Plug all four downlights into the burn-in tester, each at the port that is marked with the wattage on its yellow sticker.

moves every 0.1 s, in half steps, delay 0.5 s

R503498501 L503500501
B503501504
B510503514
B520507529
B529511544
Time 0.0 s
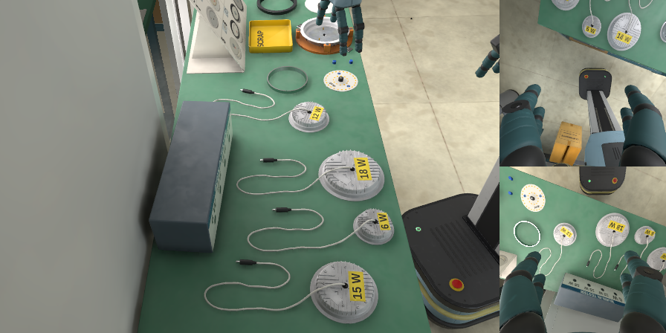C547 R547649488500600500531500405112t519434631i519566631m481566631r481434631e595606546 L613634414500600500469500595112t519566631i519434631m481434631r481566631e675595371

L496502491 B538515556
B545518566
B549521573
B551522577
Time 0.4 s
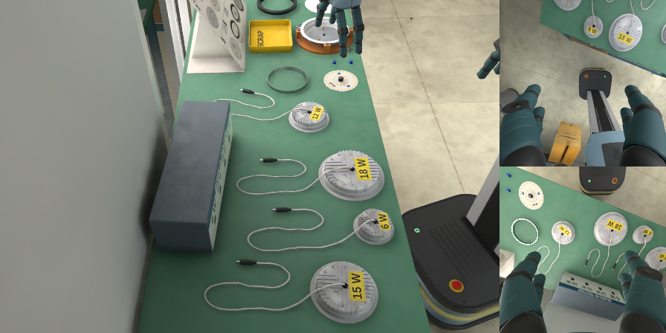C547 R545648483500600500533500406112t519434631i519566631m481566631r481434631e592606544 L614634412500600500467500594112t519566631i519434631m481434631r481566631e675595370

B552522577
B551521575
B547520570
B542517562
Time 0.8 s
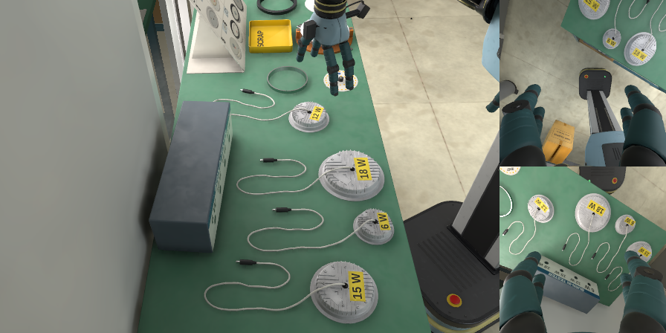C547 R533649447500600500548500412112t519434631i519566631m481566631r481434631e573606518 L613634388500600500451500587112t519566631i519434631m481434631r481566631e680595359

R504498505 B535513551
B526510538
B515506524
hold
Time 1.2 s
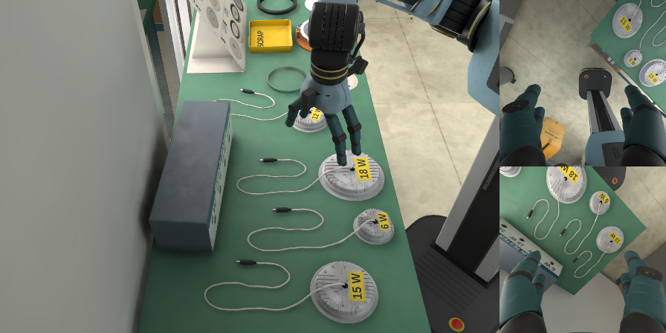C547 R529649399500600500566500425112t519434631i519566631m481566631r481434631e551606477 L619634358500600500434500575112t519566631i519434631m481434631r481566631e691595345

hold
hold
hold
hold
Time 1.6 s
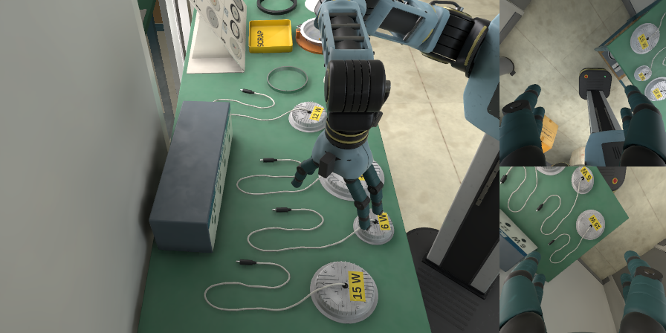C547 R531649368500600501576501435112t519434631i519566631m481566631r481434631e542606446 L626634340500600501424500565112t519566631i519434631m481434631r481566631e701595336

hold
hold
hold
hold
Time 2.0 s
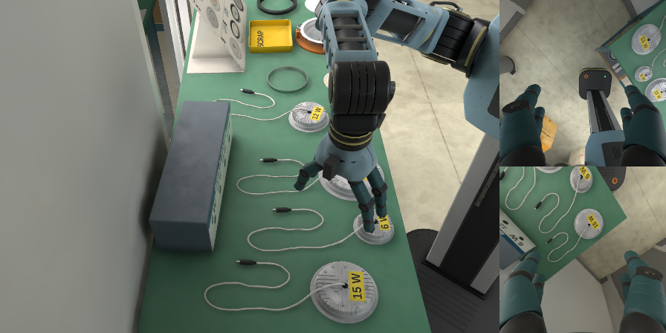C547 R532648368500600500576500435112t519434631i519566631m481566631r481434631e541606443 L627634341500600500424500565112t519566631i519434631m481434631r481566631e702595336

hold
hold
hold
hold
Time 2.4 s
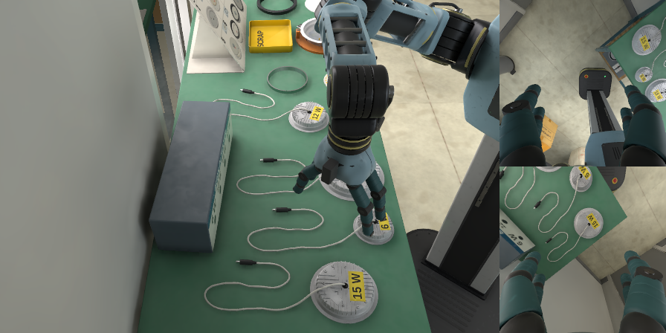C547 R532649367500600500576500435112t519434631i519566631m481566631r481434631e541606442 L627634340500600500424500565112t519566631i519434631m481434631r481566631e702595336

hold
hold
hold
hold
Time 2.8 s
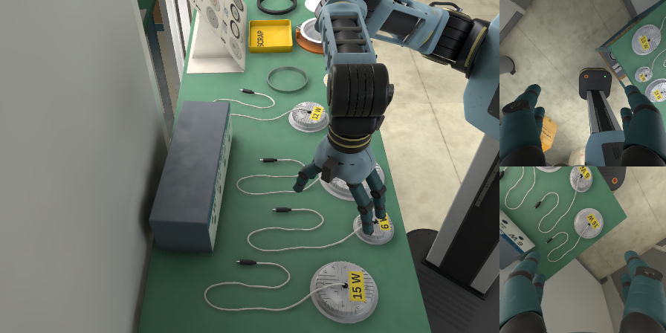C547 R532649367500600500576500435112t519434631i519566631m481566631r481434631e541606443 L627634340500600500424500565112t519566631i519434631m481434631r481566631e702595336

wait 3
R487518510500510500500t500502500i500498500m500498500r500502500
R472540516500522500500t500512500i500488500m500488500r500512500
R454564526500534500500
R443580530500542500500t500511500i500489500m500489500r500511500
R436588533500546500500t500511499i500490499m500490499r500510499
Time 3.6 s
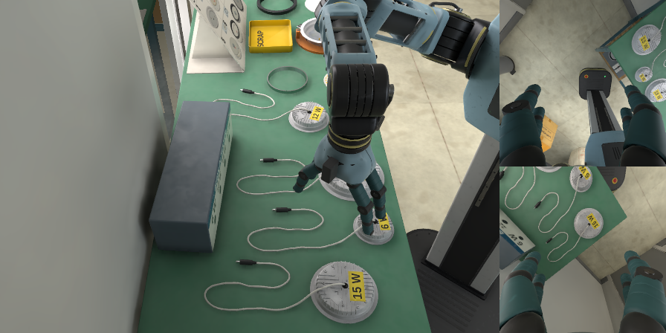C547 R532649367500600500576500435112t519434631i519566631m481566631r481434631e541606443 L627634340500600500424500565112t519566631i519434631m481434631r481566631e702595336

R434592534500548500500t500511498i500489500m500489500r500511500
R434592534498548501500t500511493i500489495m500489495r500511495
R434592534498548501500t500515485i500488488m500488488r500512488
R434592534499550503500t500515483i500485483m500485483r500515483
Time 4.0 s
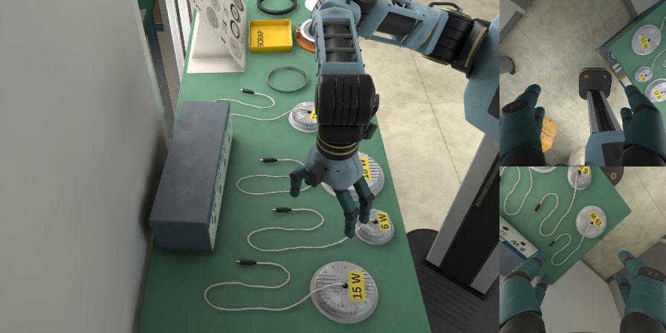C547 R527655370500600500568500427095t519445631i519556632m481556632r481444632e540608444 L627634340500600500424500565112t519566631i519434631m481434631r481566631e702595336

R434594534501550502500t500513486i500486484m500486484r500514484
R432594535501550502500t500509491i500488488m500488488r500512488
R434592534500548500500t500509495i500491492m500491492r500509492
R440584532498548501500t500509497i500491495m500491495r500509495
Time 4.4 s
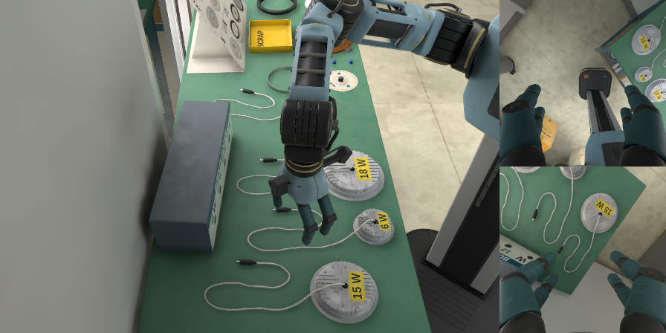C547 R516670375500600500546500411070t519458627i519544630m481544630r481456630e536614448 L627634340500600500424500565112t519566631i519434631m481434631r481566631e702595336

R447578529498548501500t500503499i500491497m500491497r500509497
R453578526499542503500t500502499i500498499m500498499r500502499
R454584526501534502500t500508496i500491494m500491494r500509494
R453598526501522502500t500503499i500496498m500496498r500504498
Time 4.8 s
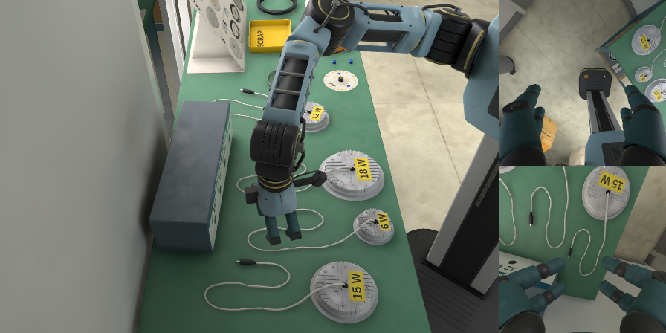C547 R505685380500600500521500402038t519474611i519528613m481528613r481472613e533620451 L627634340500600500424500565112t519566631i519434631m481434631r481566631e702595336

R452610525t500505497i500490495m500490495r500510495
R459604522t500497503i500501503m500501503r500499503
R470588517t500498502
R483556511
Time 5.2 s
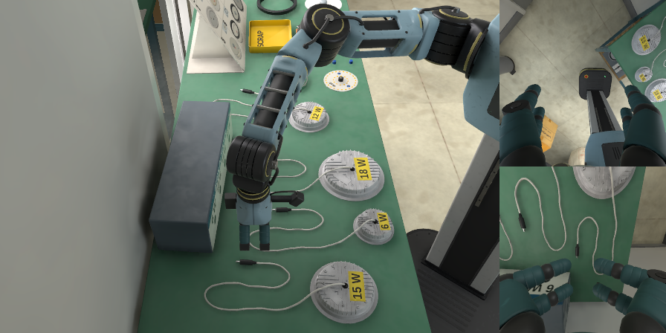C547 R496698384501600500495500400025t519480609i519521609m481521609r481479609e532626451 L627634340500600500424500565112t519566631i519434631m481434631r481566631e702595336

R493528505
Ri500501500m500501500r500499500
hold
hold
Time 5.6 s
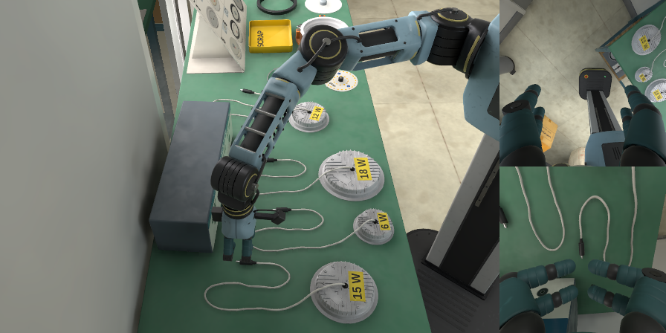C547 R489715388501600501488501401015t519484608i519514607m481514607r481486607e532635447 L626634340500600500424500565112t519566631i519434631m481434631r481566631e702595336

hold
hold
hold
R505496502
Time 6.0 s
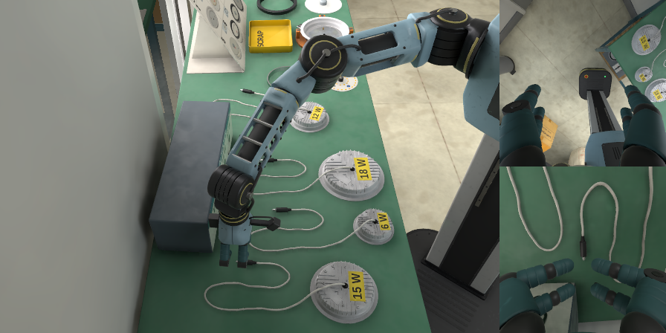C547 R487720389500600500488500401019t519482609i519518609m481518609r481482609e532640445 L627634340500600500424500565112t519566631i519434631m481434631r481566631e702595336

hold
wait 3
R517516499500498500500
R532534498500496500500e501504497
R542550497
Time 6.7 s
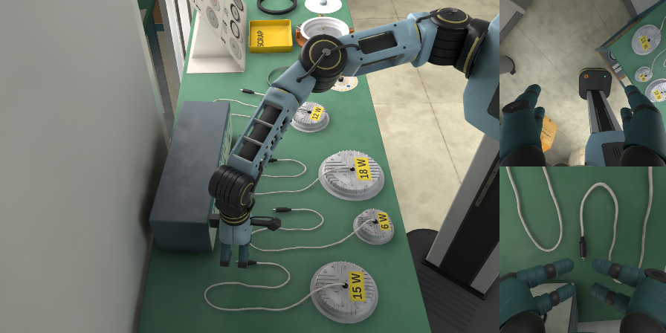C547 R487720389500600500488500401019t519482609i519518609m481518609r481482609e532639446 L627634340500600500424500565112t519566631i519434631m481434631r481566631e702595336

R544554497498496501500
R534552499
R523546499
R513542501500498500500
R506536500
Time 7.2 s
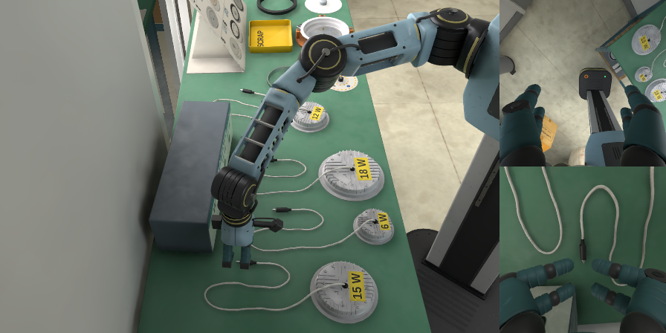C547 R489722389500600500489500401019t519482609i519518609m481518609r481482609e532640446 L627634340500600500424500565112t519566631i519434631m481434631r481566631e702595336

R504526500
hold
hold
hold
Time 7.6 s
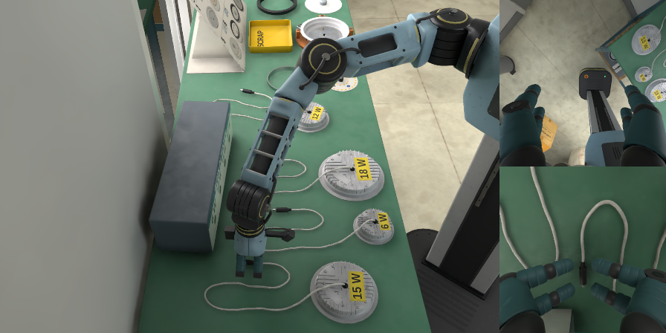C547 R495731388500600500491500400019t519482609i519518609m481518609r481482609e532642446 L627634340500600500424500565112t519566631i519434631m481434631r481566631e702595336

Rt500499501i500501501m500501501r500499501
hold
R503506501
R503508501
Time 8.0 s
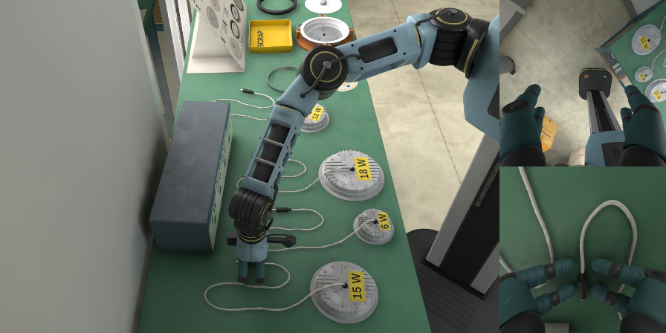C547 R495735388500600500491500400019t519483609i519518608m481518609r481482609e533644444 L627634340500600500424500565112t519566631i519434631m481434631r481566631e702595336

R503510501t500504501i500496501m500496501r500504501
hold
Rt500504501i500496501m500496501r500504501
R501510502t500504501i500496501m500496501r500504501
Rt500504501i500496501m500496501r500504501
Rt500504501i500496501m500496501r500504501
Rt500504501i500496501m500501501r500499501
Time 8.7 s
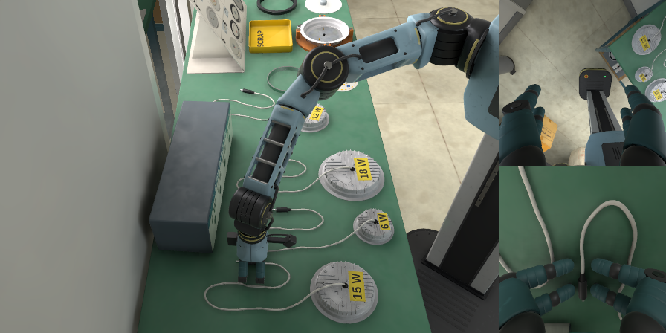C547 R495735388500600500491500400018t519483608i519517608m481517608r481483608e533645444 L627634340500600500424500565112t519566631i519434631m481434631r481566631e702595336

Rt500504501i500496501
Rt500504500i500496500
Rt500504501i500496501
Rt500501500i500499500m500499500r500501500
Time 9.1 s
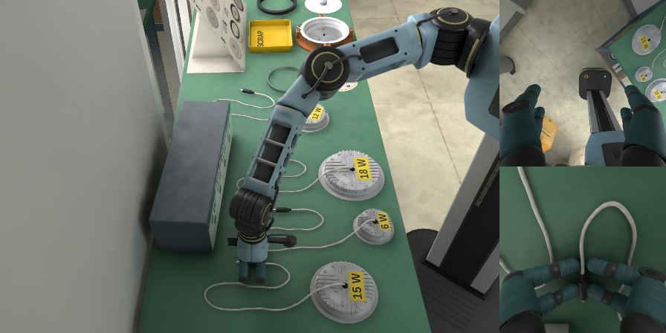C547 R495735388500600500491500400007t519489608i519512608m481512608r481488608e533645444 L627634340500600500424500565112t519566631i519434631m481434631r481566631e701595336

Rt500502499i500496498m500496498r500504498
R501510502500500500500t500504497i500493495m500492496r500508496
Rt500505496i500492494m500492495r500508495
R501500502i500492495
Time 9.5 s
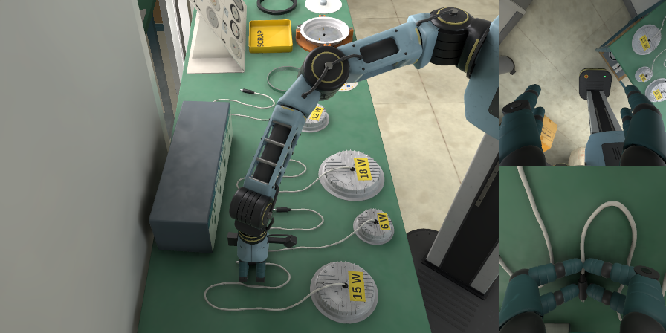C547 R495735388499600500491500400000t519493609i519509609m481513608r481487608e533645444 L627634340500600500424500565112t519566631i519434631m481434631r481566631e701595336

R500484504r500507496
R495458504t500504498i500493496
R488428503
R484404513
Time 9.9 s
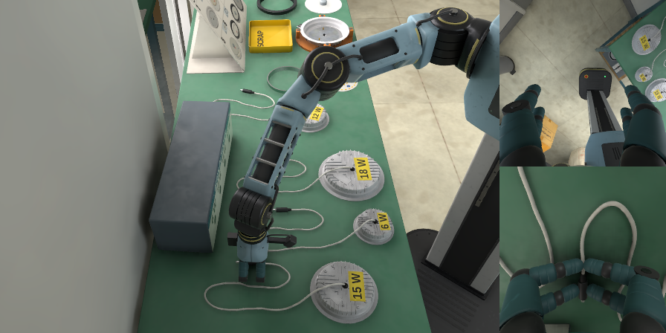C547 R495735388500600500491500400000t519493608i519508608m481512608r481488608e533645444 L627634340500600500424500565112t519566631i519434631m481434631r481566631e701595336

R480392530
R482404562
R492434594
R505466621501500502500
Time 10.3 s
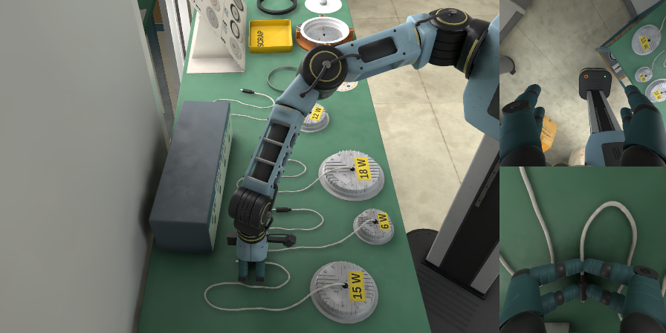C547 R495734388500600500491500400000t519494608i519508608m481511608r481489608e533643445 L626634340500600500424500565112t519566631i519434631m481434631r481566631e702595336

R514488637
R520498641501500502500e512514642
R521502643503502501500e523524638
R518502642e533534636
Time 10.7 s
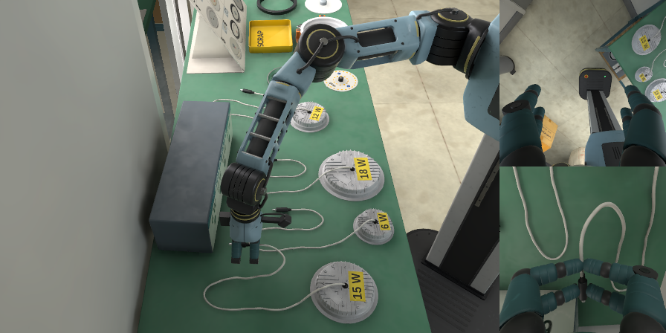C547 R492719391499600499491499400000t519494608i519507608m481511608r481489608e531635452 L627634340500600500424500565112t519566631i519434631m481434631r481566631e702595336

R518502642503502501500e545530628
R518504640501500502500
R517506638502500504500
R510518626
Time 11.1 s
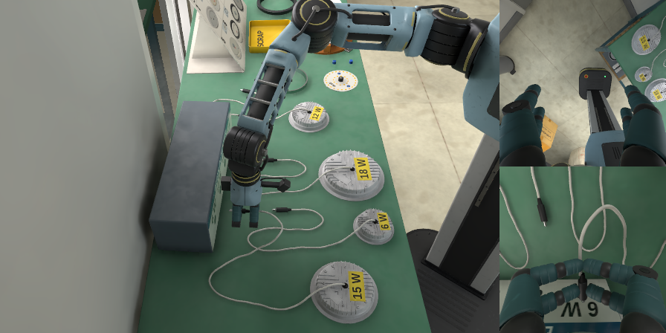C547 R493714411498600499491499400000t519494608i519508608m481511608r481489608e531632473 L626634340500600500424500565112t519566631i519434631m481434631r481566631e702595336

R498534605
R487550577
R478556551
R478548531
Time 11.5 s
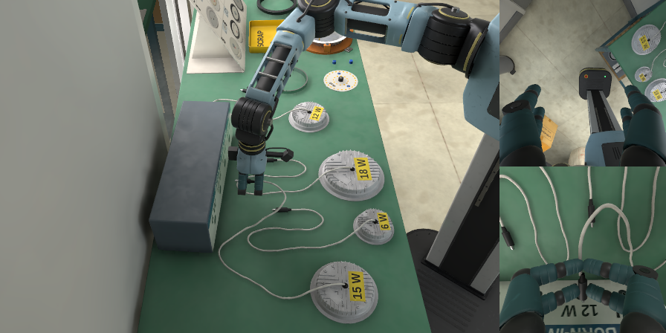C547 R495715433497600499491499400000t519494608i519508608m481511608r481489608e537638495 L626634340500600500424500565112t519566631i519434631m481434631r481566631e702594336

R487530516
hold
hold
hold
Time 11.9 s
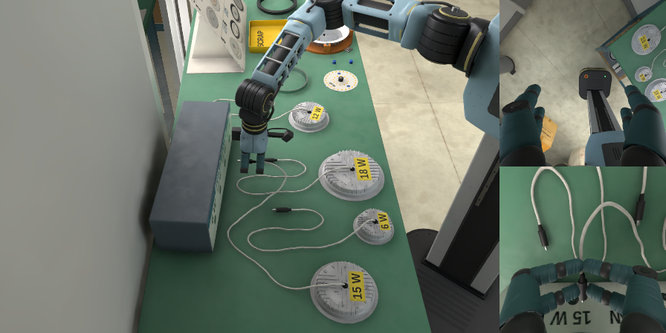C547 R496719451496600500491499400000t519494608i519508608m481511608r481489608e545641507 L627634340500600500424500565112t519566631i519434631m481434631r481566631e702594336

hold
R491500499501502502500
R480500500
R474500500500504500500
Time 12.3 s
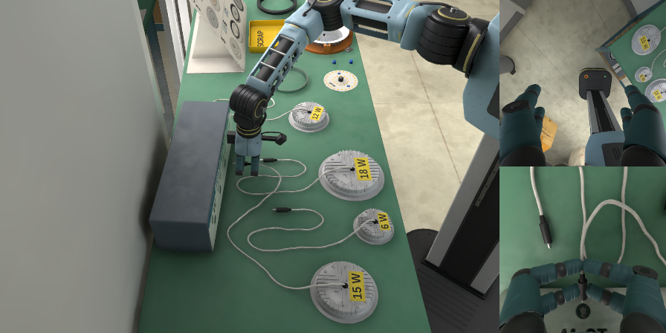C547 R493726455496600500491500400000t519494608i519508608m481511608r481489608e544641506 L626634340500600500424500565112t519566631i519434631m481434631r481566631e702594336

R476498499
R481498501
R483498501
R486498502
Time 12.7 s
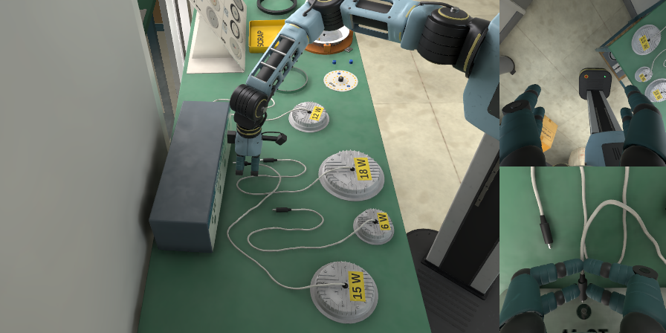C547 R492726455496600500491500400000t519494609i519508608m481511608r481489608e544641505 L626634340500600500424500565112t519566631i519434631m481434631r481566631e702594336

R487498501
Ri500493495m500492496
R494500500
hold
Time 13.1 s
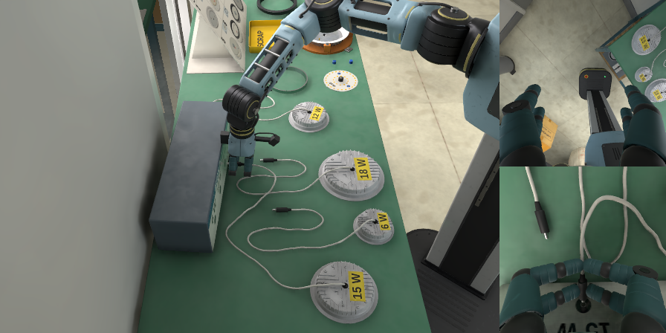C547 R488726455496600500489500401000t519494609i519508608m481511608r481489608e542641503 L626634340500600500424500565112t519566631i519434631m481434631r481566631e702594336

Rr500507496
hold
hold
R494498502t500505496i500492494m500492494r500508495
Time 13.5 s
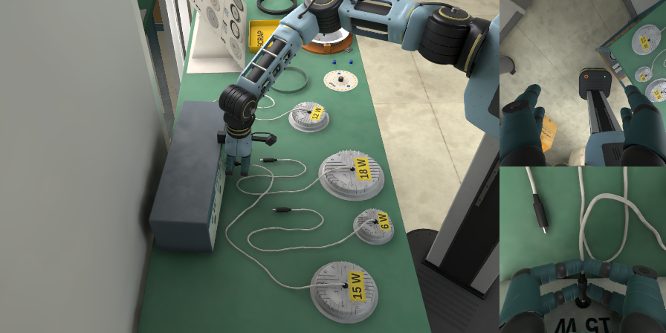C547 R486726455496600501489500401000t519494608i519507608m481511608r481489608e541640501 L627634340500600500424500565112t519566631i519434631m481434631r481566631e702594336

R491498504m500491494r500509495
R488498503
R486500502
R484500503
R482502503
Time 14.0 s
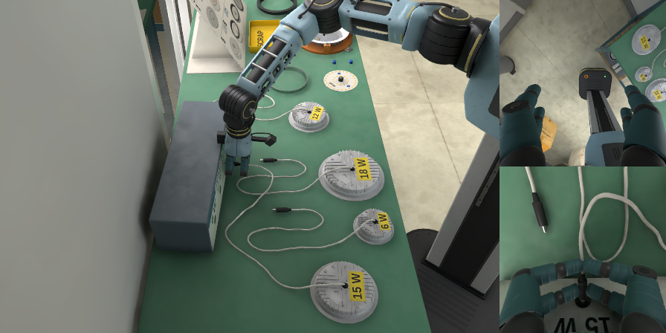C547 R486726455495600501489500401000t519494608i519507608m481511608r481489608e541640501 L627634340500600500424500565112t519566631i519434631m481434631r481566631e701594336

hold
hold
hold
hold
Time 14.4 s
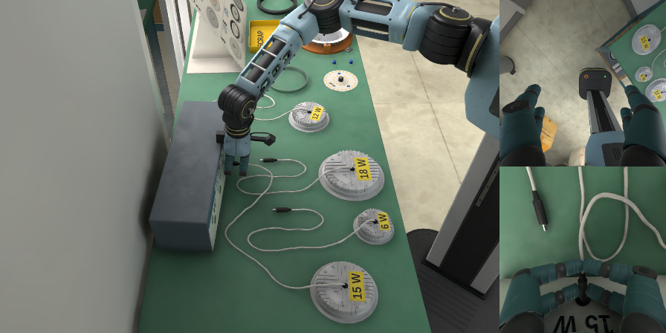C547 R486726455495600501489500401000t519494608i519507608m481511608r481489608e541640501 L627634340500600500424500565112t519566631i519434631m481434631r481566631e701594336

R493502503
R497504503i500492494
hold
hold
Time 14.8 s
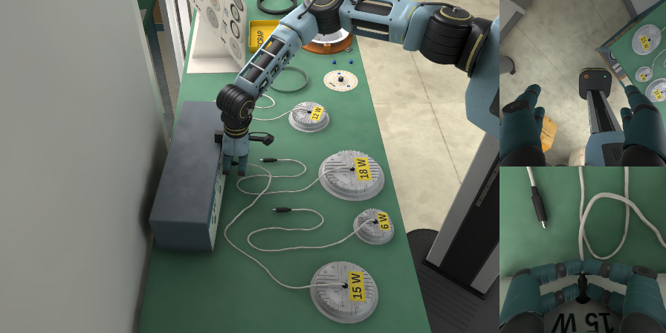C547 R485726455495600501489500401000t519494608i519507608m481511608r481489608e540640500 L627634340500600500424500565112t519566631i519434631m481434631r481566631e701594335

R493504503
R491504504
R488504503
R486504504
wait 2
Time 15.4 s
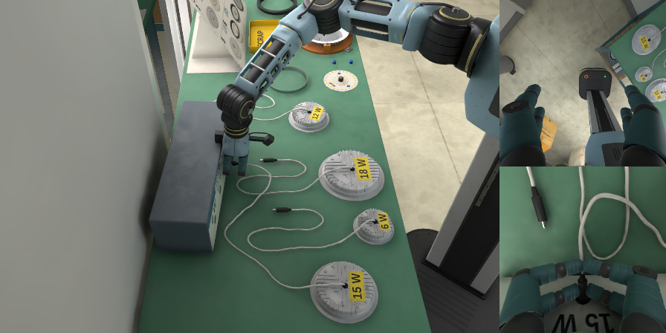C547 R485726455495600501489500401000t519494608i519507608m481511608r481489608e540640500 L627634340500600500424500565112t519566631i519434631m481434631r481566631e701594336

hold
R495502504
R503502501
R503502503t500502498i500496496m500494496r500506496
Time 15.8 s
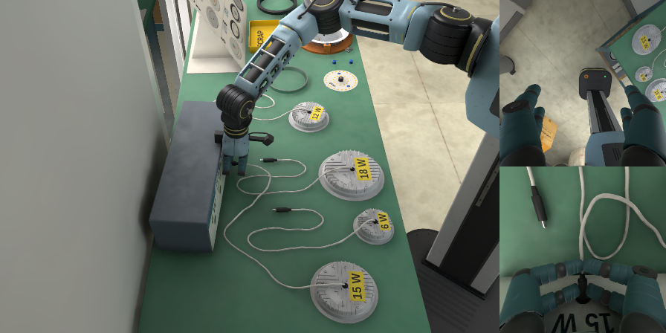C547 R485726455495600501489500401000t519494608i519507608m481511608r481489608e540640500 L627634340500600500424500565112t519566631i519434631m481434631r481566631e701594335

Rt500495500i500503499m500500499r500500499
Rt500491501i500508501m500504501r500496501
R501500502t500490501i500508501m500504501r500495501
Ri500508501m500504501r500495502
Rt500497500i500503500r500497501
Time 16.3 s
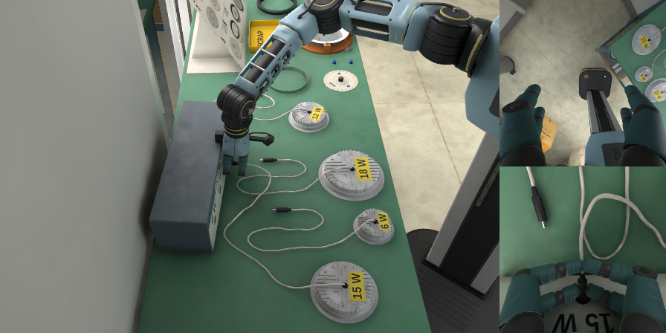C547 R485726455495600501489500401000t519494608i519507608m481511608r481489608e540640500 L627634340500600500424500565112t519566631i519434631m481434631r481566631e701594336

Ri500501500m500501500r500499500
R506492500t500498500i500502500m500502500r500498500
R519472499m500502500
R532452493
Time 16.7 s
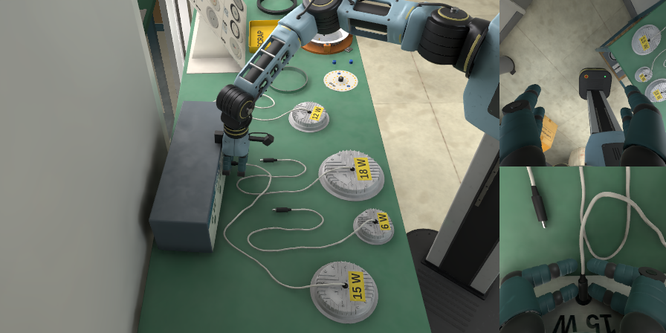C547 R485726455496600501489500401012t519485609i519514609m481514609r481486608e541640501 L626634340500600500424500565112t519566631i519434631m481434631r481566631e701594336

R550442470500496500500
R564448445499494498500
R573464415500490496500
R574480393500490494500
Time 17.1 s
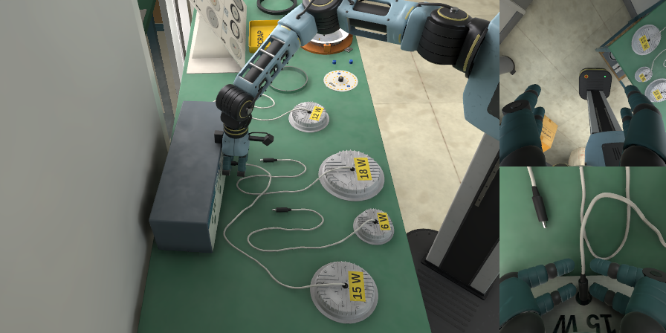C547 R485726455496600501489500401018t519483609i519517609m481517609r481483609e541640501 L626634340500600500424500565112t519566631i519434631m481434631r481566631e702594336

R576496381500488494500
R574506382500488494500
R567514400
R555520425e471492447
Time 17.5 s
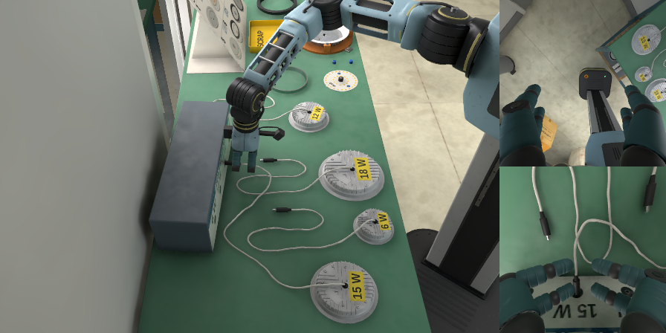C547 R492718450496600500491500400020t519482609i519518609m481518609r481482609e544640505 L627634340500600500424500565112t519566631i519434631m481434631r481566631e702594336

R537516454e481494465
Re489496479
R508502492
hold
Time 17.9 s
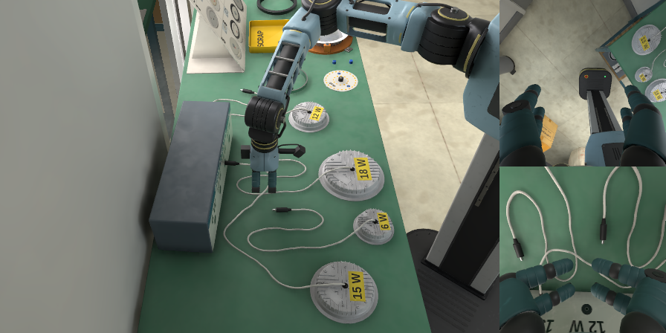C547 R504717432499600500497500400020t519482609i519518609m481518609r481482609e539639498 L626634340500600500424500565112t519566631i519434631m481434631r481566631e701594336

hold
hold
R518518501
R533538501500498500500
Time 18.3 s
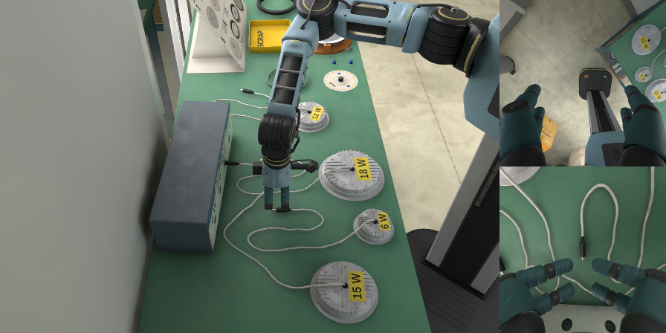C547 R509720424499600500498500400020t519482609i519518609m481518609r481482609e536638491 L627634340500600500424500565112t519566631i519434631m481434631r481566631e702594336

R544554501
R544558501
R533554501
R522550501
R513544501
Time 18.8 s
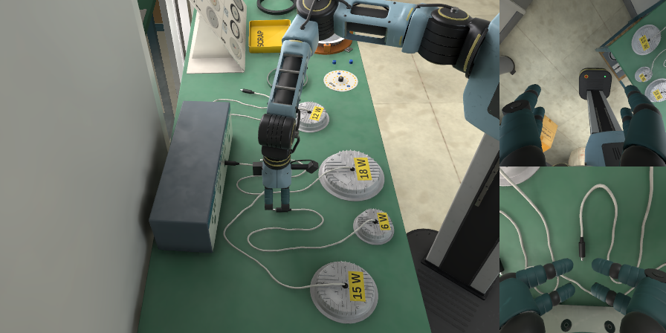C547 R510720424500600500498500400020t519482609i519518609m481518609r481482609e535638491 L626634340500600500424500565112t519566631i519434631m481434631r481566631e702594336

R506540500
R503526501
hold
R501512502t500504501i500496501m500496501r500504501
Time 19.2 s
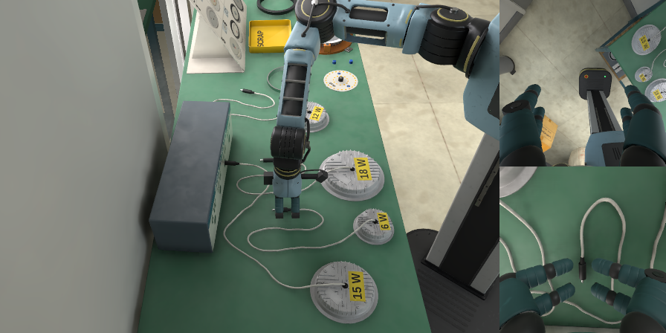C547 R516729424500600500499500400020t519482609i519518609m481518609r481482609e535640490 L627634340500600500424500565112t519566631i519434631m481434631r481566631e702594336

hold
Rt500504501m500496501r500504501
Rt500504501i500496501m500496501r500504501
Rt500504501i500496501m500496501r500504501
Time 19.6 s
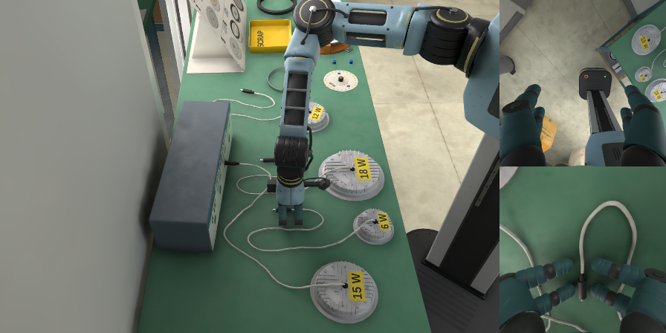C547 R517735424500600500499500400020t519482608i519518608m481517608r481482608e534641488 L627634340500600500424500565112t519566631i519434631m481434631r481566631e702594336

Rt500504501i500496501m500496501r500502501
Rt500504501i500496501m500502501r500498501
Rt500504501i500496501m500502501
R502510504t500504501i500496501
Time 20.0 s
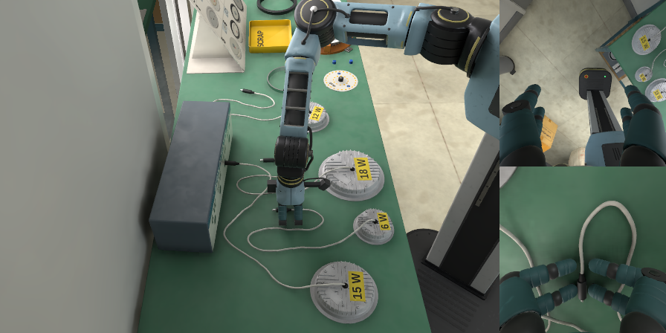C547 R517735424499600500499500400012t519486608i519514608m481514608r481486608e534641488 L627634340500600500424500565112t519566631i519434631m481434631r481566631e701594335

Rt500504501i500496501
Rt500499501i500500501m500500501r500500501
Rt500501499i500497498m500497499r500503499
Rt500503498i500494496m500494497r500507497
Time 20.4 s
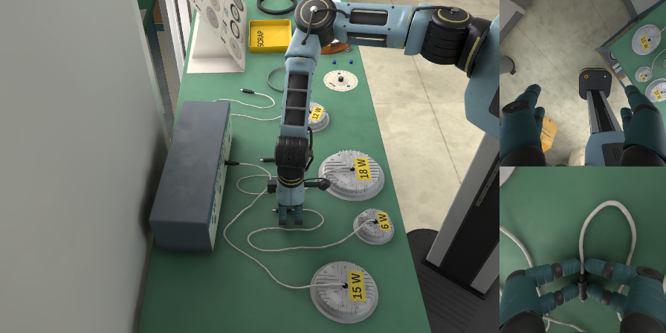C547 R517735424499600500499500400003t519491608i519510608m481512608r481488608e534641488 L627634340500600500424500565112t519566631i519434631m481434631r481566631e701594336

Rt500504497i500493495m500492496r500508496
R501500502i500493496
R501482502
R501452502
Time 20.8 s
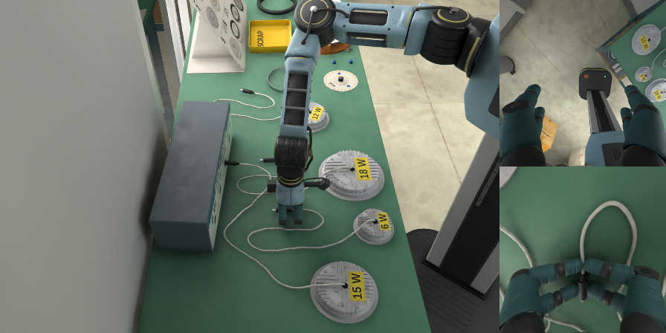C547 R517735424500600500499500400000t519493608i519508608m481513608r481487608e534641488 L627634340500600500424500565112t519566631i519434631m481434631r481566631e701594336

R501416502
R486398493
R458400477501504502500
R424424458502508504500
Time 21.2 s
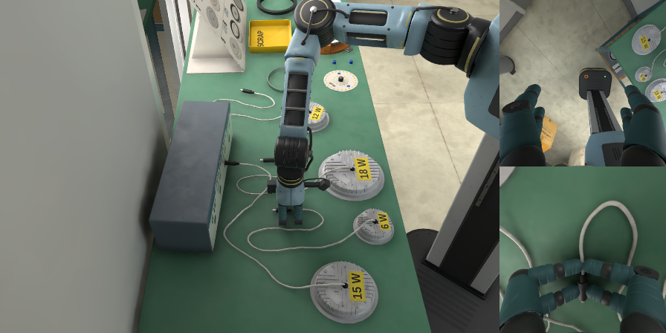C547 R517736424500600500499500400000t519493607i519508607m481511607r481489607e534641488 L627634340500600500424500565112t519566631i519434631m481434631r481566631e701594336

R396458439502512506500
R389494436500512506500
R395520440500510506500
R413540454
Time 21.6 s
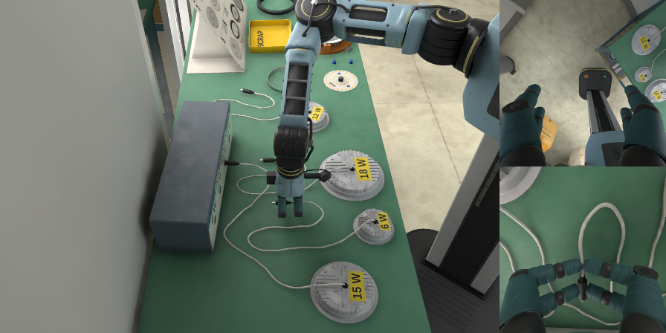C547 R516726424499600500499500400000t519493608i519507608m481511608r481489608e536640492 L626634340500600500424500565112t519566631i519434631m481434631r481566631e702594336

R433550465498504505500
R457546479
R476532489
hold
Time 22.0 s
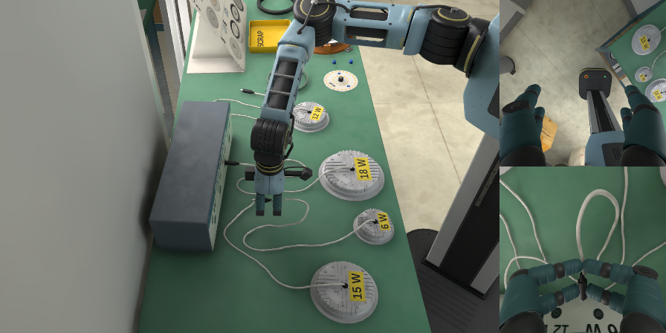C547 R502717416498600501494500400000t519493608i519507608m481511608r481489608e532638483 L626634340500600500424500565112t519566631i519434631m481434631r481566631e702594336

hold
hold
hold
R491498504
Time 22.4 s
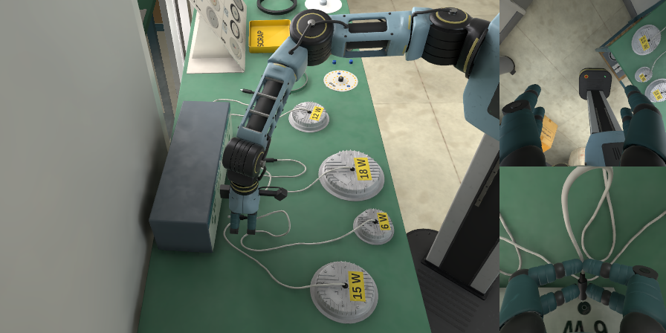C547 R490724410497600501491500400000t519493608i519507608m481511608r481489608e530641470 L626634340500600500424500565112t519566631i519434631m481434631r481566631e702594336

R481498506
R474498506500502500500
R474498506
R478498505
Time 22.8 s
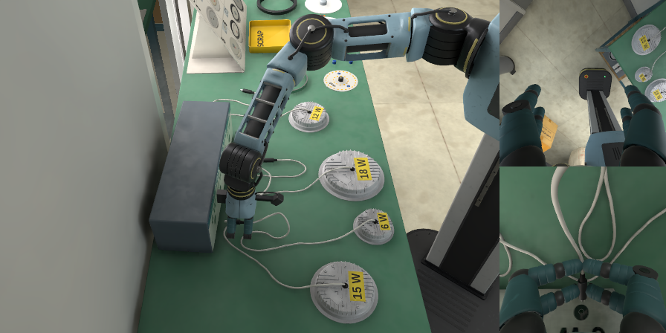C547 R488726409496600500491500400000t519493608i519507608m481511608r481489608e530642468 L627634340500600500424500565112t519566631i519434631m481434631r481566631e702594336

R484498503
R486500502
R488500503
Rt500504498
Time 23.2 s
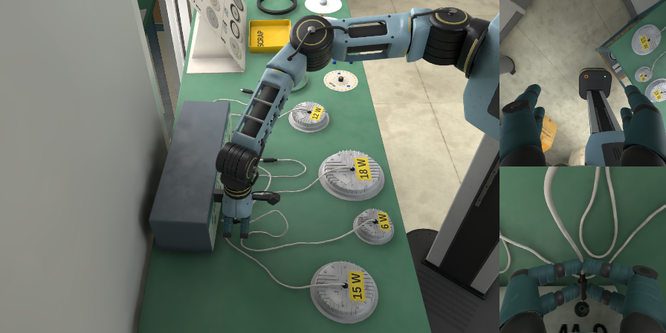C547 R486726410496600500491500400000t519493608i519507608m481511608r481489608e530642467 L626634340500600500424500565112t519566631i519434631m481434631r481566631e702594336

hold
hold
hold
R493500503t500505497i500493495m500493495r500507496
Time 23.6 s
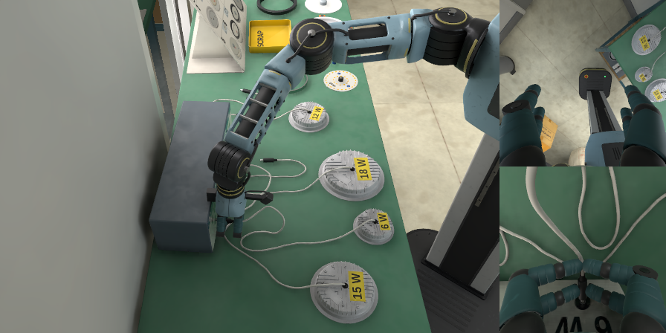C547 R483726410496600500490500401000t519493608i519507608m481511608r481489607e530643466 L627634340500600500424500565112t519566631i519434631m481434631r481566631e702594336

R490500502i500492495m500492495
R488500503
R486502502500500500500i500492494
R484502503t500505496r500508496
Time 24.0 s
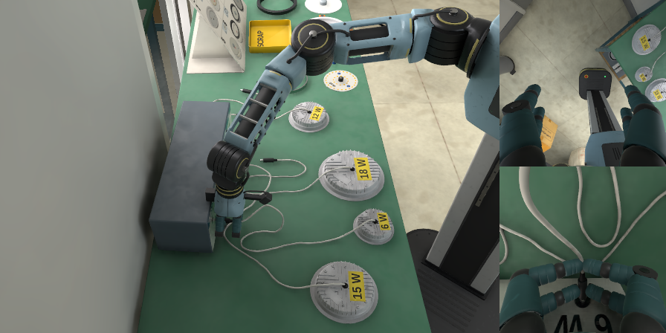C547 R482726410495600500490500401000t519493608i519507608m481511608r481489607e530643465 L627634340500600500424500565112t519566631i519434631m481434631r481566631e702594336

R482502503
hold
hold
hold
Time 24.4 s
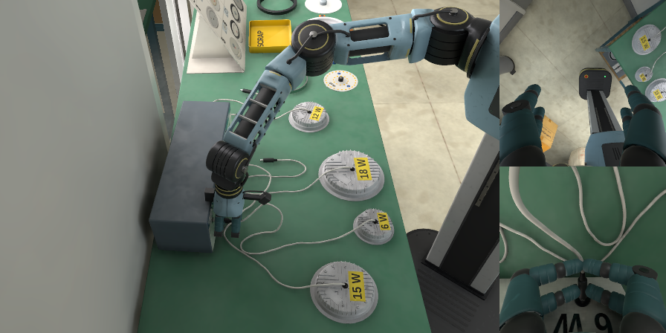C547 R482726410495600500490500401000t519494608i519507608m481511608r481489607e530643465 L627634340500600500424500565112t519566631i519434631m481434631r481566631e702594336

hold
hold
R497500503
R503500503
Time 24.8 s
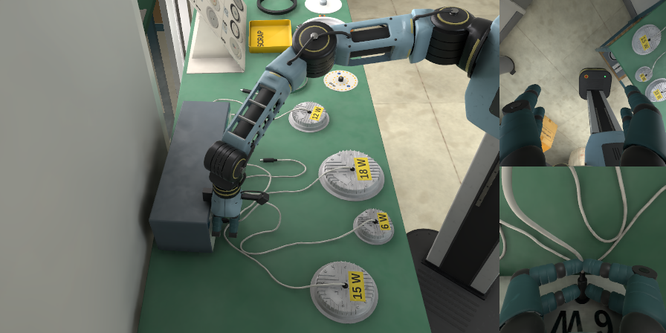C547 R480726410495600500490500401000t519494608i519507608m481510608r481489607e530644464 L627634340500600500424500565112t519566631i519434631m481434631r481566631e701594336

R503500503t500502498i500496497m500495497r500505498
Rt500496500i500503500m500501500r500499500
Rt500491501i500508501m500505501r500496502
Rt500491501i500509501m500505501r500495502
Rt500493501i500508501m500505501
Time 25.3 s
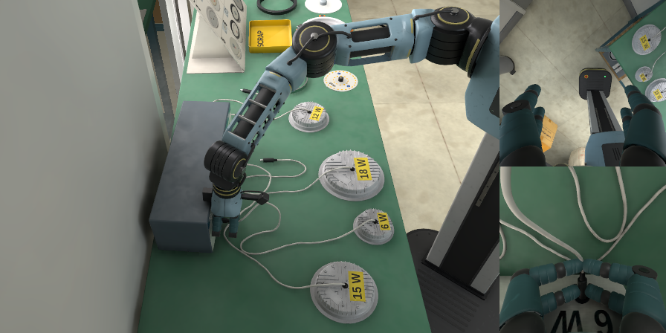C547 R480726410495600500490500401000t519494608i519507608m481510608r481489607e530644464 L627634340500600500424500565112t519566631i519434631m481434631r481566631e701594336

Rt500498500i500504501
Ri500501500m500501500
R507492501t500498500i500502500m500502500r500497500e498490496
R517472499r500498500
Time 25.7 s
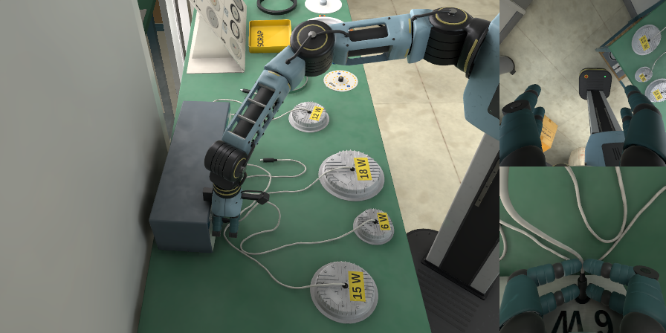C547 R481726410495600500490500401003t519490608i519509608m481512608r481488607e530643465 L627634340500600500424500565112t519566631i519434631m481434631r481566631e701594336

R532450504
R542442528499498498500
R548448562
R547466597500496496500
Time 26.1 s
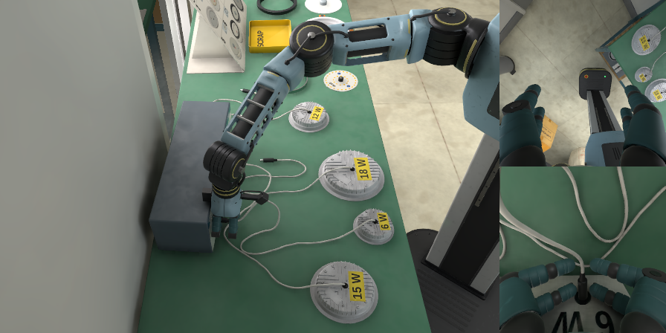C547 R480726410495600500490500401016t519484609i519516609m481516609r481484609e530643465 L626634340500600500424500565112t519566631i519434631m481434631r481566631e702594336

R545482622
R543492634500496496500
R541496639500496496500
R542498641500496496500
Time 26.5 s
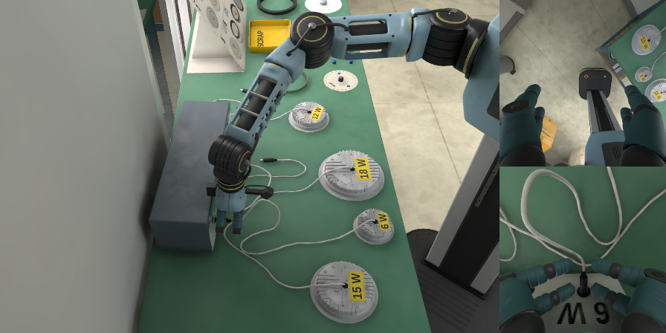C547 R484721411495600500490500400020t519482609i519518609m481518609r481482609e530639469 L626634340500600500424500565112t519566631i519434631m481434631r481566631e702595336

R540498642502496495500
R542504641502496495500
R539508635
R536516617e568514569
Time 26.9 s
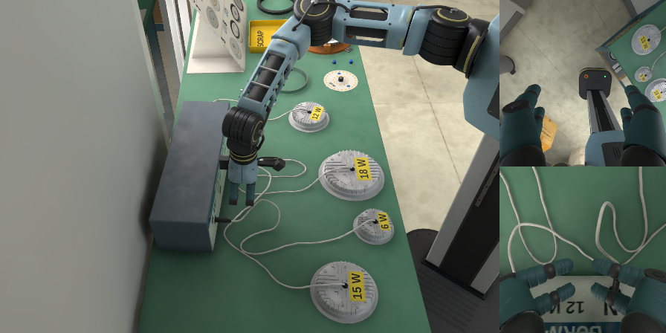C547 R491717428496600500492499400020t519482609i519518609m481518609r481482609e534638488 L627634340500600500424500565112t519566631i519434631m481434631r481566631e702595336

R530520592501498497500e557512552
R520518557e534510529
hold
hold
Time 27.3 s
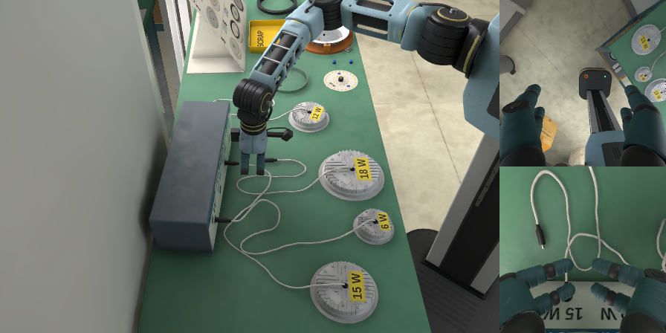C547 R497716450498600499494499400020t519482609i519518609m481518609r481482609e545641507 L626634340500600500424500565112t519566631i519434631m481434631r481566631e702595336

R503500503
hold
hold
R519518499
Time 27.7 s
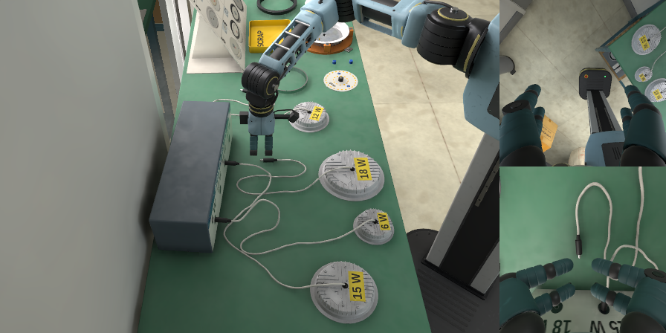C547 R502719466500600499496499400020t519482609i519518609m481518609r481482609e555643517 L627634340500600500424500565112t519566631i519434631m481434631r481566631e701595336

R533536497500498500500
R546552496500496500500
R547556498
R536554498
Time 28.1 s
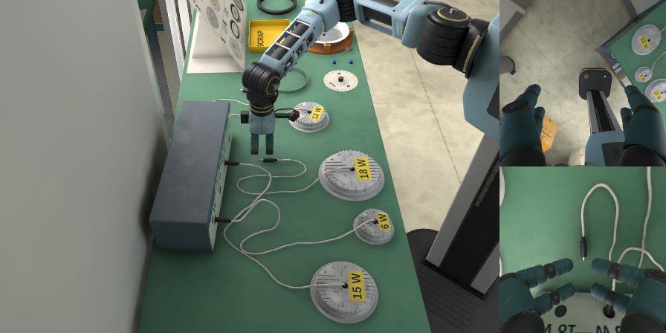C547 R502720467500600500496500400020t519482609i519518609m481518609r481482609e556643517 L626634340500600500424500565112t519566631i519434631m481434631r481566631e701595336

R523550499
R511544500
R504538500
R503526501
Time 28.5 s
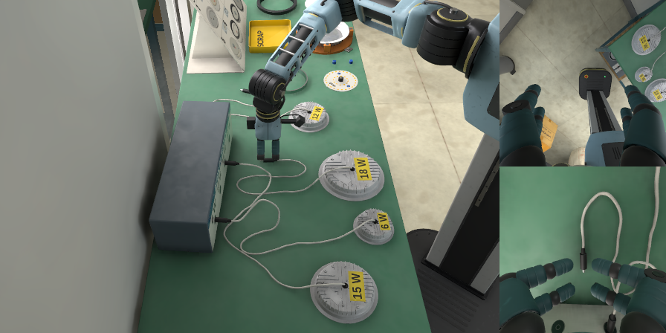C547 R507726467500600500497500400020t519482609i519518609m481518609r481482609e556643518 L626634340500600500424500565112t519566631i519434631m481434631r481566631e701595336

R503514501
R503510501500498500500t500504501i500496501m500496501r500504501
R503510501t500504501i500496501
Rt500504501i500496501m500496501r500504501
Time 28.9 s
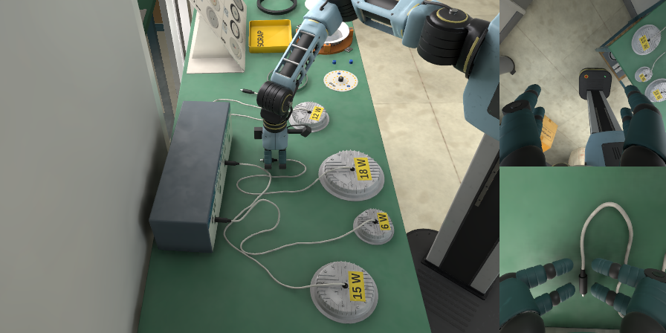C547 R510734466500600500498500400020t519482609i519518609m481518609r481482609e555642517 L626634340500600500424500565112t519566631i519434631m481434631r481566631e701595336

Rt500504501i500496501m500496501r500504501
Rt500504501i500496501m500496501r500504501
Rt500504501i500496501m500496501r500502501
Rt500504501i500496501m500501501r500498501
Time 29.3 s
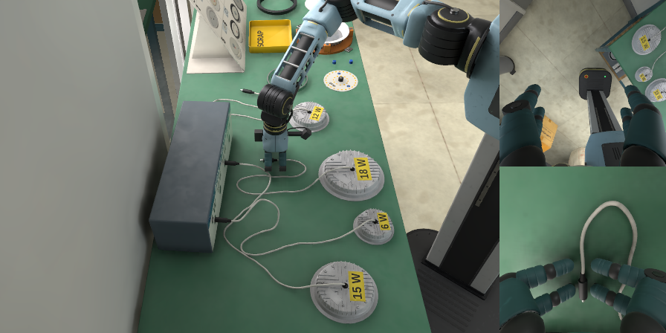C547 R510735466500600500498500400016t519484608i519516608m481516608r481484608e554642516 L627634340500600500424500565112t519566631i519434631m481434631r481566631e701595336

Rt500504501i500496501m500502501r500498501
Rt500504501i500496501
Rt500504501i500496501
Rt500500501i500500501m500500501r500499501
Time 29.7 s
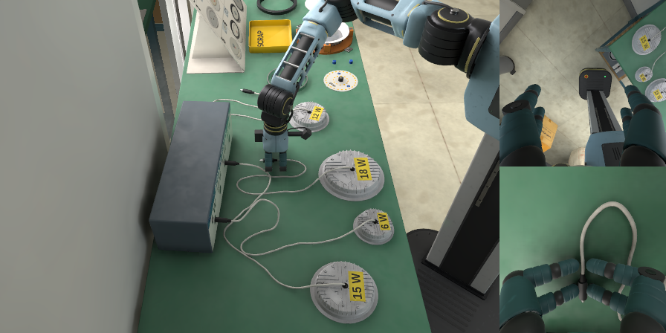C547 R510735466500600500498500400006t519489608i519511608m481512608r481488608e554642516 L627634340500600500424500565112t519566631i519434631m481434631r481566631e701595336

Rt500501499i500497498m500497499r500503499
Rt500503497i500494496m500493497r500506497
Rt500505497i500492495m500492496r500508496
R501506502m500493496
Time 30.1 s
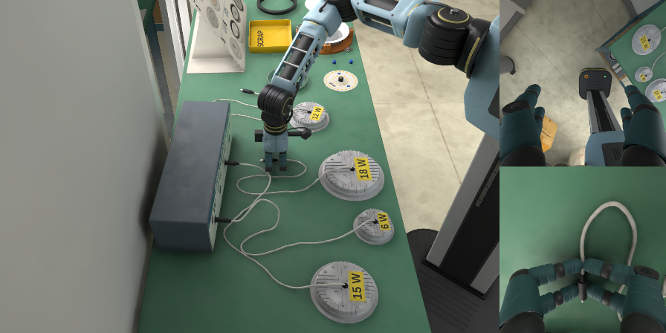C547 R510735466500600500498500400000t519493609i519508608m481513608r481487608e554642516 L627634340500600500424500565112t519566631i519434631m481434631r481566631e701595336

R502494504t500504498
R501476502e516506513
R501452502
R497432503
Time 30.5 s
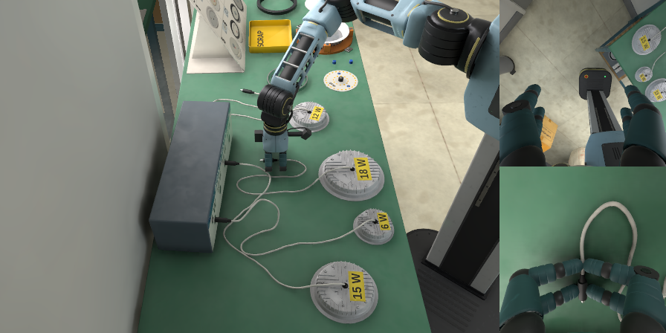C547 R510736466500600500498500400000t519493608i519508608m481511607r481488607e554642516 L627634340500600500424500565112t519566631i519434631m481434631r481566631e701595336

R483438516501504502500t500504497m500493496
R462454529500508504500
R444478541500510504500r500507496
R433496548500510506500
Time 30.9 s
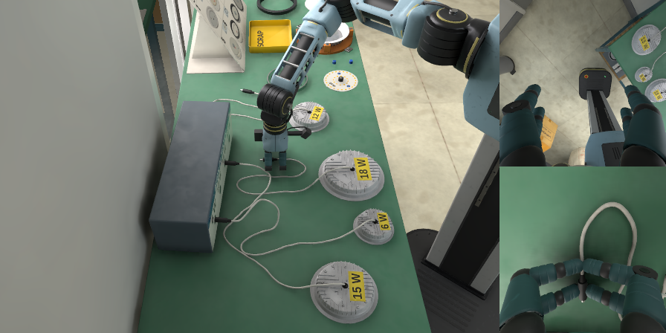C547 R510734466500600500499500400000t519494608i519507608m481511608r481489608e554642516 L626634340500600500424500565112t519566631i519434631m481434631r481566631e701595336

R437504546500508506500
R445506540500508506500
R466502527
hold
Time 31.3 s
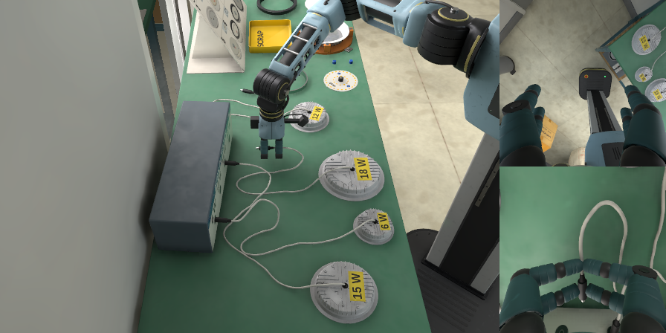C547 R507725469499600500496500400000t519494608i519507608m481511608r481489608e558643519 L627634340500600500424500565112t519566631i519434631m481434631r481566631e701595336

R495500504
hold
hold
R503498501
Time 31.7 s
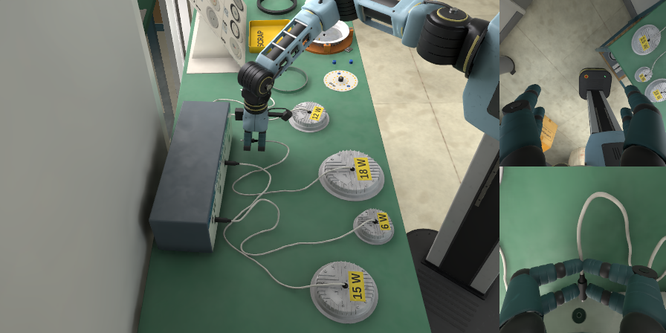C547 R496726476497600500491499400000t519494608i519507608m481511608r481489608e557643518 L626634340500600500424500565112t519566631i519434631m481434631r481566631e701595336

R500498500
R489498500
R480500500500502500500
R474500500
R477500501
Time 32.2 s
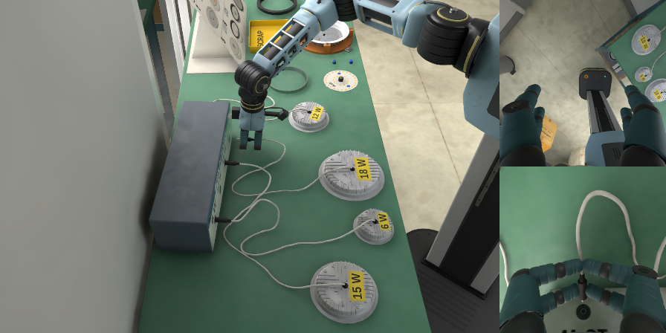C547 R495726477496600500491500400000t519494608i519507608m481511608r481489608e556642517 L626634340500600500424500565112t519566631i519434631m481434631r481566631e701595336

R481498501
R486498502501500502500
R488498503
R490498502
hold
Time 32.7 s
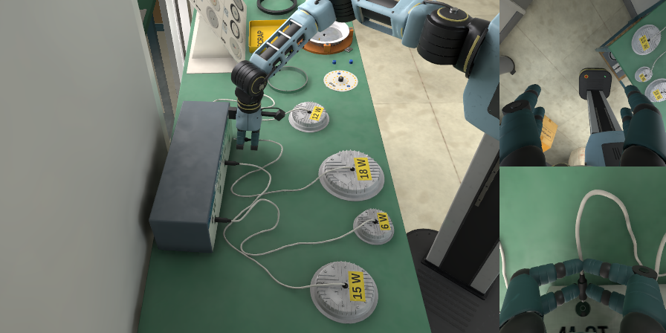C547 R492726477496600500490500401000t519494608i519507608m481511608r481489608e554642516 L626634340500600500424500565112t519566631i519434631m481434631r481566631e701595336

R494500500
hold
hold
hold
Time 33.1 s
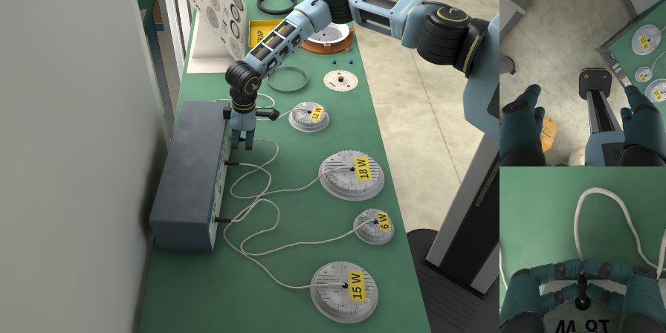C547 R489726477496600500490500401000t519494608i519507608m481511608r481489608e552642514 L626634340500600500424500565112t519566631i519434631m481434631r481566631e701595336

R494498500t500505497i500492495m500492495r500508495
R491498499i500492494
R487498501
R485500500
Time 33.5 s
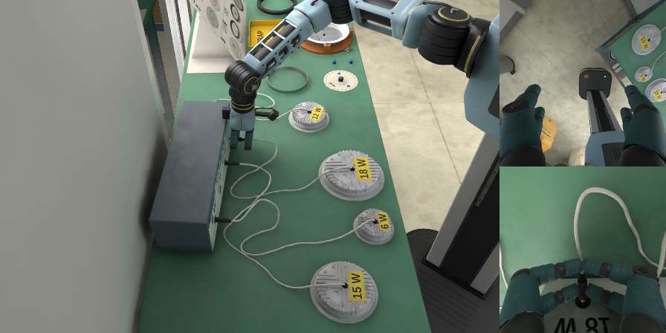C547 R489726477495600501490500401000t519494608i519507608m481511608r481489608e552642514 L627634340500600500424500565112t519566631i519434631m481434631r481566631e701595336

R483500501
R483500501r500509494
hold
R489500500
hold
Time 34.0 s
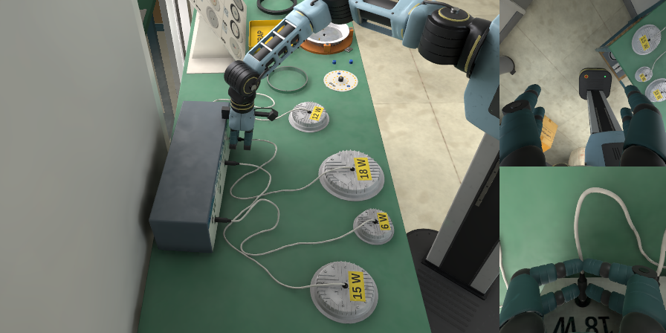C547 R488726477495600501489500401000t519494608i519507608m481511608r481489608e551642513 L627634340500600500424500565112t519566631i519434631m481434631r481566631e701595336

hold
hold
R497500499
R502498499
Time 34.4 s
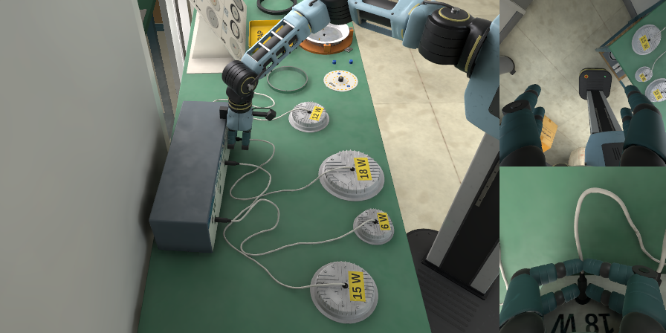C547 R487726478495600501490500401000t519494608i519507608m481511608r481489608e550642513 L627634340500600500424500565112t519566631i519434631m481434631r481566631e701595336

R504498498t500502498i500495496m500495496r500506496
Rt500495500i500503499m500500499r500500499
Rt500491501i500508501m500504501r500496501
Rt500491501i500509501m500505501r500496501
Rt500492501i500508501m500505501r500496501
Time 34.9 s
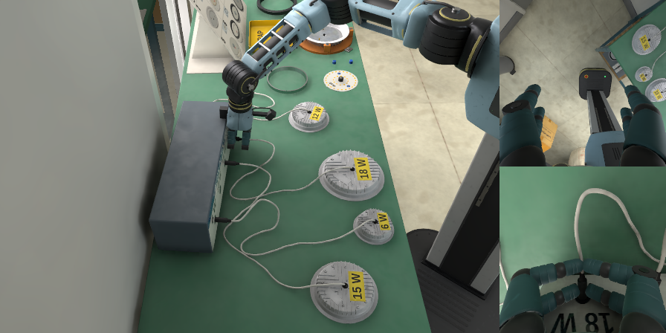C547 R487726478495600501490500401000t519494608i519507608m481511608r481489608e550642513 L627634340500600500424500565112t519566631i519434631m481434631r481566631e701595336

Rt500497501i500503501m500503501
Ri500501500m500501500r500499500
R506494500t500499500i500502500m500502500r500498500
R517474499e517508515
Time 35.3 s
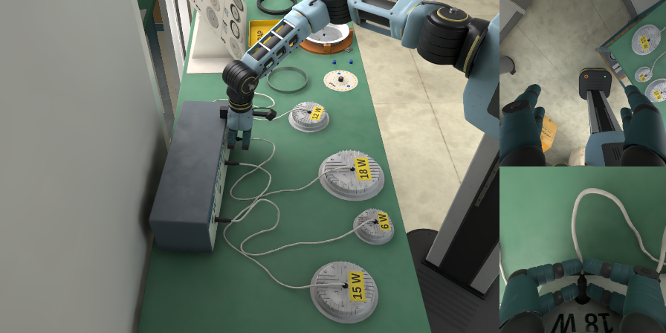C547 R487726477495600500489500401003t519490608i519509608m481512608r481487608e551642513 L626634340500600500424500565112t519566631i519434631m481434631r481566631e701595336

R529452503
R539442527499504498500
R543448556499510498500
R539464592500518496500
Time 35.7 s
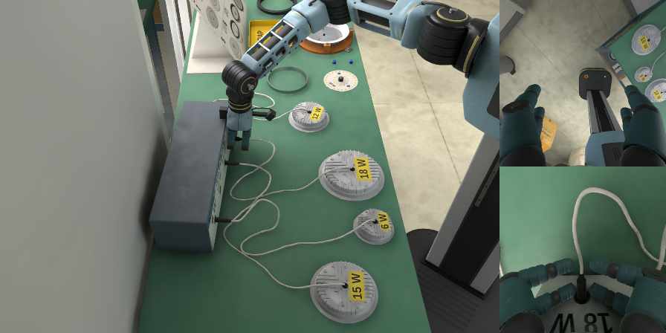C547 R487726477495600500490500401016t519483610i519516609m481516609r481484609e551642513 L626634340500600500424500565112t519566631i519434631m481434631r481566631e701595336

R534478616500522496500e567512541
R529488631500524496500
R527494636500526496500
R523498638500526496500
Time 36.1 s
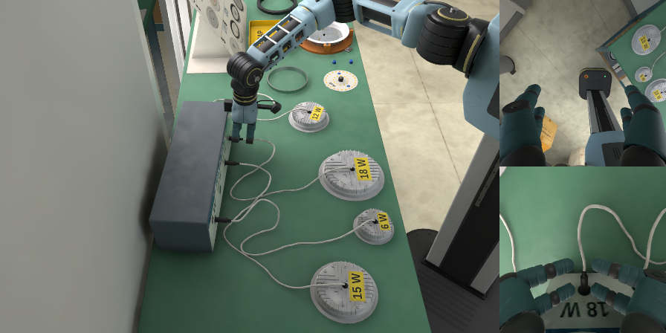C547 R491719479495600500489500401019t519482609i519518609m481518609r481482609e555643517 L626634340500600500424500565112t519566631i519434631m481434631r481566631e701595336

R517498638500526496500e537504517
R503502637500520496500e518504507
R485508634499514498500e494512496
R465514629
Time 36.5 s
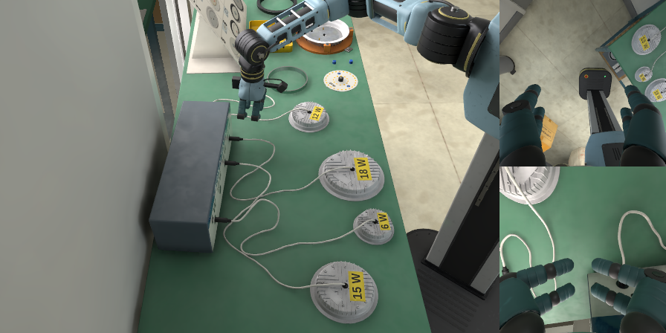C547 R496716497497600500477499403019t519482609i519518609m481518609r481482609e566644524 L626634340500600500424500565112t519566631i519434631m481434631r481566631e701594335

R451520620
R451518601
R457514579
R473506550505500502500
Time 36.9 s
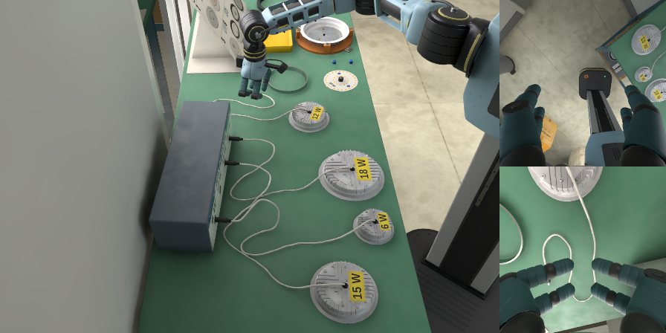C547 R498716519500600499465500406019t519482609i519518609m481518609r481482609e573645527 L626634340500600500424500565112t519566631i519434631m481434631r481566631e701595335

hold
hold
hold
hold
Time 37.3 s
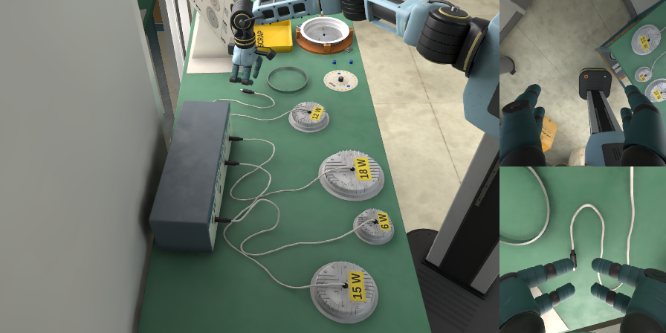C547 R491719537501600498463498407019t519482609i519518609m481518609r481482609e565646523 L626634340500600500424500565112t519566631i519434631m481434631r481566631e701594335

hold
hold
R517518493
R530536488500498500500
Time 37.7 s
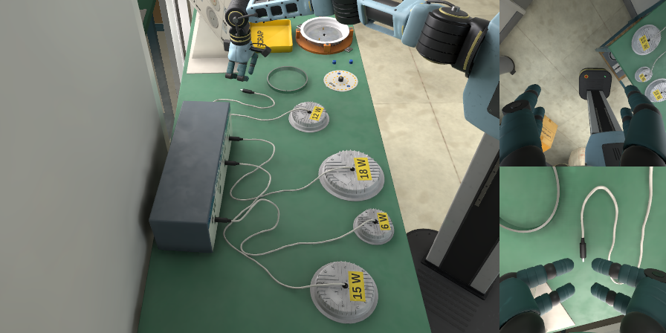C547 R489720542500600500463500407019t519482609i519518609m481518609r481482609e560646520 L626634340500600500424500565112t519566631i519434631m481434631r481566631e702595335

R541552483e536518519
R541556483498496501500
R530554488
R518548492
R510544498
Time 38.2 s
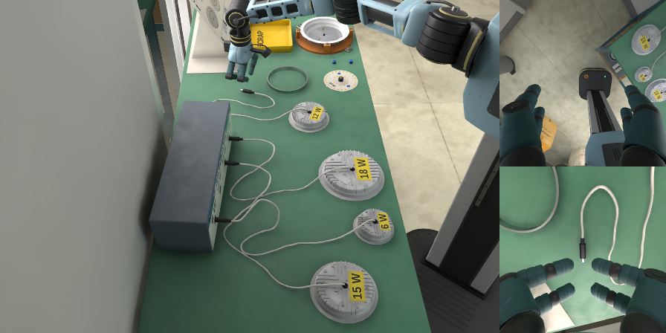C547 R489721541500600500463500407019t519482609i519518609m481518609r481482609e560646520 L626634340500600500424500565112t519566631i519434631m481434631r481566631e701594335

R506538498
R504526500
hold
R503510501t500504501i500496501m500496501r500504501
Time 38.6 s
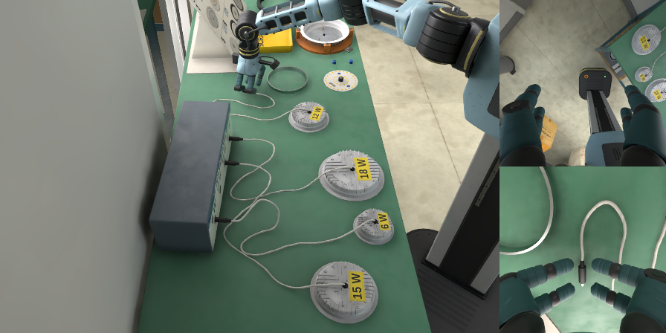C547 R495730539500600500464500407019t519482609i519518609m481518609r481482609e565649523 L627634340500600500424500565112t519566631i519434631m481434631r481566631e701595336

Ri500496501
Rt500504501i500496501m500496501r500504501
Rt500504501i500496501m500496501r500504501
Rt500504501i500496501m500496501r500504501
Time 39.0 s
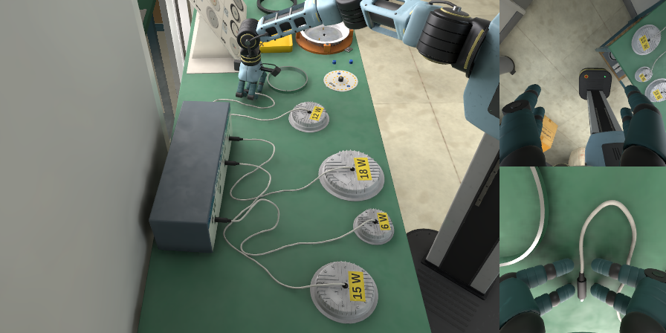C547 R495735539500600500465500406018t519483608i519517608m481517608r481482608e564651522 L627634340500600500424500565112t519566631i519434631m481434631r481566631e701595336

Rt500504501i500496501m500496501r500502501
Rt500504501i500496501m500501501r500498501
Rt500504501i500496501r500498501
Rt500504501i500496501
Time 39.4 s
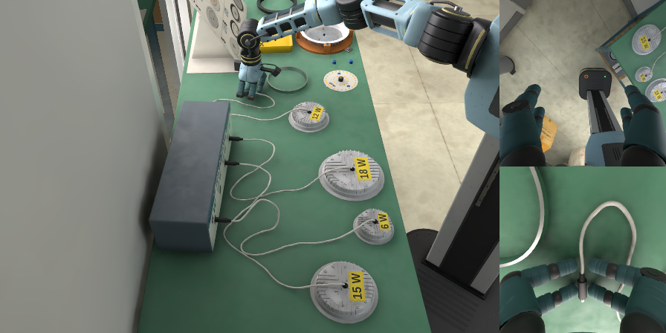C547 R495735539500600500465500406010t519487608i519513608m481514608r481486608e563651521 L627634340500600500424500565112t519566631i519434631m481434631r481566631e701595336

Rt500504501i500496501
Rt500501500i500499500m500499500r500501500
Rt500502498i500495497m500495498r500505498
Rt500504496i500492494m500492495r500508495
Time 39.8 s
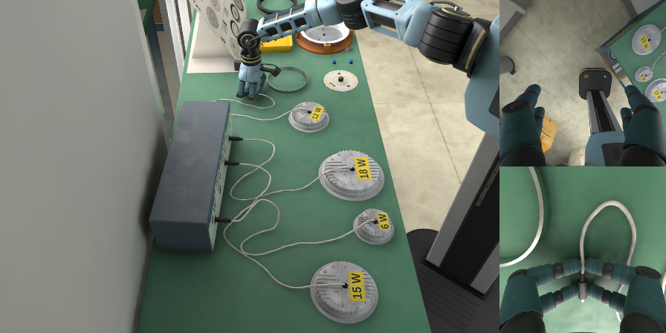C547 R495735539500600500465500406001t519492608i519509608m481512608r481487608e563651521 L627634340500600500424500565112t519566631i519434631m481434631r481566631e701595336

Rm500492496r500508496
R501506502t500505497m500493496
R501490502i500493496
R503470501
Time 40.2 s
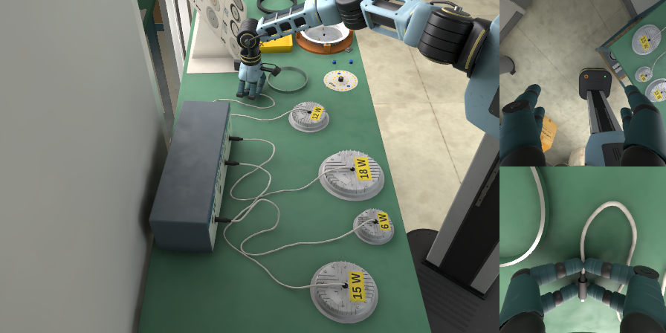C547 R495735539500600499465500406000t519493609i519509609m481513609r481487608e563651521 L627634340500600500424500565112t519566631i519434631m481434631r481566631e701595336

R503438501e520480517
R507410495e529472523
R517396473e544472527
R529400445
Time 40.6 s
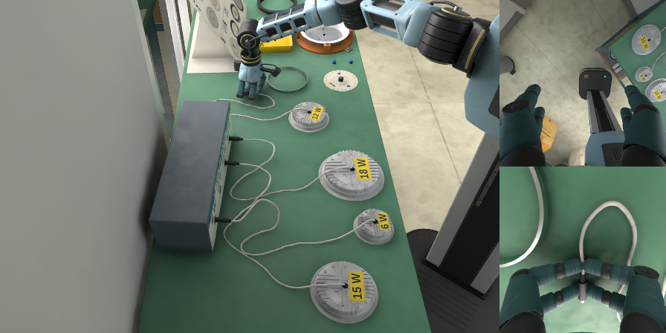C547 R495736539500600500465500406000t519494608i519508607m481511607r481489607e563651521 L627634340500600500424500565112t519566631i519434631m481434631r481566631e701595336

R539428412
R544458388
R538484369500496500500e529490512
R527494358500494500500e505498502
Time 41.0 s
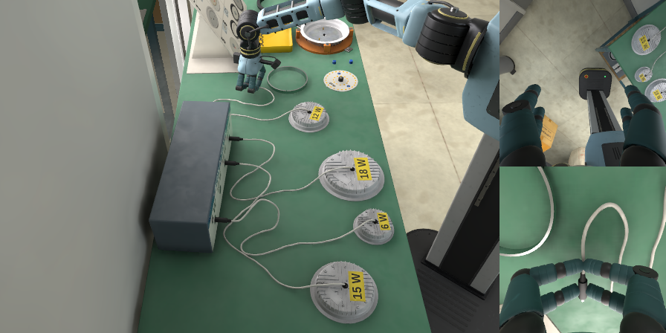C547 R495727538500600500465500407000t519494608i519507608m481511608r481489608e566648524 L626634340500600500424500565112t519566631i519434631m481434631r481566631e701595336

R512498352500490500500e479502491
R501500352498488501500e459498485
R494500351498486501500e448498479
R492502352498486501500e438498472
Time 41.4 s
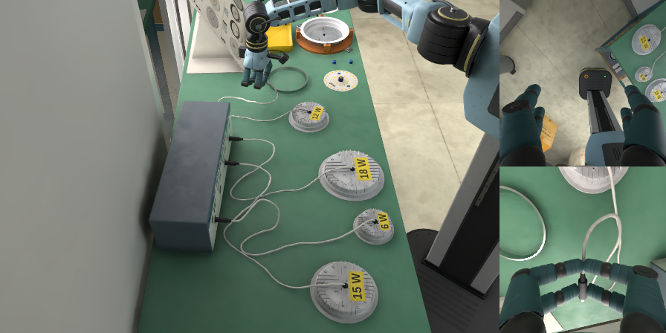C547 R501716525499600500465500406000t519494608i519507608m481511608r481489608e575644528 L627634340500600500424500565112t519566631i519434631m481434631r481566631e701594336

R491500350498486501500e431498464
R490500352498486501500e422494455
R491500354499486503500e422496448
R491500354499488503500
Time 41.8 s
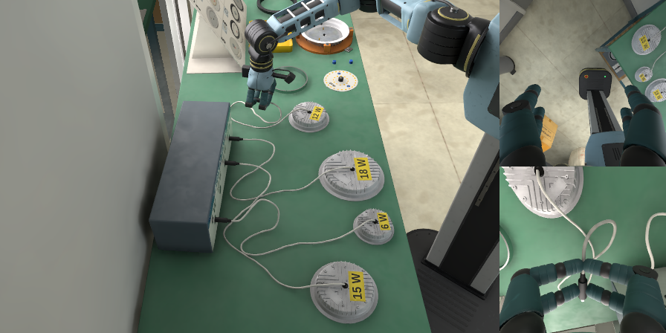C547 R502716502499600501469501405000t519494608i519507608m481511608r481489608e574643528 L626634340500600500424500565112t519566631i519434631m481434631r481566631e701594336

R490500352499488503500
R491500354499488503500
R489500355499486503500
R489504359499486503500
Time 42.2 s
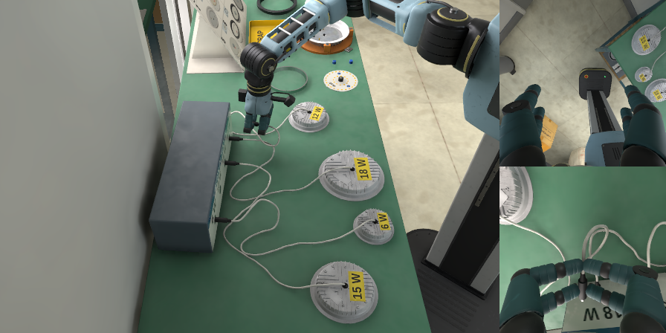C547 R500716478498600501477501403000t519494608i519507608m481511608r481489608e563643522 L626634340500600500424500565112t519566631i519434631m481434631r481566631e701595336

R483516377499488503500
R476532402
R469546433m500492495
R469550457
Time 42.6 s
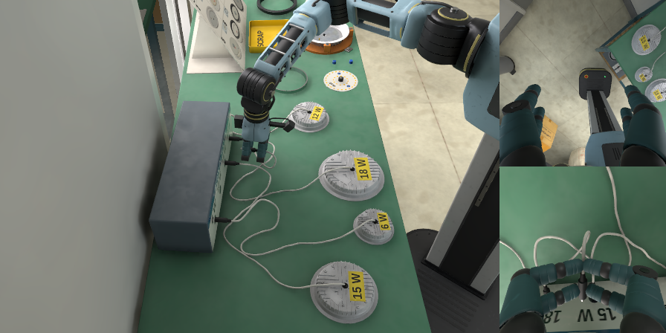C547 R498717455497600501483501401000t519494608i519507608m481511608r481489608e549641512 L626634340500600500424500565112t519566631i519434631m481434631r481566631e701594336

R476538480
hold
hold
hold
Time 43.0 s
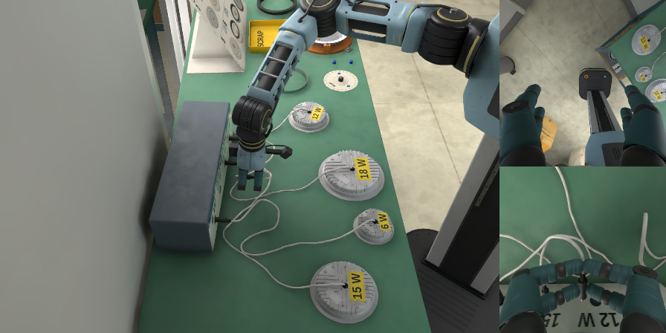C547 R494720436496600501489501401000t519494608i519507608m481511608r481489608e538639497 L626634340500600500424500565112t519566631i519434631m481434631r481566631e702594336

hold
hold
R492498501
R482498503
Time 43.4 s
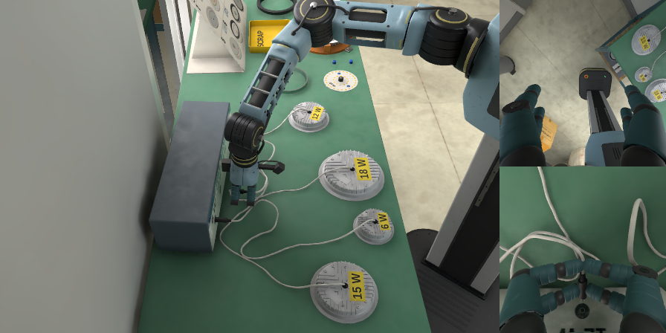C547 R490726432496600501490500401000t519494608i519507608m481511609r481489608e534640488 L626634340500600500424500565112t519566631i519434631m481434631r481566631e702594336

R476498504
R476498504500502500500
R478498505
R482496503
R486498502
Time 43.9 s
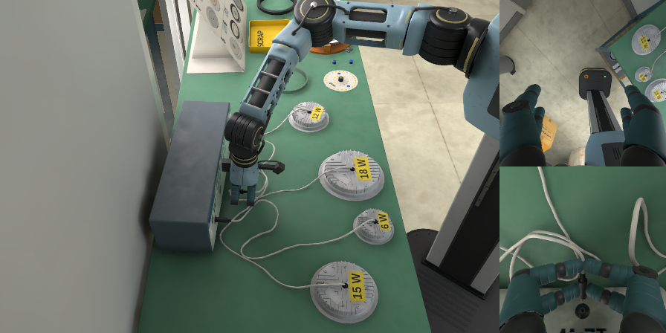C547 R490726432496600501490500401000t519494608i519507608m481511609r481489608e534641488 L626634340500600500424500565112t519566631i519434631m481434631r481566631e702594336

R489498500
hold
R493500503
R494500502
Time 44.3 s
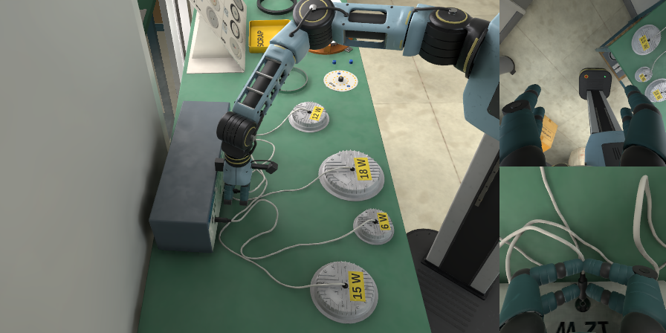C547 R486726432496600501489500401000t519494608i519507608m481511609r481489608e534641486 L626634340500600500424500565112t519566631i519434631m481434631r481566631e702594336

hold
hold
hold
R493498505t500505497i500492495m500491494r500507495
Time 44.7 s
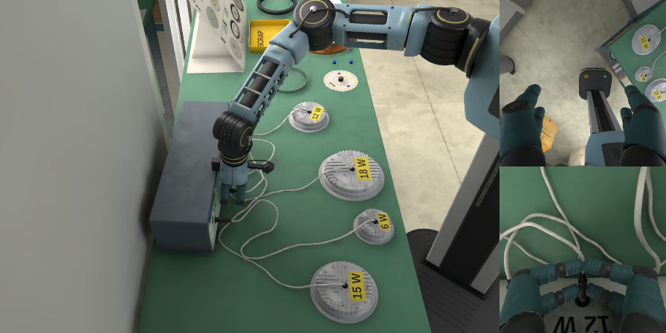C547 R484726432496600501489500401000t519494608i519507608m481511609r481489608e533641485 L627634340500600500424500565112t519566631i519434631m481434631r481566631e702594336

R492500506r500508495
R487500505
R484500504i500492494
R483500505
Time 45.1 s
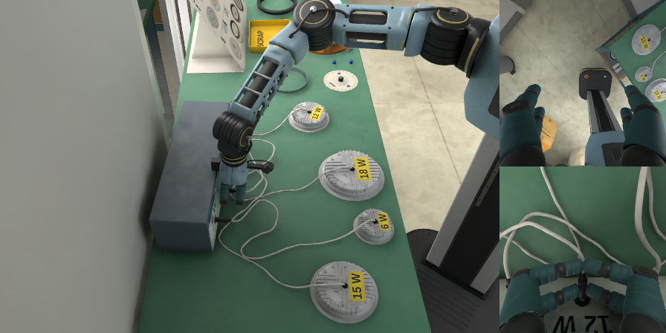C547 R484726432496600501489500401000t519494608i519507608m481511609r481489608e533641485 L627634340500600500424500565112t519566631i519434631m481434631r481566631e702594336

R483500505
R484502504
Rt500503498i500495496m500494496r500504498
Rt500502499i500497498m500496498r500502500
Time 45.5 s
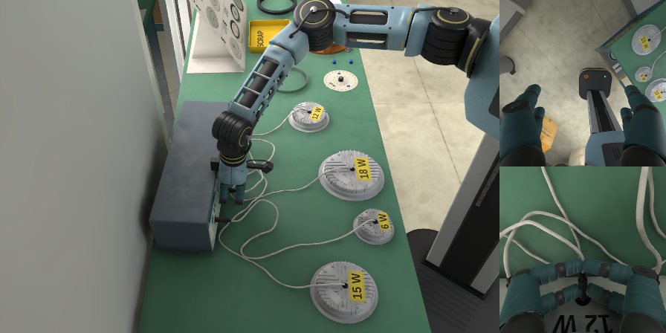C547 R484726433496600501489500401000t519494608i519507608m481511609r481490607e533641485 L627634340500600500424500565112t519566631i519434631m481434631r481566631e702594336

hold
hold
R497500503
R503500503i500497498
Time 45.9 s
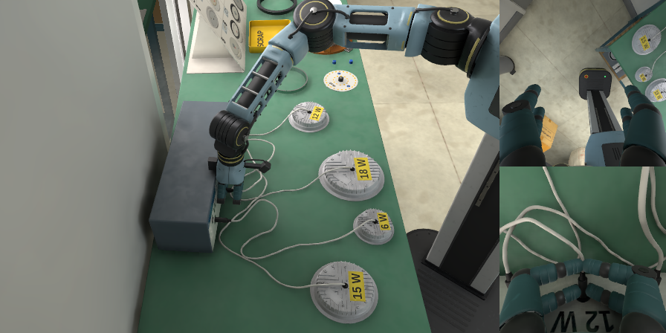C547 R482726433496600501489500401000t519494608i519506608m481511609r481490607e533641484 L627634340500600500424500565112t519566631i519434631m481434631r481566631e701594336

R505500502t500499499i500500499m500498498r500501500
Rt500494500i500505500m500502499r500498501
Rt500491500i500508500m500504500r500495501
Rt500492500i500508500m500504500
Ri500506501r500495502
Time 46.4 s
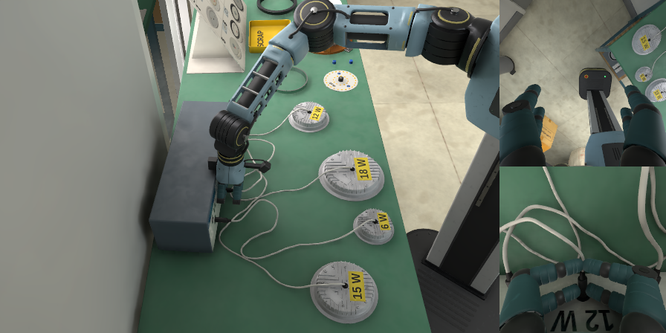C547 R482725433495600501489500401000t519494609i519507608m481511609r481489608e533641484 L627634340500600500424500565112t519566631i519434631m481434631r481566631e701594336

R504492500t500496501i500505501m500504501r500496501
R511468500m500503500
R520438500t500494500i500506500m500506500r500494500
R525406498499500498500t500490503i500510503m500511503r500490503
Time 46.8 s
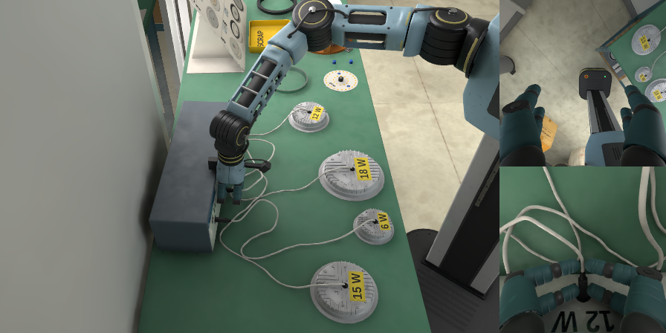C547 R482726433496600501489500401008t519487609i519512608m481514609r481487608e533641485 L626634340500600500424500565112t519566631i519434631m481434631r481566631e701594336

R528384499500498494500r500491502
R525366498499498492500t500494502i500507502m500507502r500493502
R525358498500498489500
R525354498500498489500
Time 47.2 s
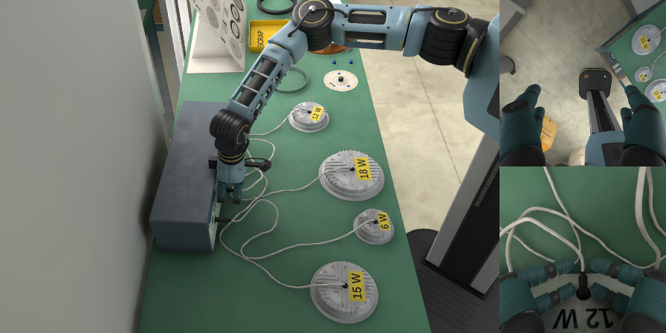C547 R483724433496600501489500401019t519482609i519517609m481517609r481483609e533641485 L626634340500600500424500565112t519566631i519434631m481434631r481566631e702594336

R525356498500498489500e502472499
R522374500500500489500e500472496
R518398501501500491500
R513434501
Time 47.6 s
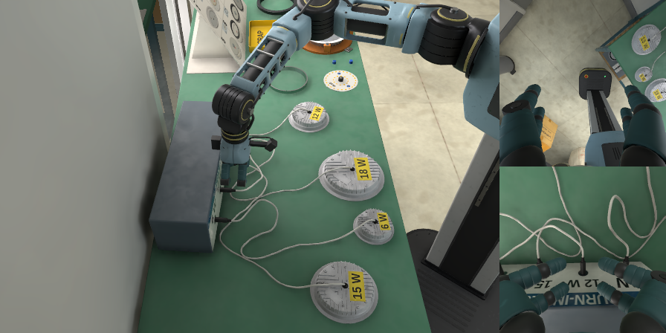C547 R487706433498600500489499401037t519473612i519526612m481527612r481474612e535638491 L627634340500600500424500565112t519566631i519434631m481434631r481566631e702594336

hold
hold
hold
hold
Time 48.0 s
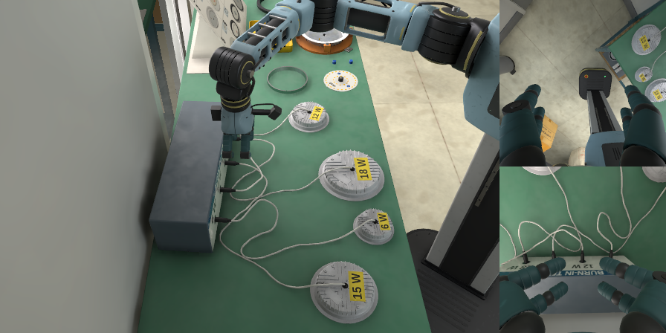C547 R490684432503600499490499401039t519473612i519527612m481527612r481473612e536634493 L626634340500600500424500565112t519566631i519434631m481434631r481566631e702594336

hold
hold
hold
hold
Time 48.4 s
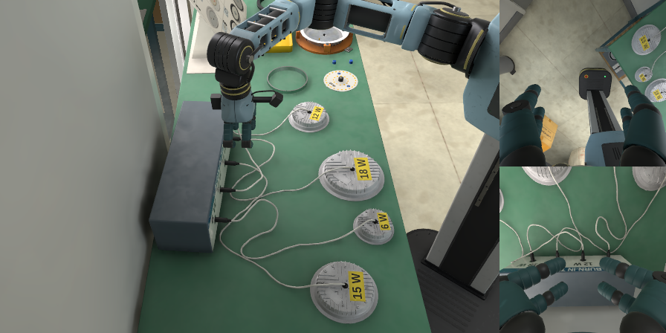C547 R491678432505600499490500401039t519473612i519527612m481527612r481473612e536632492 L626634340500600500424500565112t519566631i519434631m481434631r481566631e702595336

hold
hold
hold
hold
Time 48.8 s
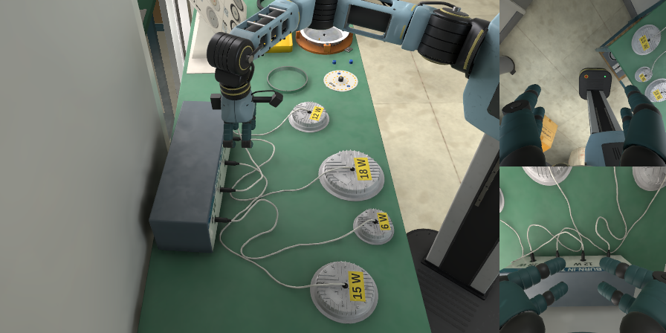C547 R491678432505600499490500401039t519473612i519527612m481527612r481473612e536632492 L626634340500600500424500565112t519566631i519434631m481434631r481566631e702595336

hold
hold
hold
hold
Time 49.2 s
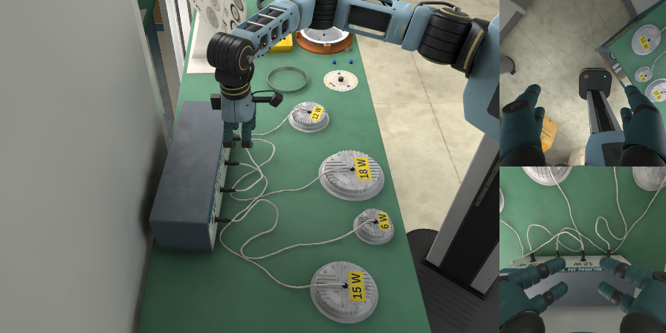C547 R491678432505600499490500401039t519473612i519527612m481527612r481473612e536632492 L626634340500600500424500565112t519566631i519434631m481434631r481566631e702595336

done
